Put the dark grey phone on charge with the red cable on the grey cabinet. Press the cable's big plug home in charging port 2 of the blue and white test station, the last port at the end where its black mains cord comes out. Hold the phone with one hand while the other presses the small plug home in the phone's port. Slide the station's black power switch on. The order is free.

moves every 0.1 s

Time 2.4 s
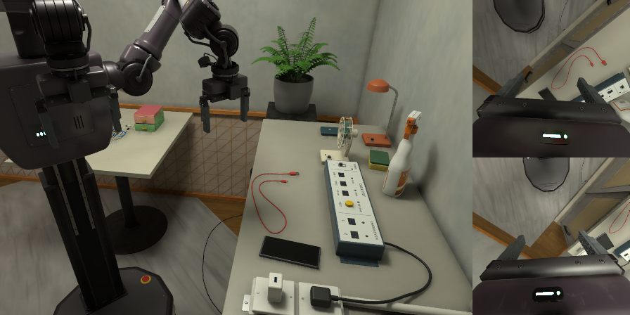C530 R421573395500600500581500559110e346507384 L489592450500600500581500559110e457513519

R498500500 L498499500
L500499501500499500500
L509501502498495498500
R498499501 L523504506496489496500
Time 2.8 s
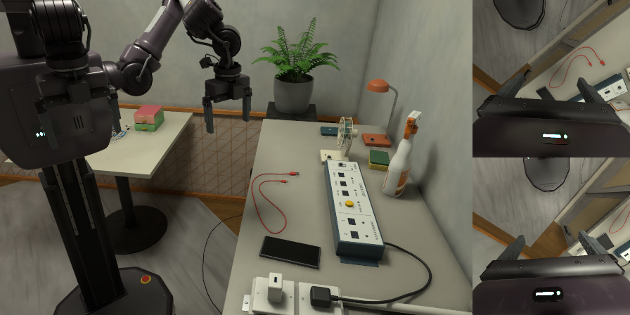C530 R421573395500600500581500559110e346507384 L492592451502600498578500563110e457514520

L538507511494483494500
L551512518492477492500
L559518526492472491500
L562524535493468491500
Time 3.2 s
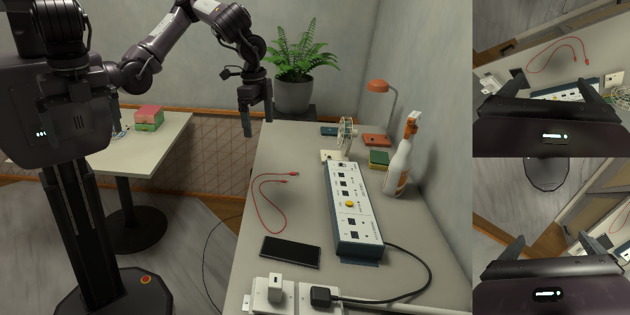C530 R421573396500600500581500559110e346507384 L516599460515598490549501587110e462522527

L561531541495467491500
L554536545497468491500
L545537546499470492500e511526510
L534535542501475493500e511525507
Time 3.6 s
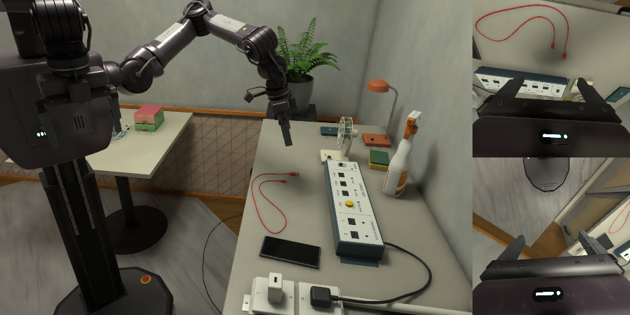C530 R421573396500600500581500559110e346507384 L538615479529596497506502600110e466534533

L524530535502481494500e509521505
L515520525502487495500e507514502
L506509513501493497500e504508501
hold
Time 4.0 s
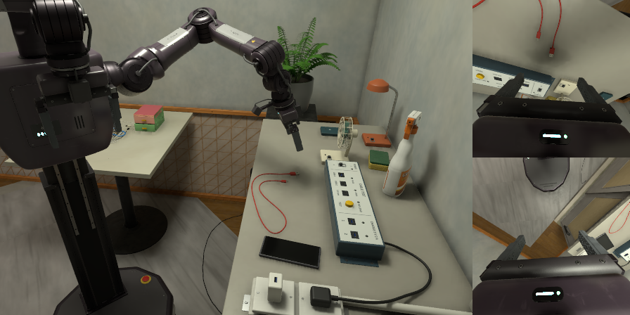C530 R421573396500600500581500559110e346507384 L544623488534594504489500599110e468540535

L498499501
hold
hold
hold
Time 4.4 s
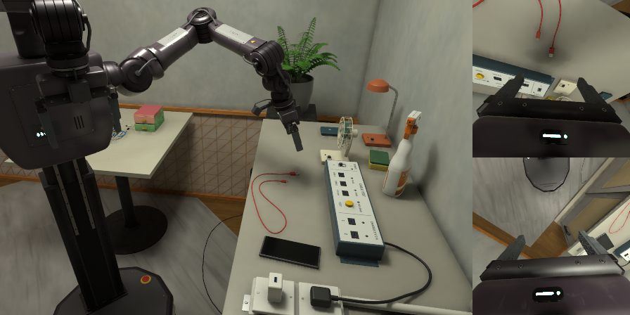C530 R421573396500600500581500559110e346507384 L544623488534594504489500599110e468540535

hold
L497498500
hold
hold
hold
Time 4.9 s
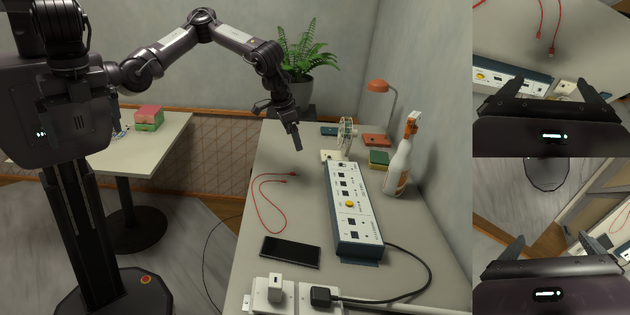C530 R421573396500600500581500559110e346507384 L544623488534594504489500599110e468540535

L498509501500499500460
L498520501500499500460
L498529500500500500460
L498533500500501500460
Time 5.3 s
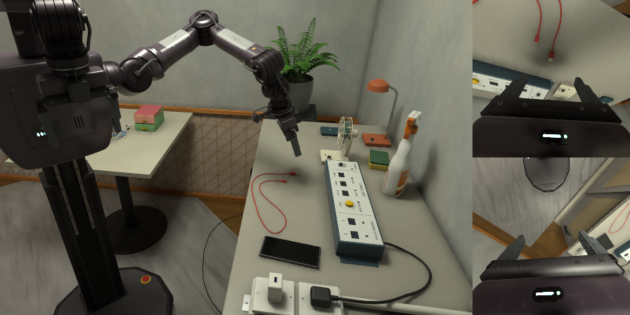C530 R421573396500600500581500559110e346507384 L544631488534594504489500599090e470542535

L499528500500500500460
L498519500500500499460
L498509501500500499462
hold
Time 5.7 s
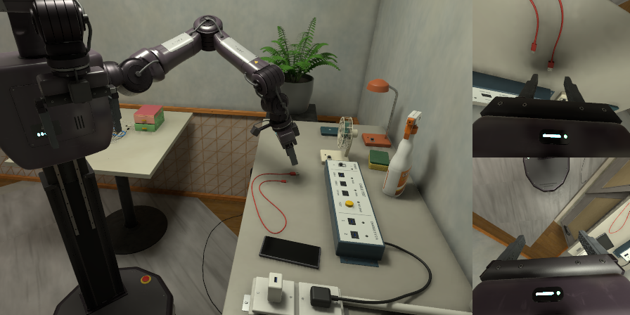C530 R421573396500600500581500559110e346507384 L544640488534594504489500599046e472546534

hold
hold
hold
L500508500500502500500
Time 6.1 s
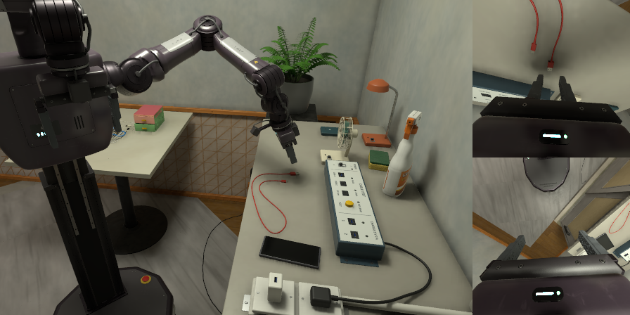C530 R421573396500600500581500559110e346507384 L544640488534594504489500599032e472546534

L500517499500504500500
L500521500500505500500
L500521500500505500500
L499518500500504500500
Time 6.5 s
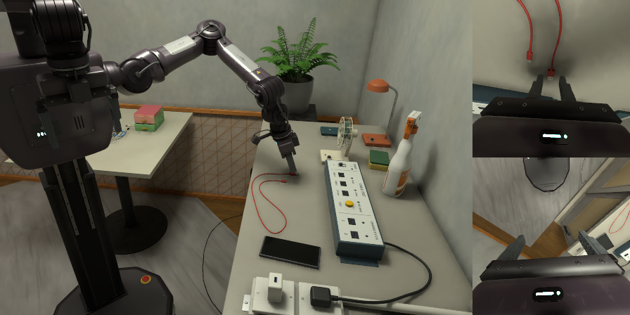C530 R421573396500600500581500559110e346507384 L545650487534594502496500600032e474549533

L499513500
L499509500
L499507500
L498504500
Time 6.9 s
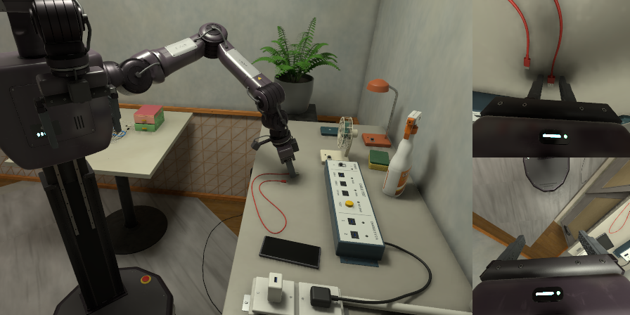C530 R421573396500600500581500559110e346507384 L545654487534594501497500600032e475551533

L498501500
hold
L498500500500501500468
hold
hold
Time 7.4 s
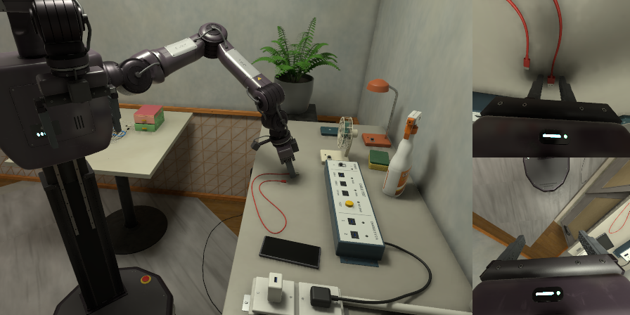C530 R421573396500600500581500559110e346507384 L545654487534594501498500600031e475551533

hold
hold
hold
hold
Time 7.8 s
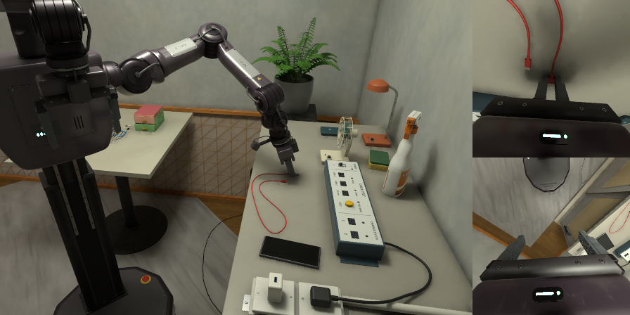C530 R421573395500600500581500559110e346507384 L545654487534594501498500600014e475551533

hold
hold
L499488501
L499475499501502499500
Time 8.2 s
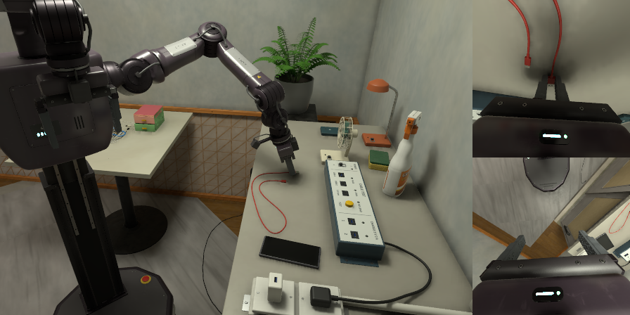C530 R421573396500600500581500559110e346507384 L545651487534594501498500600014e475551533

L502467490504510497500
L504468480507520495500
L507474474509526494500
L508480471510528493500
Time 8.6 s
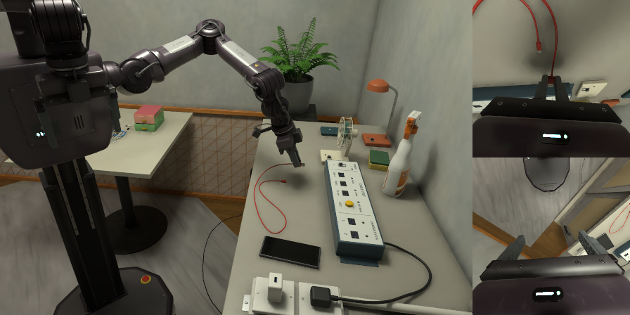C530 R421573395500600500581500559110e346507384 L548639478541591499529488595014e474548532

L508484471511528493500e509508492
L507485472512528493500
L506486472513527492500
L506486472513526492500
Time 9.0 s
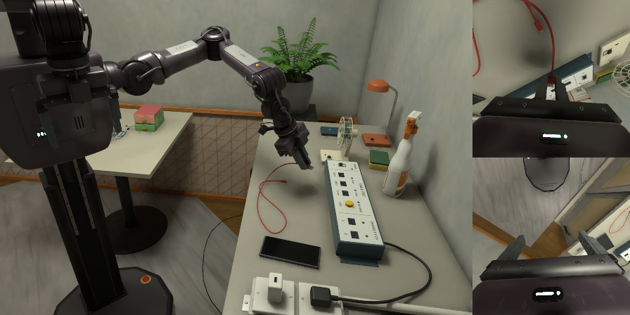C530 R421573396500600500581500559110e346507384 L551633465550586497562467571014e478553529

L505488476511523493500
L505491480510520494500e508543496
L505492482510518494500e508567493
L505493481512520493500e506567484
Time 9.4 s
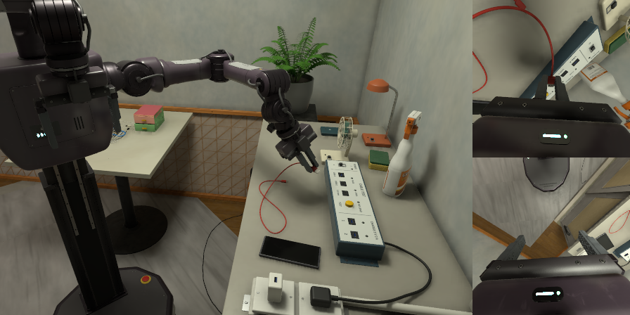C530 R421573396500600500581500559110e346507384 L554630456556582494576451543014e482571527

L506490473515524491500
L506492470517525490500
L506492469517525490500
L506493471517524490500
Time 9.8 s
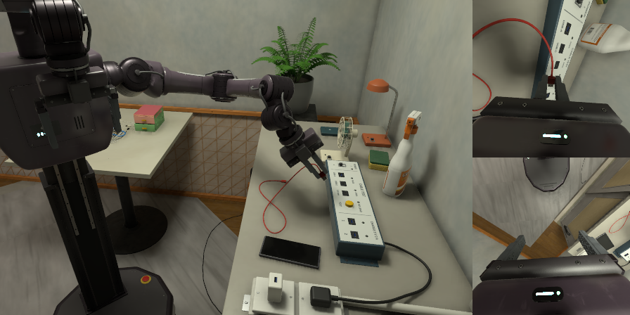C530 R421573395500600500581500559110e346507384 L557627444564577492577437504014e484586518

L506494472518524490500
L506495472519523490500
L507496472519523490500
L507497471520522489500
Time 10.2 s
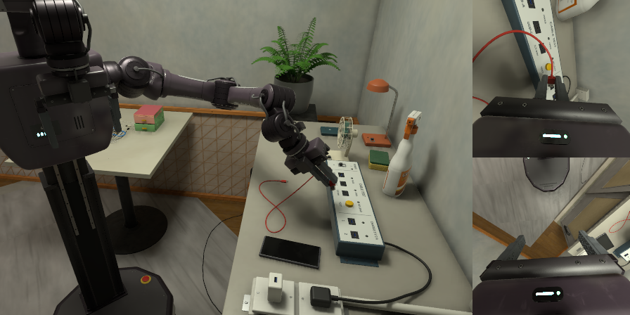C530 R421573396500600500581500559110e346507384 L562625430572569488558432455014e486590510

L506498471520522489500
L505499471521521489500
L506501472521520489500
L506502472521520489500
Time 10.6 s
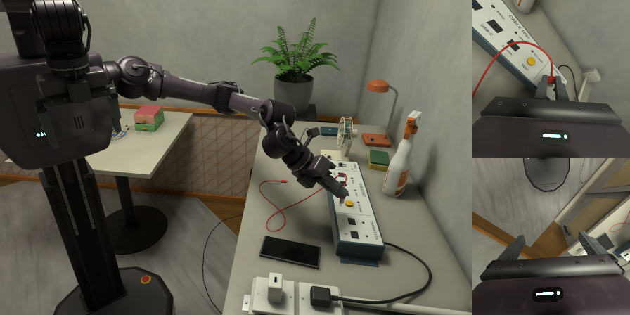C530 R421573395500600500581500559110e346507384 L565626417578561486528445421014e488591504

L506502472522520488500
L506503472523519488500
L506504472522518488500
L505504475520516489500
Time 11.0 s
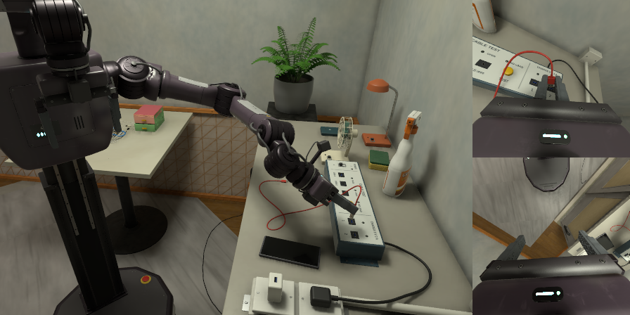C530 R421573396500600500581500559110e346507384 L568628405584552482497473404014e489590497

L503505480517513491500
L501509488510508494500
L499512495504504497500
L499508499
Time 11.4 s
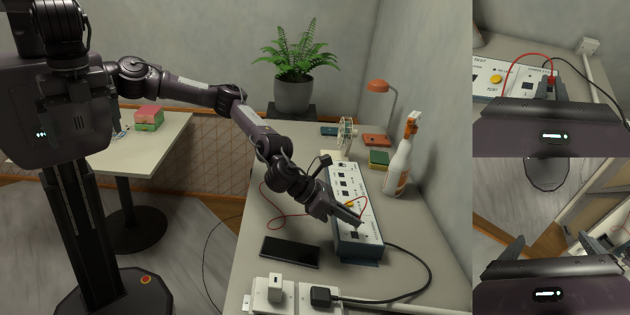C530 R421573395500600500581500559110e346507384 L570633400585548481485487402014e490589493

hold
hold
hold
hold
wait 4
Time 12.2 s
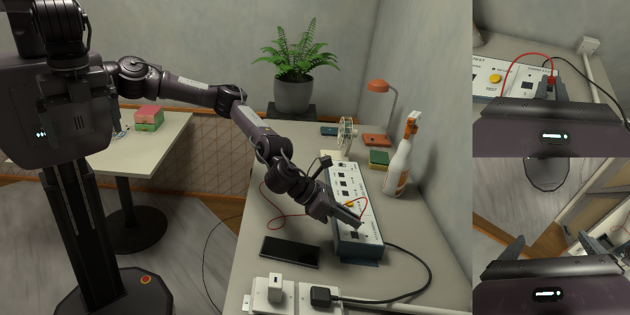C530 R421573396500600500581500559110e346507384 L570633400585548480485487402014e490589493

L499503501
L499508501
L499508500
L499505500
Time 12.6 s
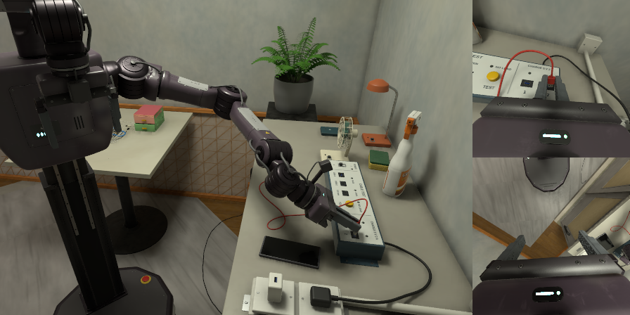C530 R421573396500600500581500559110e346507384 L570636400585548480485487402014e490590492

L498504501
L498503501
L499502500
L500502500501500500500
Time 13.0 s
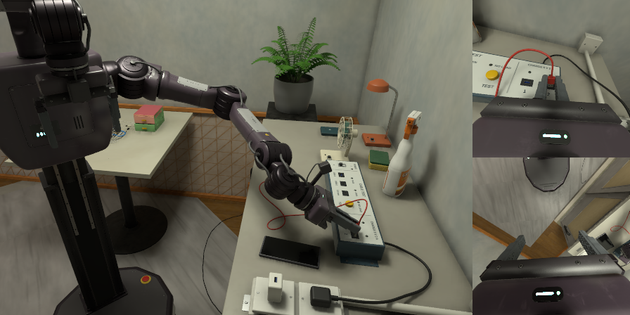C530 R421573396500600500581500559110e346507384 L570637400586548480485486402014e490590492

L502502500
L502502500
L501501502
L501501503
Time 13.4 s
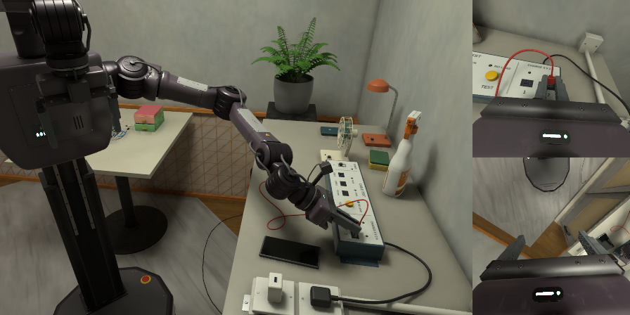C530 R421573396500600500581500559110e346507384 L570637400585548480485487402014e490590491

L502502505
L502502506
L501502505502500497500
L500502503503499495500
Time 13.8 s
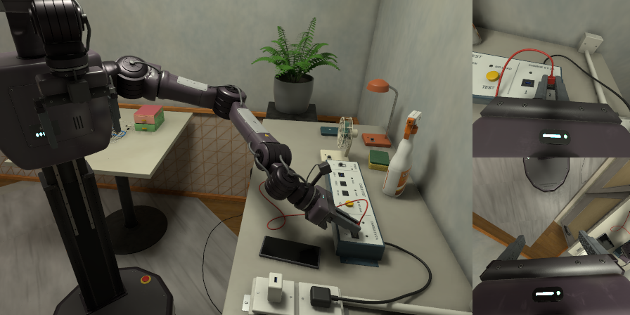C530 R421573396500600500581500559110e346507384 L570637400586546480484488402014e490590493

L500501503504499494500
L500501502505499493500
L500501502505499493500
L500501503505499493500
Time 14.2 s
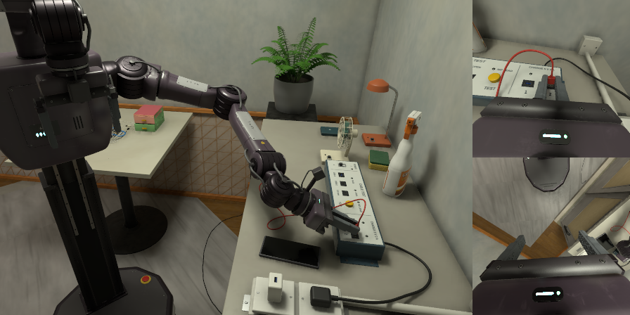C530 R421573396500600500581500559110e346507384 L570638400591538483484495401014e490590491

L500501503504500494500
L500502503504499496500
L500502502502499498500
L500502502
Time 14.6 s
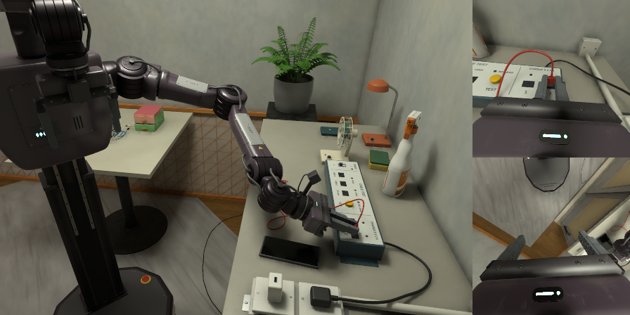C530 R421573396500600500581500559110e346507384 L569638400593534484484499401014e490589490

hold
hold
L500506502
L499510502
L499513501502500500500
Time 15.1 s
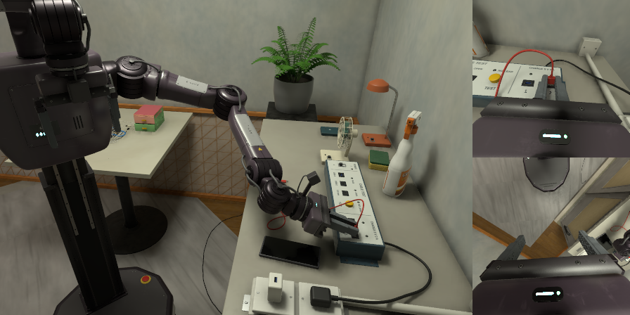C530 R421573396500600500581500559110e346507384 L569638400593533484484498401014e490590489

R500500500 L499514501
L499517501
L499519501
L499519501
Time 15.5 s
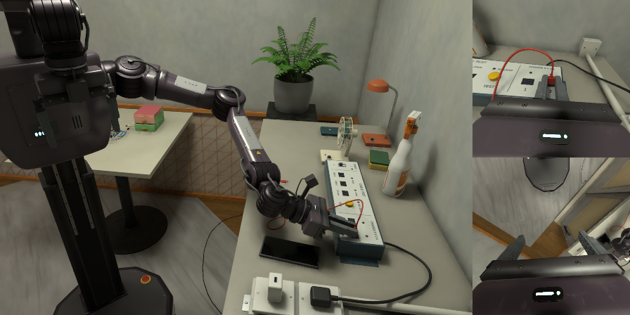C530 R420573396500600500581500559110e347507384 L569640400594531485484498401014e490590488

hold
L499511501
L499506501
L499502501
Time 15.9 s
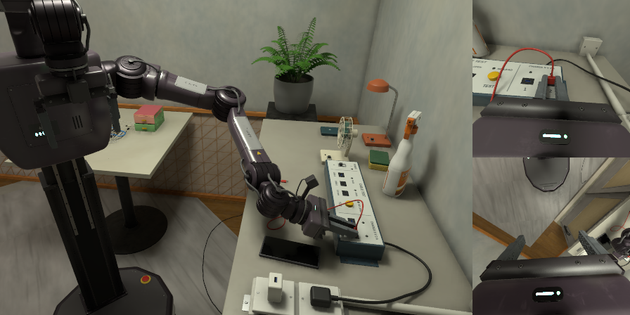C530 R421573395500600500581500559110e347507384 L569640400594532485484499401014e490590488

L499499501
L498498501
hold
hold
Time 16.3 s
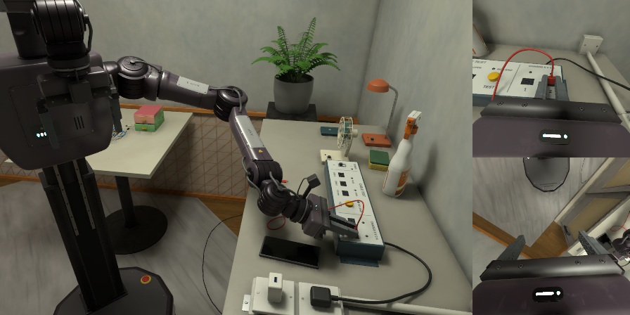C530 R421573395500600500581500559110e346507384 L569640400593534485484500401014e490590489

L499501501499500501500
L499505501498500503500
L499509501498500503500
L499512501498500503500
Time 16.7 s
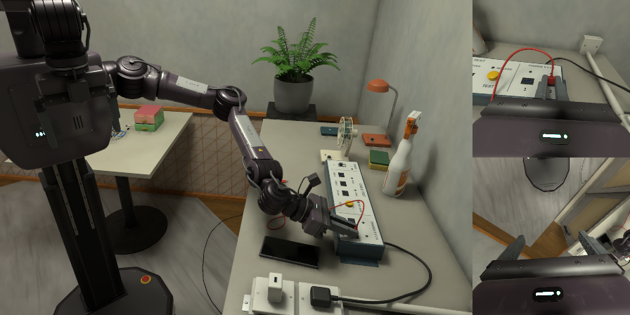C530 R421573396500600500581500559110e346507384 L569640400592535484484497401014e490590489

L499513501501500502500
L498513501503500500500
L498514500504500499500
L498515500505500499500
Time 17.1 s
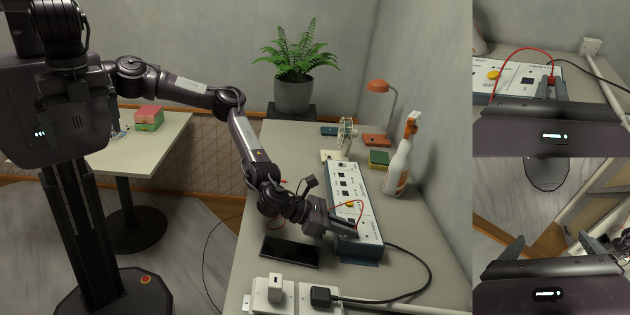C530 R421573396500600500581500559110e347507384 L569640400594531485485498401014e490590488

L498515500505501499500
L498516500505501500500
L498516500504501502500
L499516501503501504500
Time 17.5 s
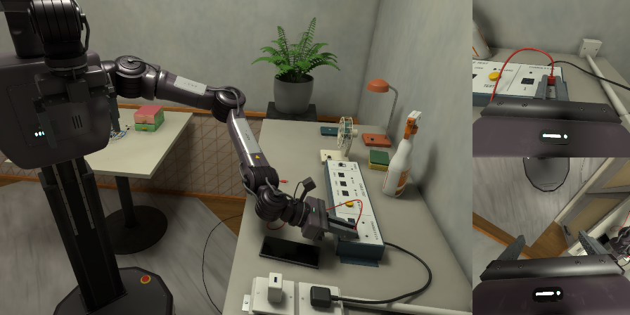C530 R420573396500600500581500559110e347507384 L569640400595528486485501401014e490590486

L499516501502501505500
L499516501501501505500
L499516501501501505500
L499516501501501506500
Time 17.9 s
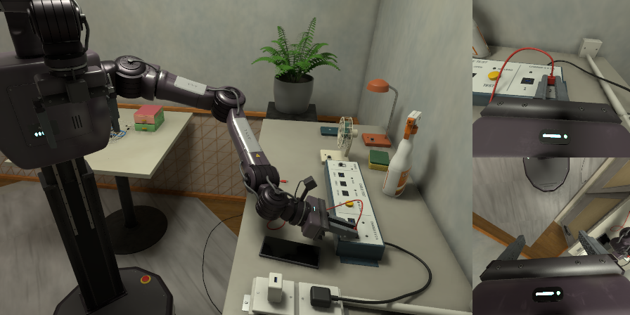C530 R420573396500600500581500559110e347507384 L569640400594529486485499401014e490590487

hold
L499515501
L499511501
R501500500 L499506501
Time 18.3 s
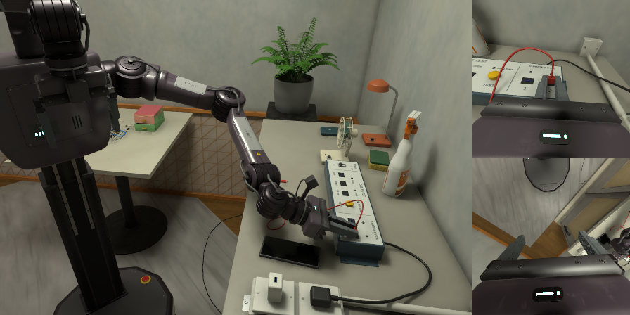C530 R421573396500600500581500559110e347507384 L569640400594531485485499401014e490591487

L498502501
L498498501
L498497501
hold
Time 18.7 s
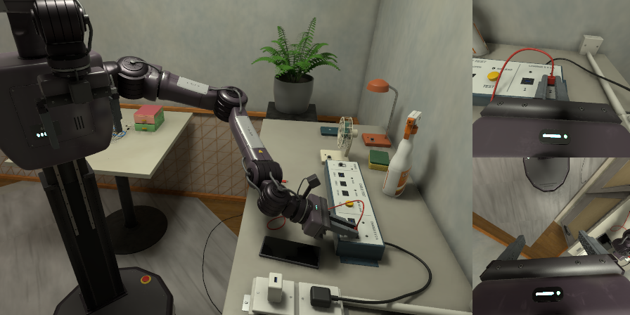C530 R422573395500600500581500559110e346507384 L569640400593534485484499401014e490590489

hold
hold
hold
L498498501
L498498501500500499521
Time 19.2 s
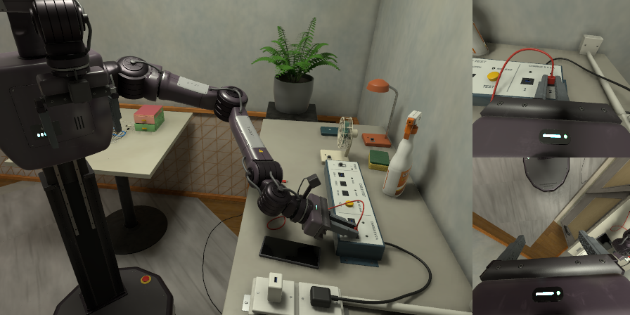C530 R421573395500600500581500559110e346507384 L569640400593534485484499401014e490590489

hold
hold
hold
hold
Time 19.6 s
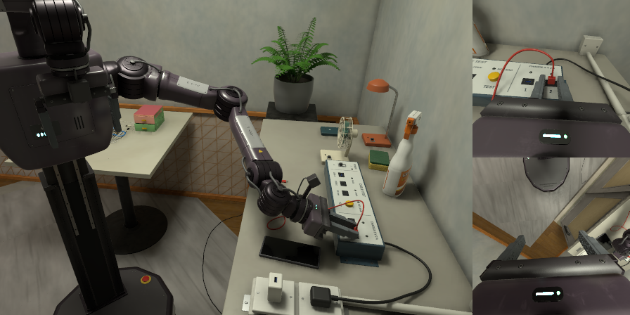C530 R421573396500600500581500559110e346507384 L569640400593534485484499401031e490590489

hold
hold
hold
hold
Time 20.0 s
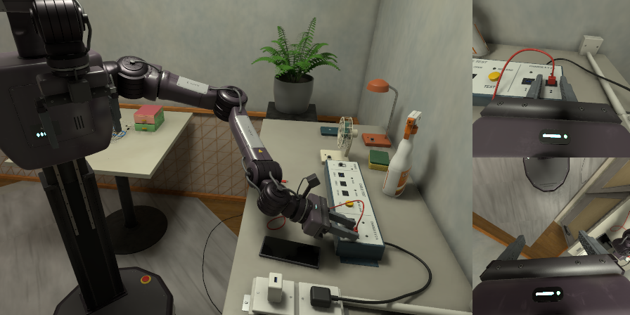C530 R421573395500600500581500559110e346507384 L569640400593534485484500401035e490590489

hold
L498499499
hold
hold
hold
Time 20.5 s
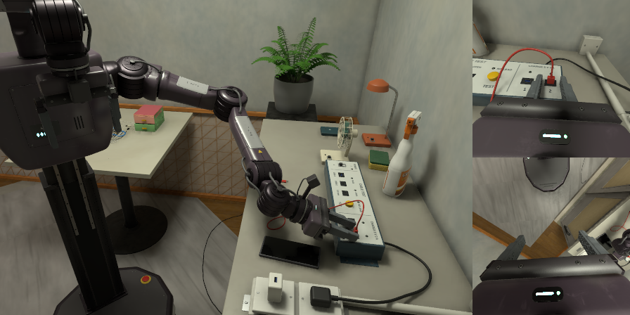C530 R421573395500600500581500559110e346507384 L569640400593534485484500401035e490590489

L490490502
L481480503
L478468504
L479459506501500500465
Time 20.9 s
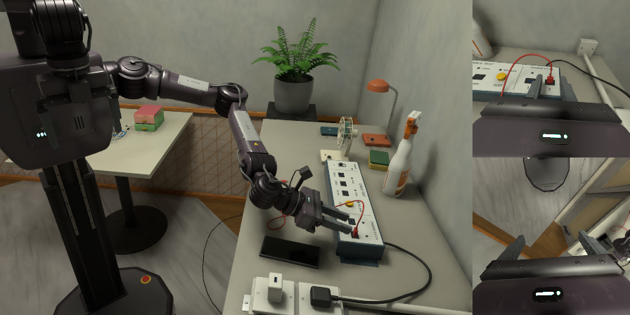C530 R421573395500600500581500559110e346507384 L563632400593534485484500401035e490588493

L484456513
L491461522500500501500
L501479536
L508497547500500502500
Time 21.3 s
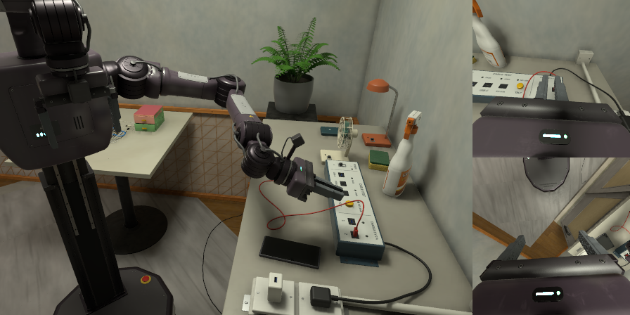C530 R421573395500600500581500559110e346507384 L560617410593534484484500401005e489584505

L510506551
L510508551500499501500
L510509550501499502500
L510509549501500502500
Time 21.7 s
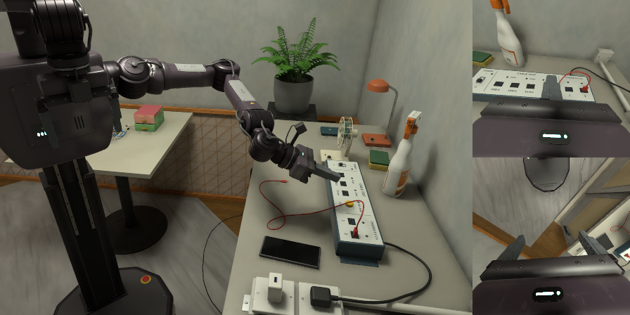C530 R421573396500600500581500559110e346507384 L565621432592537485484500401000e484575522

L510510549
L510510550500500501500
L510511550500500502500
L510511550500500502500
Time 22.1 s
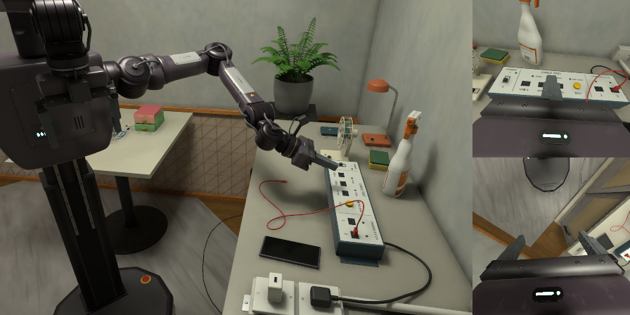C530 R421573396500600500581500559110e346507384 L570626454591539485484500401000e478565532

L510512550
L510513549501500501500
L510513545501500502500
L510514539
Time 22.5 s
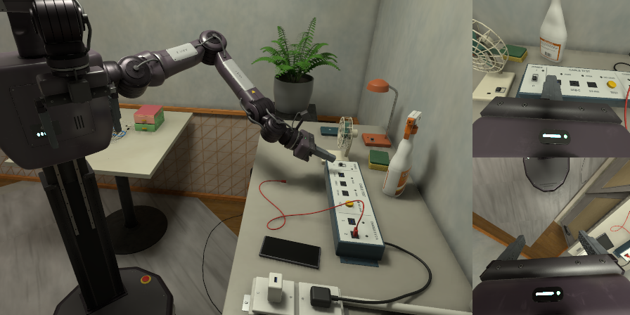C530 R421573396500600500581500559110e346507384 L575632475590542485484500401000e473557537

L511516524
L513518509
L513513501
L511505499
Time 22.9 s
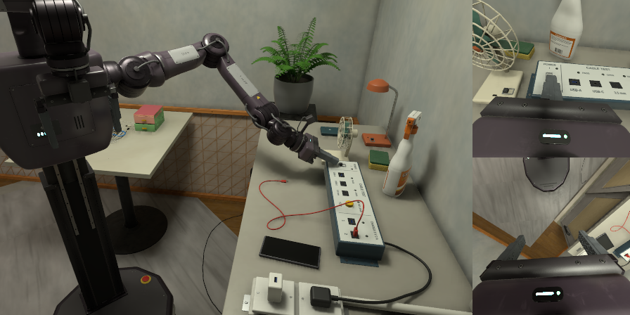C530 R421573395500600500581500559110e346507384 L581640482589542485484500401000e476561535

L509499498
L508498498
L511498498
L513498499
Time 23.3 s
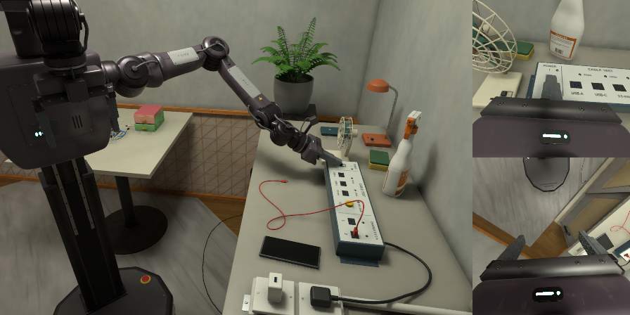C530 R420573396500600500581500559110e346507384 L583640481589543485484500401000e477563533

L504498500
L500500500500500500510
L500500500500500500505
hold
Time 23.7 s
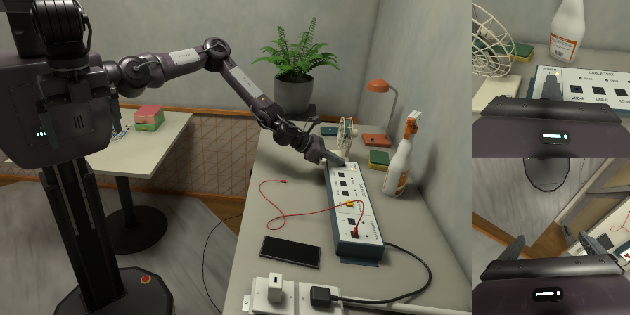C530 R421573395500600500581500559110e346507384 L585639481589543486484500401000e477563533

hold
L501500501
L501500501
hold
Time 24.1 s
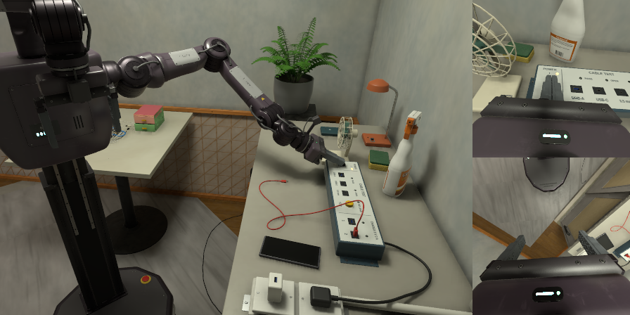C530 R421573396500600500581500559110e346507384 L585639481589543486484500401000e477563533

L494495501
L486488502
L477478503
L472470504
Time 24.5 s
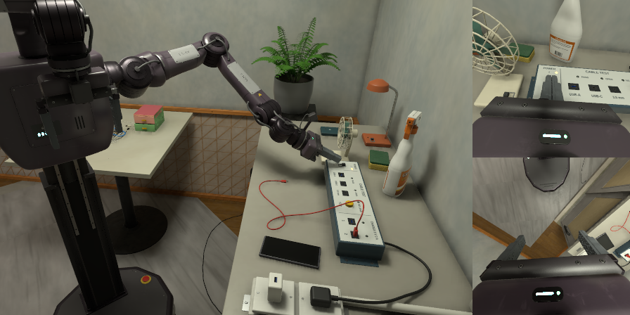C530 R422573395499600500581500559110e346507384 L580635482589543486484500401000e474558536

L474471504
L480478503
L490488502
L497496501
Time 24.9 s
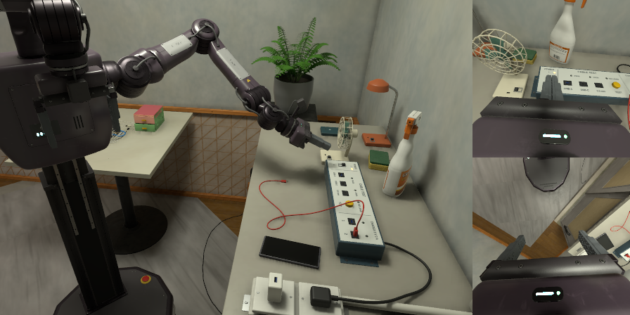C530 R421573396500600500581500559110e346507384 L572626483589542486484500401000e468549540

hold
hold
hold
hold
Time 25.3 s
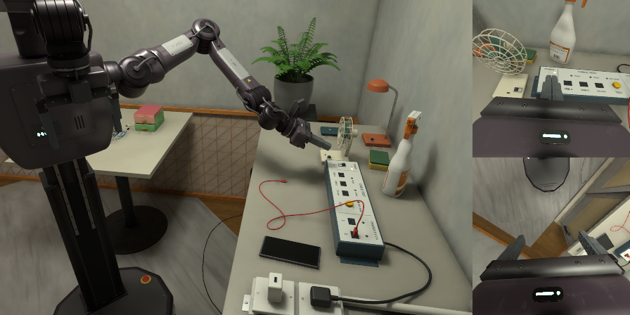C530 R421573396500600500581500559110e346507384 L572626483589543486484500401000e468549540

hold
L498499501
L499499501
hold
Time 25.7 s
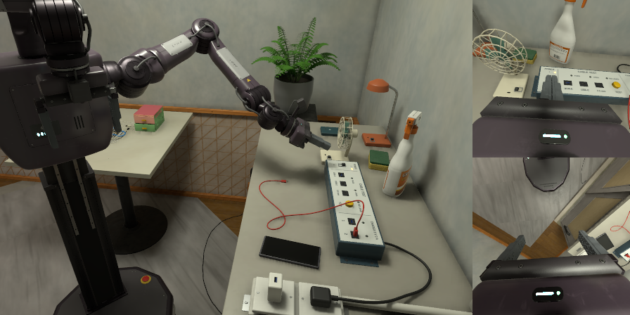C530 R421573395500600500581500559110e346507384 L572626483589543486484500401000e467549540

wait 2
L498498500
R498502500
R498505500e503506501 Le499506501
R498508500e502510502 Le497509502
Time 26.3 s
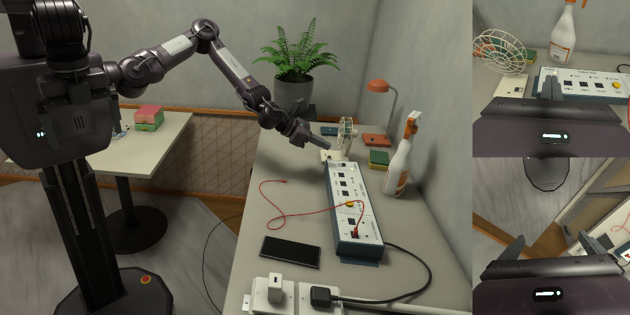C530 R421574395500600500581500559110e346508383 L572626483589543486484500401000e467550540

R498511501e502512503 L498498500e496510503
R498513501e503514502 Le496510503
R498515500e503516501 L499497500e495512503
R498517500e503518501 Le495514503
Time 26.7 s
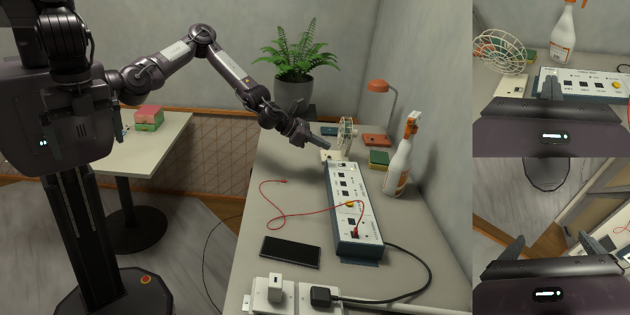C530 R421580395500600500581500559110e346514383 L572625483589543486484500401000e465554542

R498519500e503520501 Le494515503
R498520500e503521502 Le494517503
R499520501e502521502 Le494518503
R499520501e502521502 Le495518503
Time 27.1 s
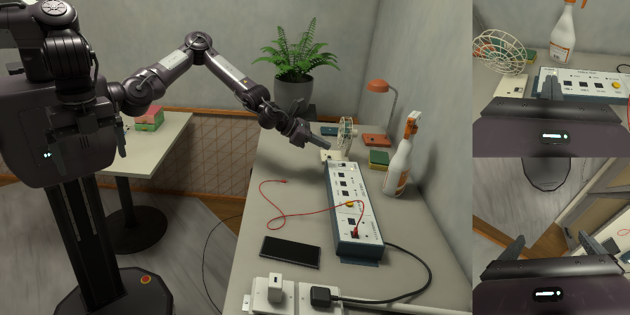C530 R421589395500600500581500559110e346523383 L572626483589543486484500401000e461561543

R498519500e502520501 Le495517502
R498518500e502519501 Le496517502
R498517500e502518501 L498499500e497516502
R498515501e502516501 Le497515501
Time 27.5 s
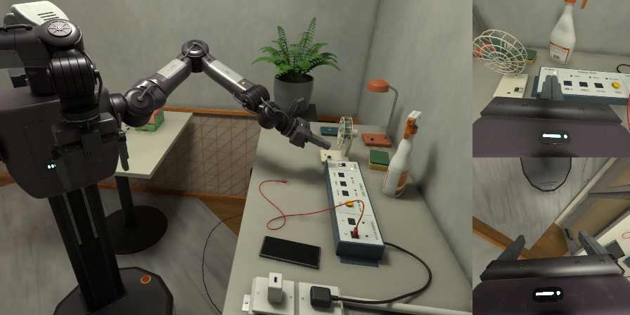C530 R421598395500600500581500559110e346532384 L572625483589543486484500401000e459567545

R498513501e502514501 Le498513501
R498510500e503511501 Le499510500
R498507500e503508501
R499504500e502505501 L499500501
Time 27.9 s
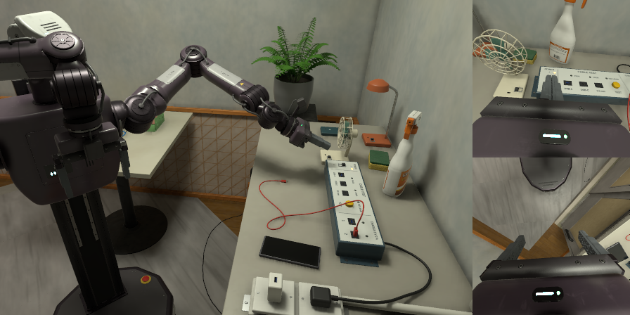C530 R421602395500600500581500559110e346537384 L572626483589543486484500401000e458572545

hold
hold
R498500501 L498499500
hold
R499501500500498499500
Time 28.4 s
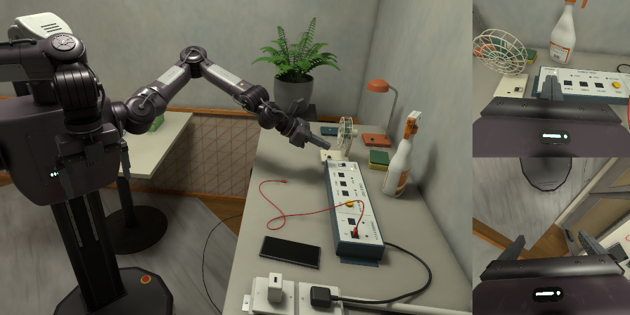C530 R421603396500600500581500559110e346537384 L572626483589543486484500401000e458572545

R502502500500496499500
R504502500499493499500
R506503500499490498500
R508504500499488498500e508505496
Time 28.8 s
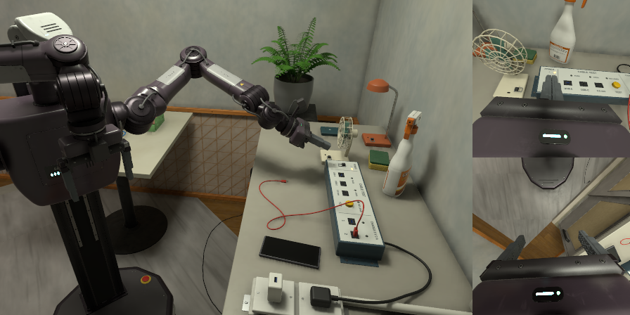C530 R423604395501600499576500565110e347537384 L572626483589543486484500401000e458572545

R510505499499486497500e510506495
R513505499498483497500e510506496
R514506500498481496500e511507497
R517506501498479496500e511508496
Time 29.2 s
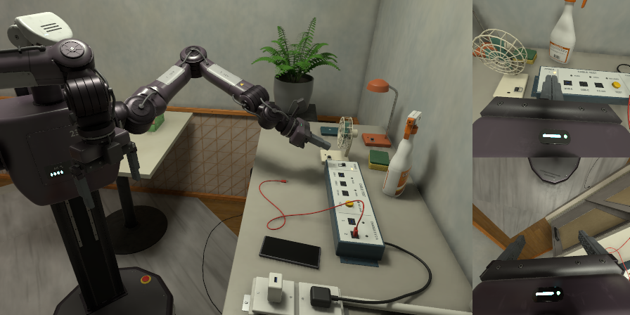C530 R429606395506600498556498583110e351540381 L572626483589543486484500401000e458572545

R519507502497476495500e512508496
R521507503496474494500e513509495
R522508503496473494500e513511495
R524508503495472493500e514511495
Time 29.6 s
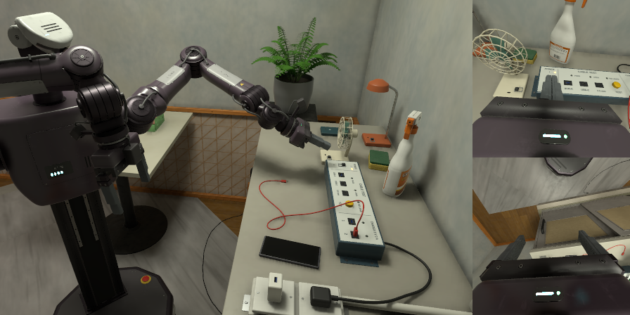C530 R439610396515599497520500598110e355544379 L572626483589543486484500401000e458572545

R526508505494471493500e515512495
R527508506494469492500e516513495
R529508507493468492500e515515495
R530507508492468491500e516516495
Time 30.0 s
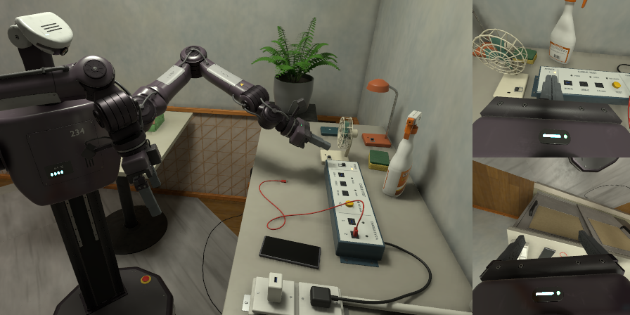C530 R452614398527596498474510596110e361550377 L572626483589543486484500401000e458572545

R531506509491467490500e516517495
R531505510489467489500e515517496
R531504510488468489500e515519496
R531503511487469488500e516520496
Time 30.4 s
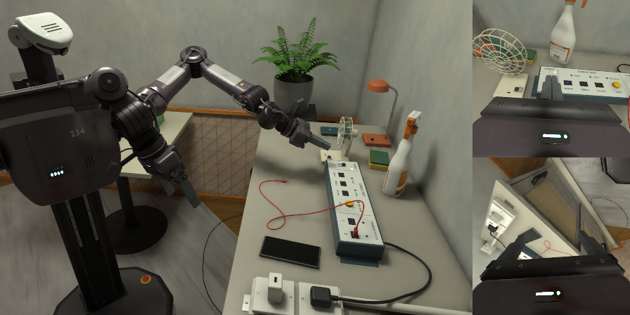C530 R467616402542591500434530569110e368557375 L572626483589543486484500401000e458572545

R531503512486470488500e515520497
R531502511485471487500e515521498
R530500511484472487500e514522498
R529499510483473487500e513522498
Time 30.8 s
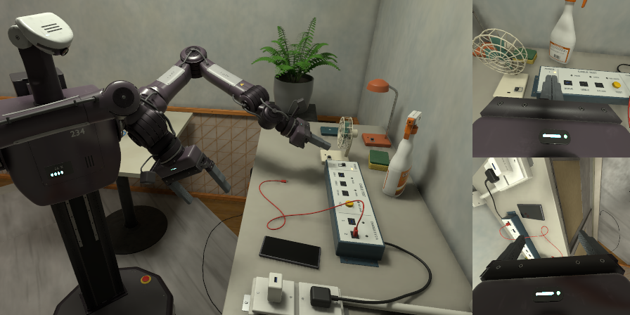C530 R481618407557582503421555526110e374566373 L572626483589543486484500401000e457572545

R528499510482475487500e514522500
R527498508481477487500e513523500
R525497507481479487500e513523501
R523497505480482488500e510523501
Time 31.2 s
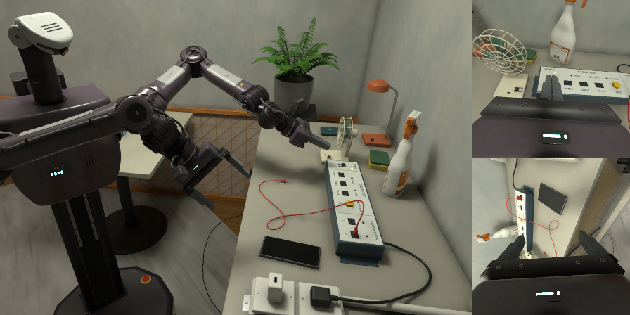C530 R494617411571571505431570481110e379575373 L572626483589543486484500401000e457572545

R522497503480484488500e511524502
R521497502479486489500e511522504
R518498500479488490500e510521504
R516498499479489492500e509521505
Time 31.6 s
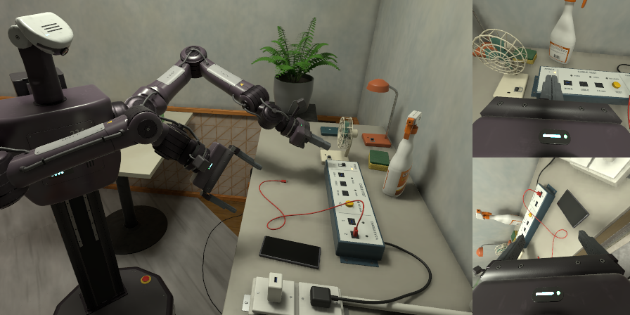C530 R504616412580559501450568446110e383585374 L572626483589543486484500401000e457572545

R514499497480491493500e508520505
R513500496480492494500e509520506
R511501495480494495500e506519506
R509502494481495497500e508518507
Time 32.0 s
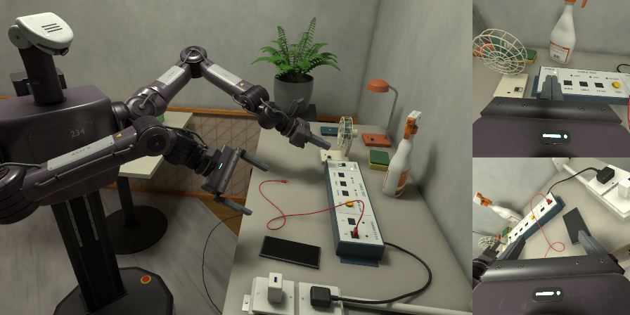C530 R510617410585552494463551422110e386593376 L572626483589543486484500401000e457572545

R507502494483496498500e506517507
R505503493484497499500e505517507
R504503492484498499500e505514505
R503504493485498500500e504512506
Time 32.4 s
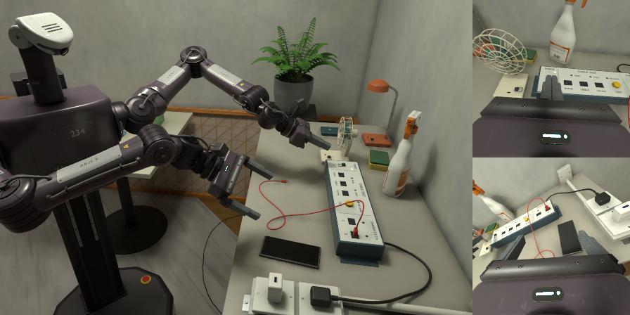C530 R514618406587548485468530410110e388600378 L572626483589543486484500401000e457572545

R502504494487498501500e504511506
R501505494489499502500e504511508
R500505494490499502500e503511508
R500504495491499502500e503509506
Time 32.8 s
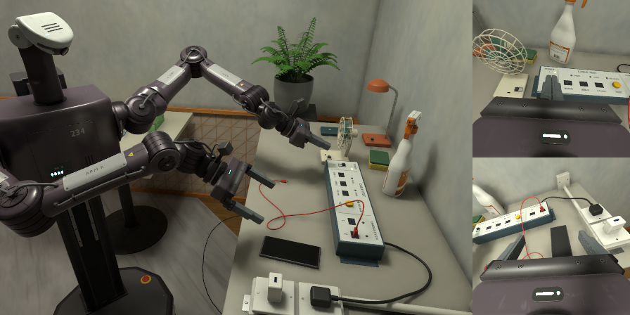C530 R515621404586547479470512405110e389605379 L572626483589543486484500401000e457572545

R499503495492499502500e503507504
R499503496494500502500e503506505
R499503497495500501500e502504504
R498501498497500501500
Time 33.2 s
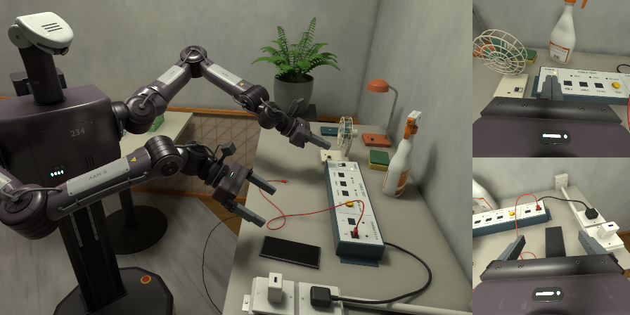C530 R515623402585547475470502405110e389608381 L572626483589543486484500401000e457572545

R497501499498500501500
R498499500
hold
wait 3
R497498501
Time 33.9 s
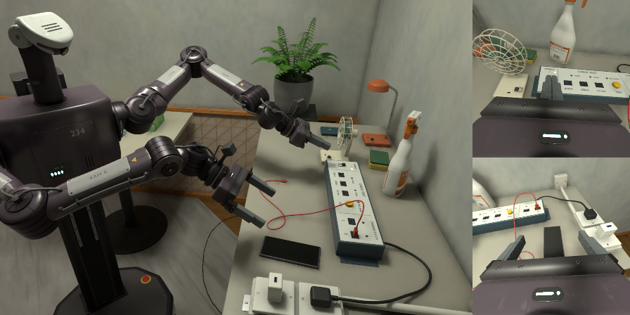C530 R515623401584547474470500405110e389608381 L572626483589543486484500401000e457572545

hold
hold
R498501500500500500477 L498498500499500500527
R498509500 L496498500494497502500
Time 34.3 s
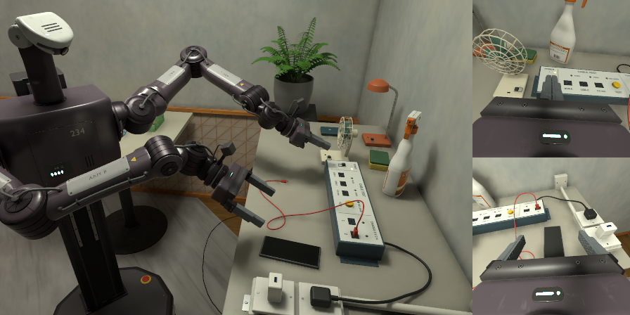C530 R515623402584547474470500404110e389608381 L572626483589543485484500401000e457572545

R498519500 L493497500488493504500
R498529500 L490496498482489507500
R498533500 L487496498478486509500
R498528500 L486497498476485510500
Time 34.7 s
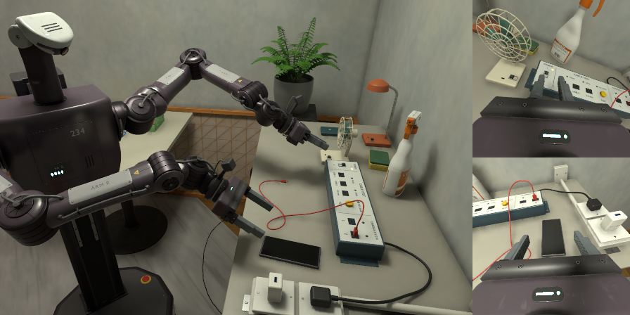C530 R515635401584547474470500405087e388611380 L568625483587548488501474403027e457574547

R498519500 L486497498475484510500
R498509501 L486498498475484510500
L486498498476483510500
L486499498477482510500
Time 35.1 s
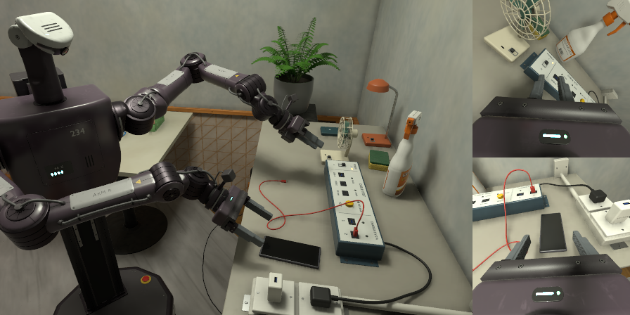C530 R515640402584547474470500404087e387613379 L563624482582556489529443423027e458578548

L486499497477482509500
L487500498477481509500
L487501498478480509500
L486501498478480509500
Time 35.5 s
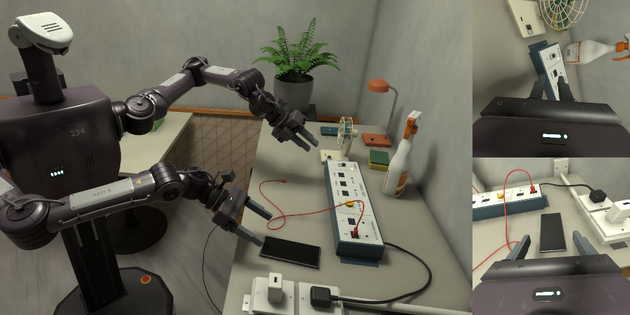C530 R515640402584547474470500404087e387613379 L557625481576564491555428458027e460582547

L485502498478480509500
L486503498479479509500
L486504498480478509500
L486504498480477509500e508501494
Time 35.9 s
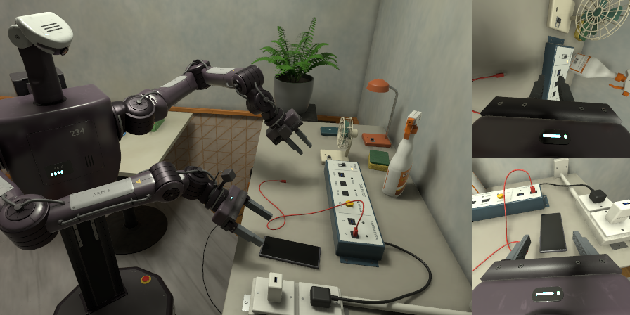C530 R515640402584547474470500404087e387613379 L552627480570571493572430502027e462584546

L486504497480477509500e504490494
L486506498481477508500e501483494
L485506499482476508500e499480494
L485507498482476508500e499480493
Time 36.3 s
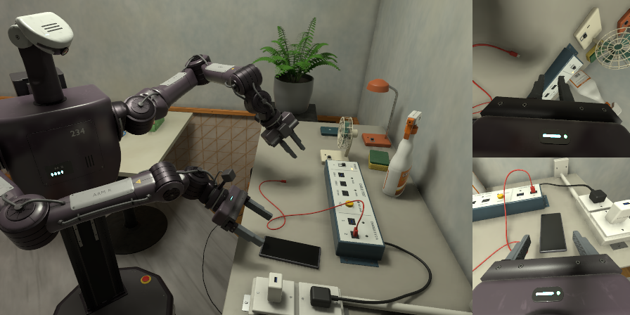C530 R515640402584547474470500404087e387613379 L546629479563578494571447546027e462578544

L486507498483476508500e500482492
L486508498483475508500e501485492
L486509498484474508500e502488493
L486509498485474507500e502488492
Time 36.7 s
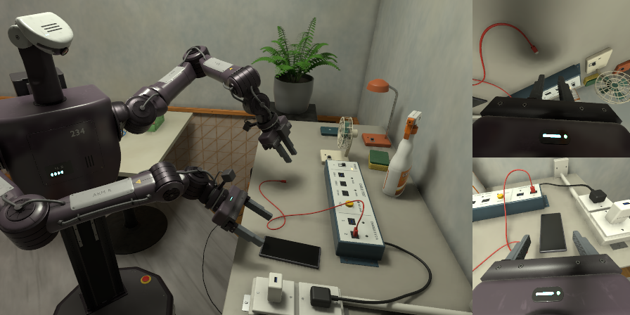C530 R515640402584547474470500404087e387613379 L541633478554584496551470581027e462570541

L486510498485474507500e504495494
L486510498486474507500e504497495
L487510499487476507500e503496495
L489507499490481505500e503499497
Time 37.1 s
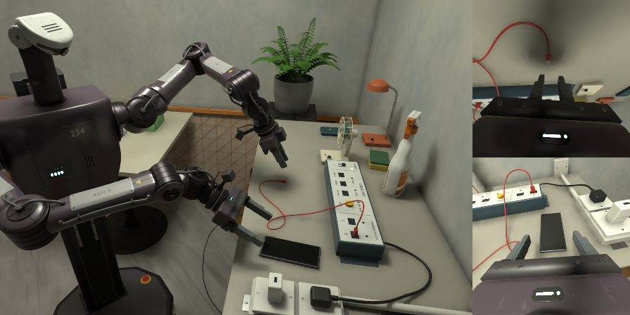C530 R515640402584547474470500404087e387613379 L535638477546589498518493598027e462567539

L492504499493487503500
L495502499496494502500
hold
L498499500500500500500
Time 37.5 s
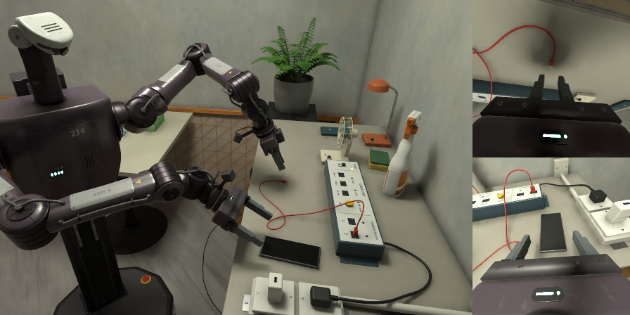C530 R515640402584547474470500404087e387613379 L533640476544590497506500600027e462568539

hold
hold
L499499501
R499500500 L499500501
R501507499 L500507500500503500500
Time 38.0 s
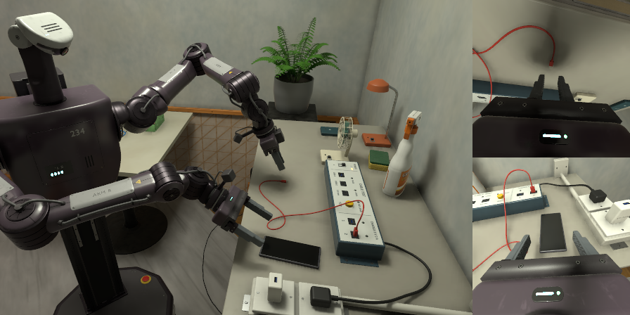C530 R515641401584547474470500404087e387613379 L533640476544590497506500600027e462568539

R504514498 L502516500500506500500
R506518498 L503521500500507499500
R506519498 L502522500500507499500
R503515499500499499500 L500518500500505500500
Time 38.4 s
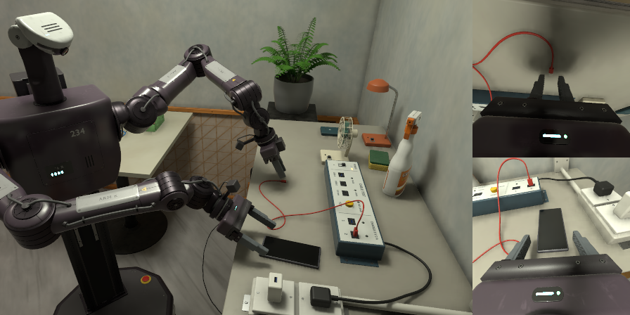C530 R518648401584547474470500404087e388615382 L535649476544590493515500599027e463570540

R500511499 L499513500500503500500
R499509499 L499509500
R498508500 L499508500
R498504501
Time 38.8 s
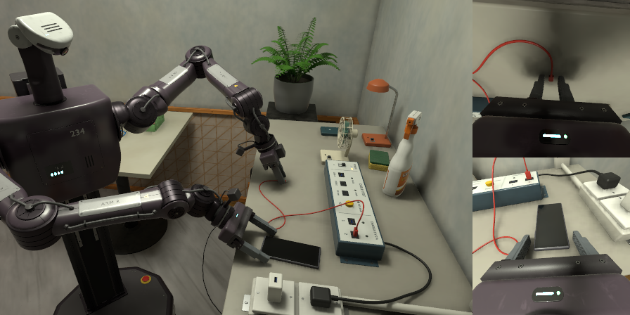C530 R518653400585547475471500404087e388616382 L535654476543590492518500598027e464571540

L498501501
hold
R499501500500500501460 L498500500500500500473
R499501500500500501460
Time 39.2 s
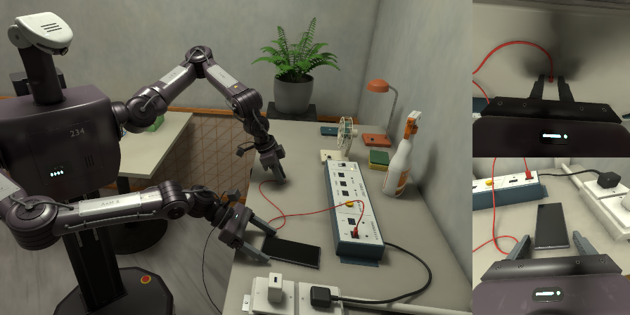C530 R518653400585547475471500404087e388616382 L535654476544590492518500598027e464571540

R499501500500500500460
L499500500
R498501500500500500460
R498501500500500501490
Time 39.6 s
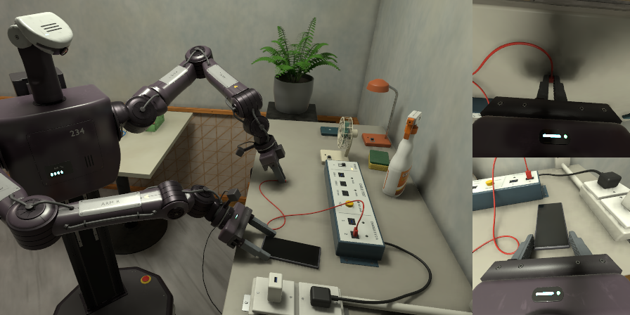C530 R518653400585546475471500404072e388616382 L535654476544590492518500598009e464571540

R499501500500500501490 L499500500
R499501500500500501490
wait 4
R498488500e501501502 L499488500
R498476500500499501500e500497499 L499475499500501501500
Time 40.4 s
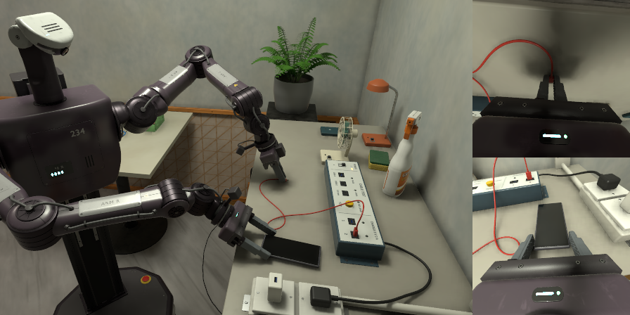C530 R518650400584548475472500404071e388616382 L535651476543590492518500598009e463570540

R494466503500493501500e498488492 L498468497502507502500
R489464506500487501500e494486486 L497469493503513503500
R488470507500483502500e491489484 L497475491503516503500
R488479507500482502500 L498481490504517504500
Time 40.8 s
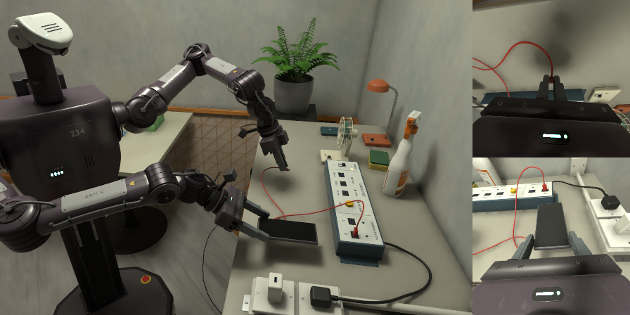C530 R515638403586551492492499400071e385612376 L535639473537592488537497593009e463568539

R488484507501482501500 L499485490504518504500
R488487508501481501500 L499487490503518504500e508494489
R488489508500481500500 L498487490503518503500e503485487
R487490508500481500500 L497487490502518503500e502482485
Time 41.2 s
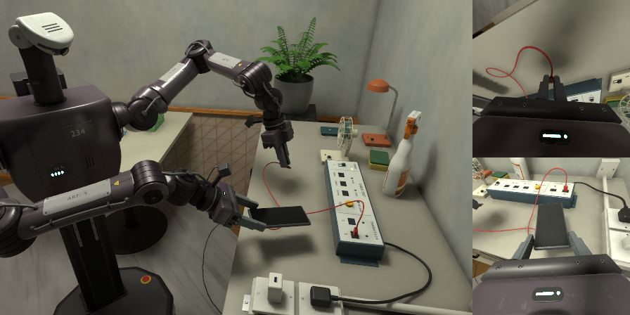C530 R510633406584552518521500402071e381609371 L535634468528595484562495579009e465565535

R486494507500481499500 L497488490502519503500
R486496507501482499500 L498490490501519503500
R486499508501482498500 L498492491501518503500
R486500508501482497500 L498492491501518502500
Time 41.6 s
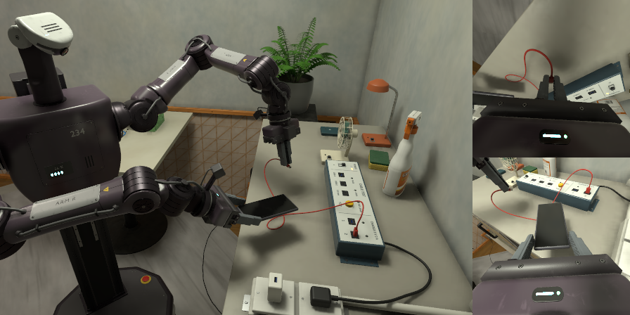C530 R504632409576550541547500412071e378608367 L535630464517596480581498558009e466560530

R486504506502482497500 L497493490500519502500
R487505506502483497500 L497494490500519502500
R489504505501487498500 L498495491499518502500
R492501504501491498500 L498496491499518502500
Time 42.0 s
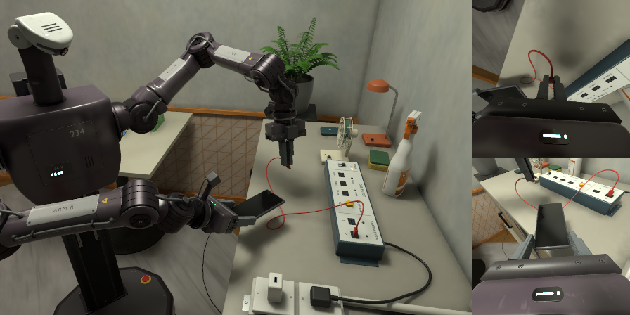C530 R500634411566547558566500425071e378608367 L534628459508597475594501533009e468557525

R495500503 L497498490498519502500
L497498490498519501500
L497499491498518501500
R498498500 L497500490497518501500
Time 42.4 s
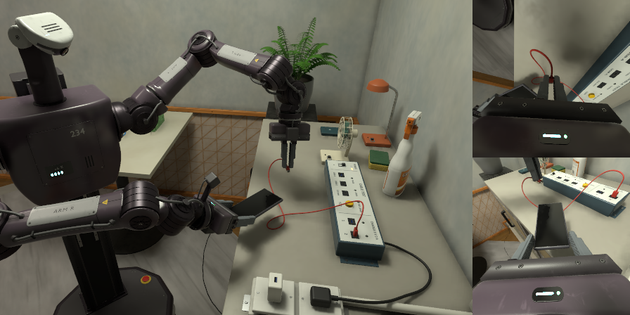C530 R499635412565547560568500426071e378608367 L534628455498596472600504505009e470555519

L497502490497518501500
L498503491496518501500
L498504491496518501500
L497504491495518500500
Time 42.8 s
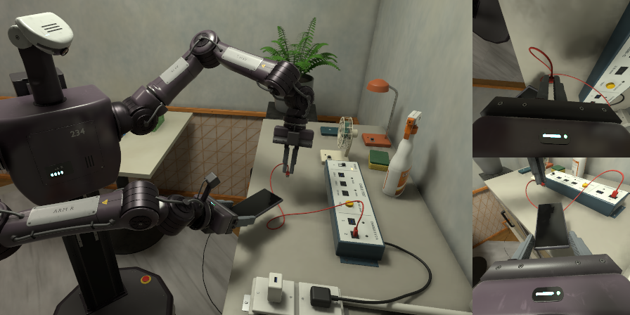C530 R499634412565547560568500426071e378608367 L534630450488594468597505476009e472554513

L497505490495518500500
L497506490495518500500
L498507491494518500500
L497508491494516500500
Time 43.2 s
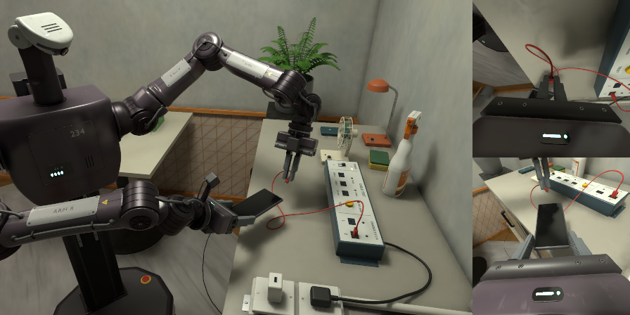C530 R499634412565547560568500426071e378608367 L533633446478591465587502450009e475555508

L495506490495513500500
L491504489497510500500
L488501488498506500500
L486499489
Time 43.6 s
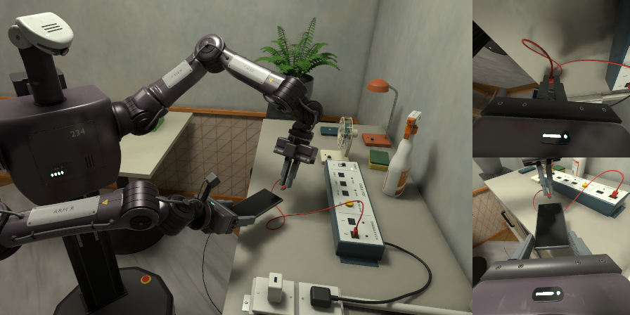C530 R499634412565547560568500426071e378608367 L530635441473590465580500440009e477556505

L490499494
hold
hold
hold
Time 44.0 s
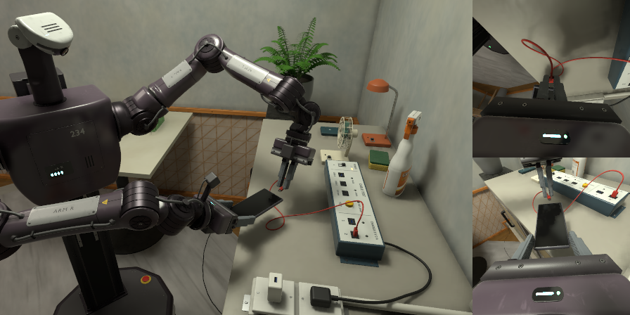C530 R499634412565547560568500426071e378608367 L529635440473590464580500440009e476556506

hold
hold
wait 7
L495499496
L491499493
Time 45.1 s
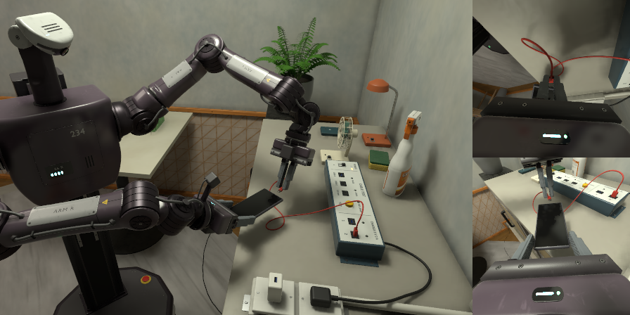C530 R499634412565547560568500426071e378608367 L528635438473590465580500440009e476556506

L491500493500501500500
L492499494
L493499496
L495499497
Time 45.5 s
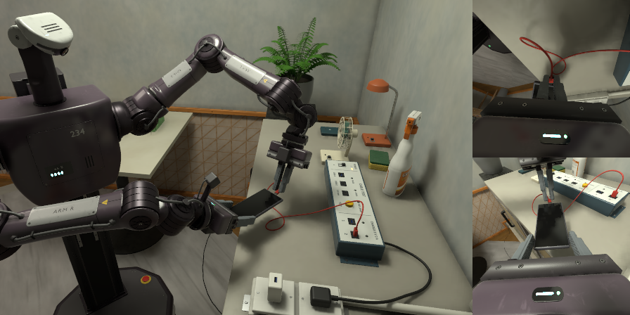C530 R499634412565547560568500426071e378608367 L525635436473590465579500439009e476556506

L496500498
L497501499
L497498500
L497494501
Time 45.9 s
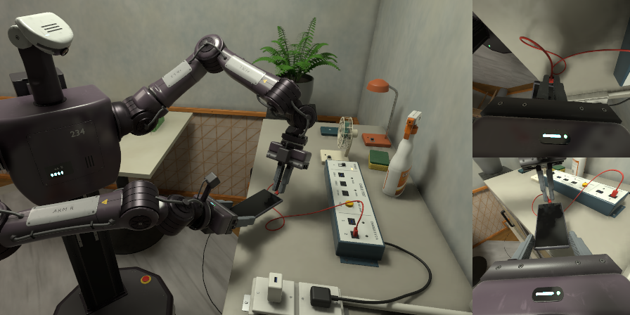C530 R499634412565547560568500426071e377607367 L525635436473590465579500439009e477556506

L496494501
L495498502
L494500503
L495501503
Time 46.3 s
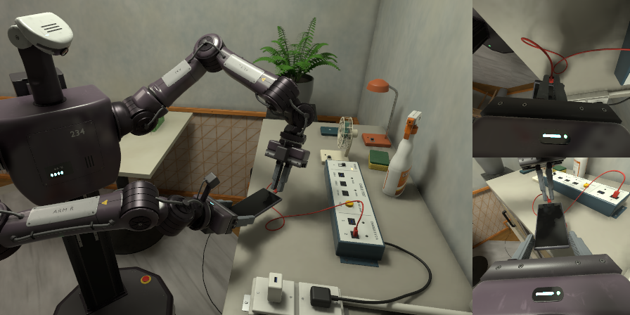C530 R499634412564546561569500427071e378608367 L524635436473590465580500439009e476556507

L496500502500504501500
L496500500500507501500
L496500498500509500500
L496499498500509500500
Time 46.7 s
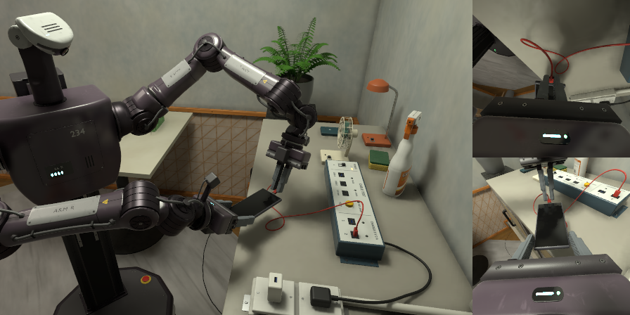C530 R499635412564547561569501427071e378607367 L524635436470590467573500432009e476555504

L497499499500509501500
L497499499500508501500
L496499498
L496499497
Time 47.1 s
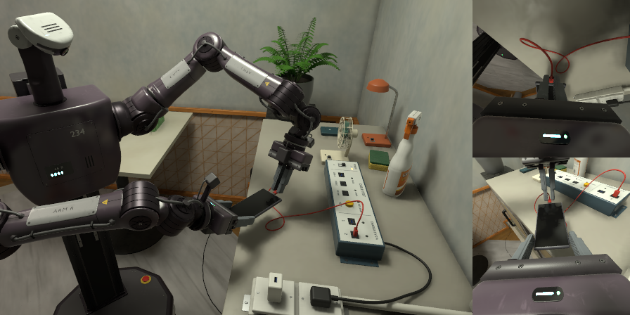C530 R499635412564547561569500427071e378607367 L524635435467590470568500426009e476553500

hold
hold
hold
L493499495
L490499492
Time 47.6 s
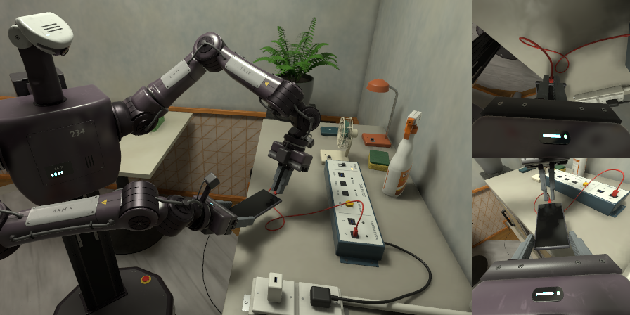C530 R499635411564547560568500427071e377607367 L524635435468590471568500427009e476553499

L488498491
L486498490
L486498489
L486498489
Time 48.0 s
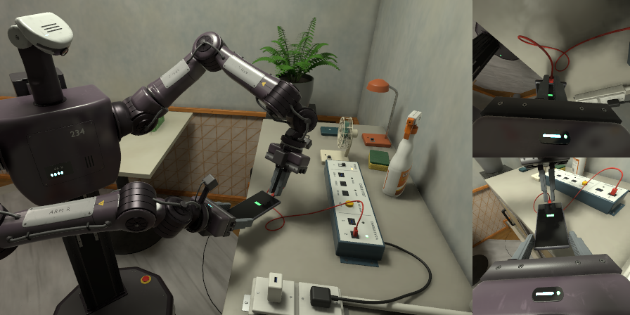C530 R498635410564548560568501427071e377607366 L522635432470591472568500427009e476553499

hold
hold
L494498498
L499498503
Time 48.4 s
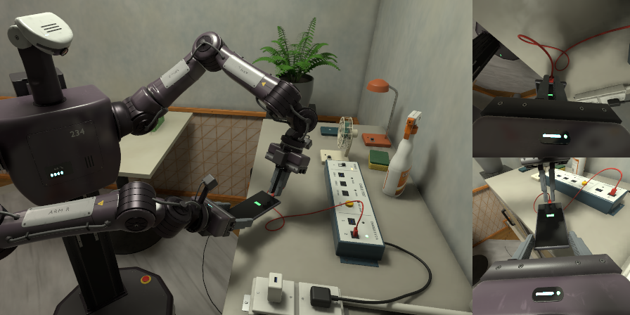C530 R498634410565548560568500427071e377607366 L522635432469590471568500427009e476553499

R505499509501500498500 L503499507
L505499508
L504499505
R497498500 L501499503
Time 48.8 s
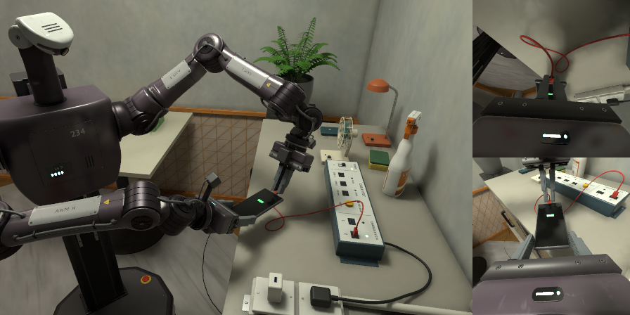C530 R500635412565546560568500426071e378608367 L524635435466589470567501426009e477554499

hold
hold
R497498499
L501500502
hold
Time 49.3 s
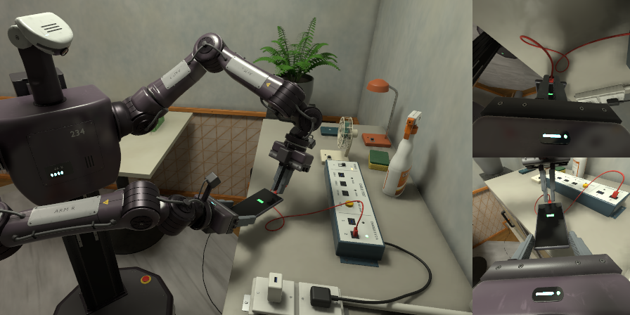C530 R500635412565546560568500426071e378608367 L524635435466589470567501426009e477554499

L499499500
L498499499500500499521
L498499500500500499500
L498499501
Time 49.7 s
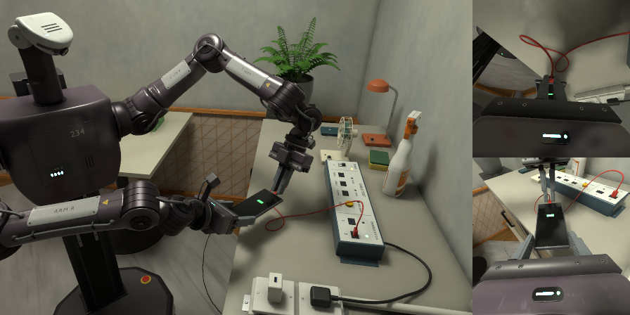C530 R499635412565547560568500426071e378608367 L524635434466589470567500426009e477554499

hold
hold
hold
L499497501
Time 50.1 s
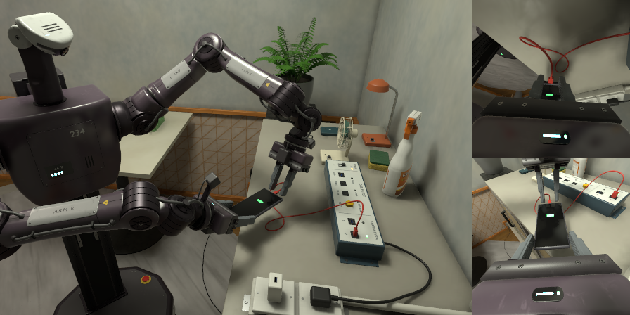C530 R499634412565546560568500427071e378608367 L524635434466589470567500426030e477554499

L502491504
L507484508500500500540
L512476513500500500540
R498498500500501500500 L516471517500500500540
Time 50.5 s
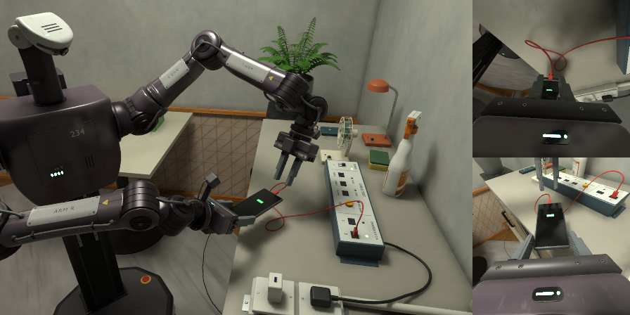C530 R499634412565547560568500427071e378608367 L529628439466589470567500426030e475551497

R500497499500504500500 L520469520500500499540
R503496498500508501500 L522470522500500499540
R506495497499512501500 L520471521500500500540
R507494496499515501500 L518475519501500500540
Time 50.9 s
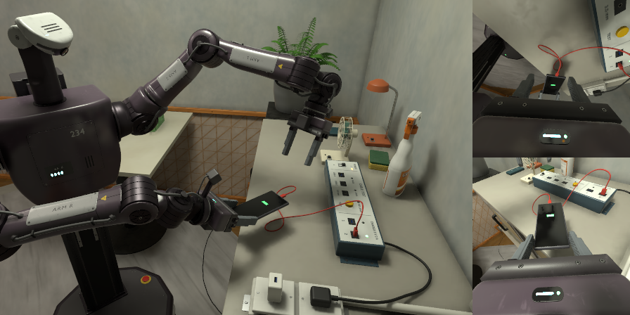C530 R502633411572549549557500418071e377608366 L539615448467589470567500426070e474549491

R507495495499516502500 L514481514500500500540
R508497494499517502500 L508487509500500500540
R508499495499517500500 L503493506
R507500495500518500500
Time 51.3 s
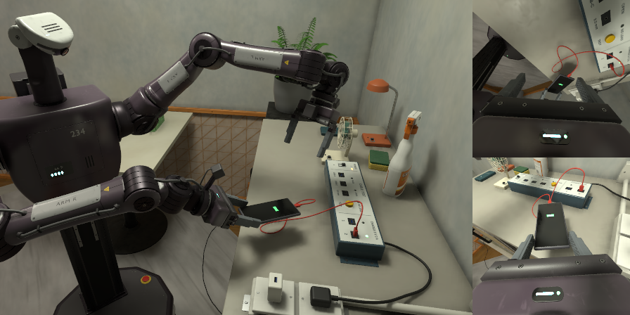C530 R506633408581551528533500406071e378609367 L543610451467589470567500426110e475550487

R507502494500518500500
R507504494500517499500
R507507494500517498500
R507509495500517498500
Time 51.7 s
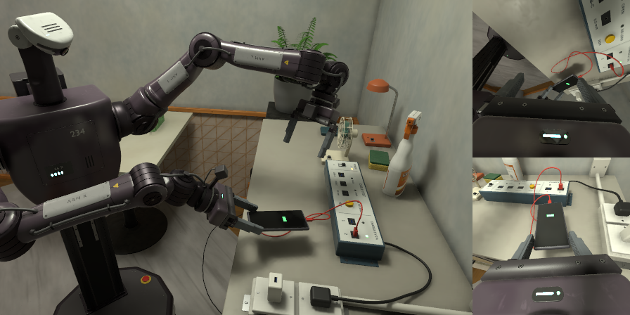C530 R510636405586551505506500400071e380611370 L543611451467589470567500426110e475550487

R507510494500517498500
R506511495500517497500
R505513494499517497500
R505515495500515497500
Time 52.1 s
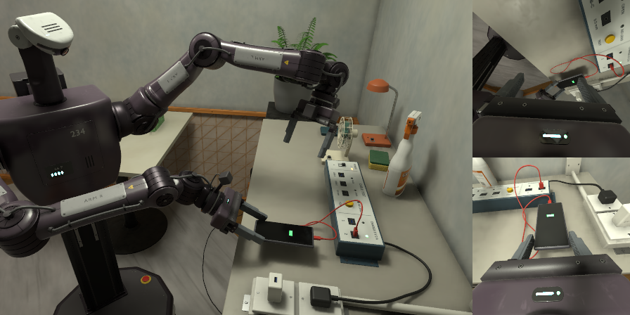C530 R514642402586548483480500402071e384614375 L543611451467589470567500426110e475550487

R503518497500511497500
R501519497500507498500
R499517498500503499500
R498514500
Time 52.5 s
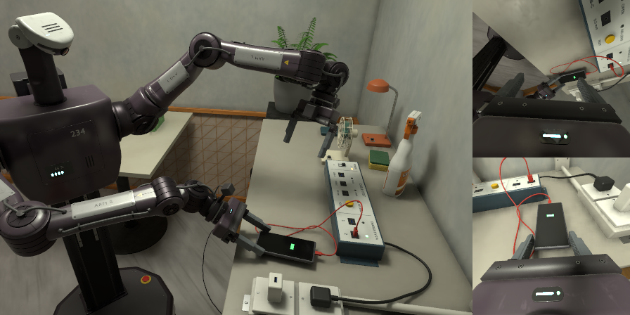C530 R515650401585546475472501404071e386617379 L543611451467589470567500426110e475550487

R498510501
R499507501
hold
R498502500499500500500 L498499500
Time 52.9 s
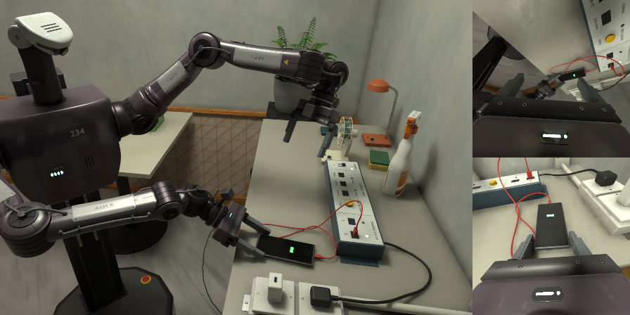C530 R515653401585546475471501404071e386618379 L542610451467589470567500426110e475550487

hold
hold
R498502500499500501516
hold
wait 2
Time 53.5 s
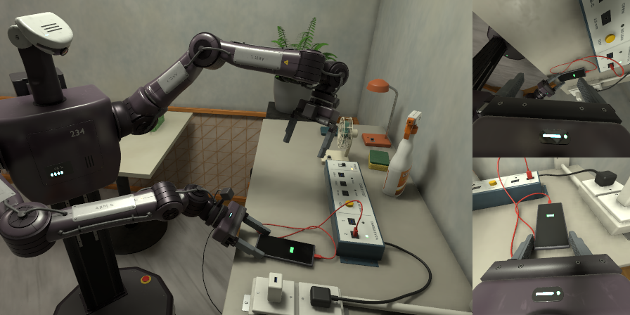C530 R515653401585546475471501404078e386618379 L542610451467589470567500426110e475550487

hold
hold
R498500502
R493492504
R486481505
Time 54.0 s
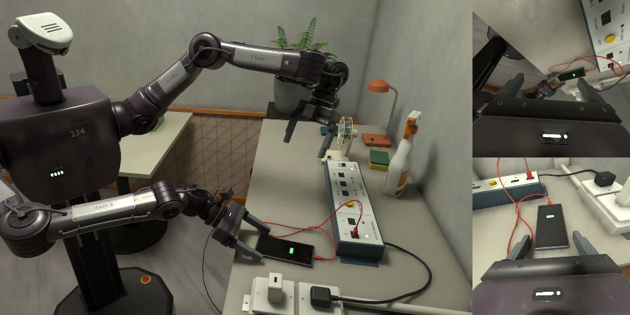C530 R514652402585546475471501404087e385618378 L543611451467589470567500426110e475550487

R480467505e493500491
R476459506
R476457506
R478458506 L498499501
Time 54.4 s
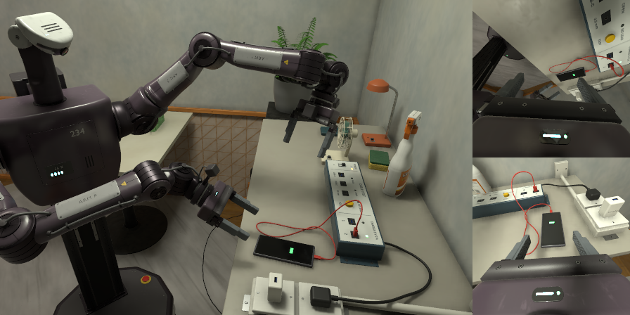C530 R505636404585546475471500404087e382617374 L542610451467589470567500426110e475550487

R483467505
R488478504
R494488503
R497495501
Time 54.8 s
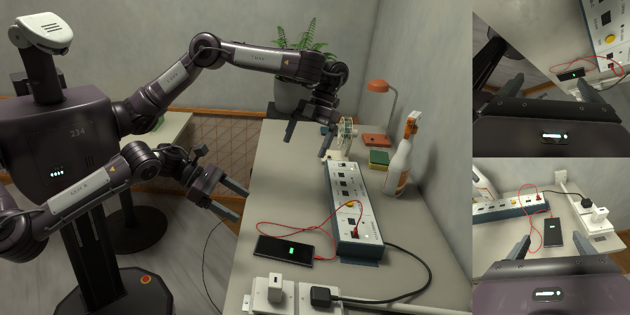C530 R500625406585546475471500404087e382618374 L543610451467589470567500426110e475550487

hold
hold
hold
hold
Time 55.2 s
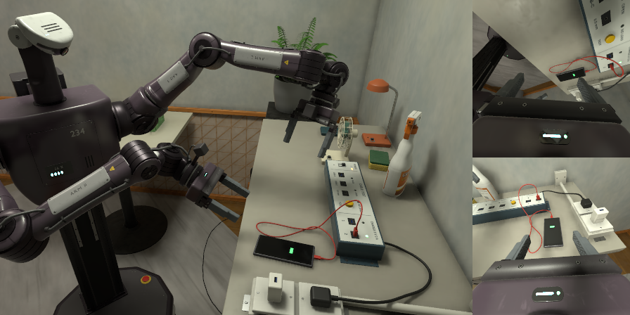C530 R500625406585546475471500404087e382618374 L543610451467589470567500426110e475550487

L498499500
hold
hold
hold
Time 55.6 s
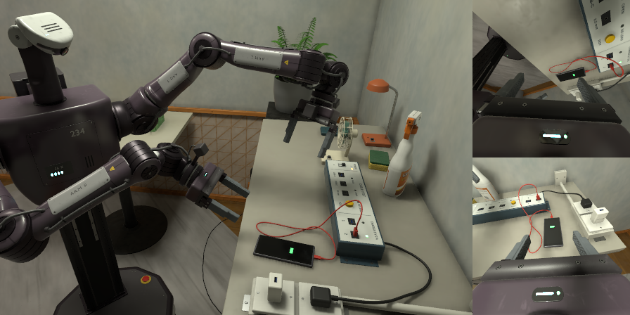C530 R500625406585546475471500404087e382618374 L543610451467589470567500426110e475550487

done
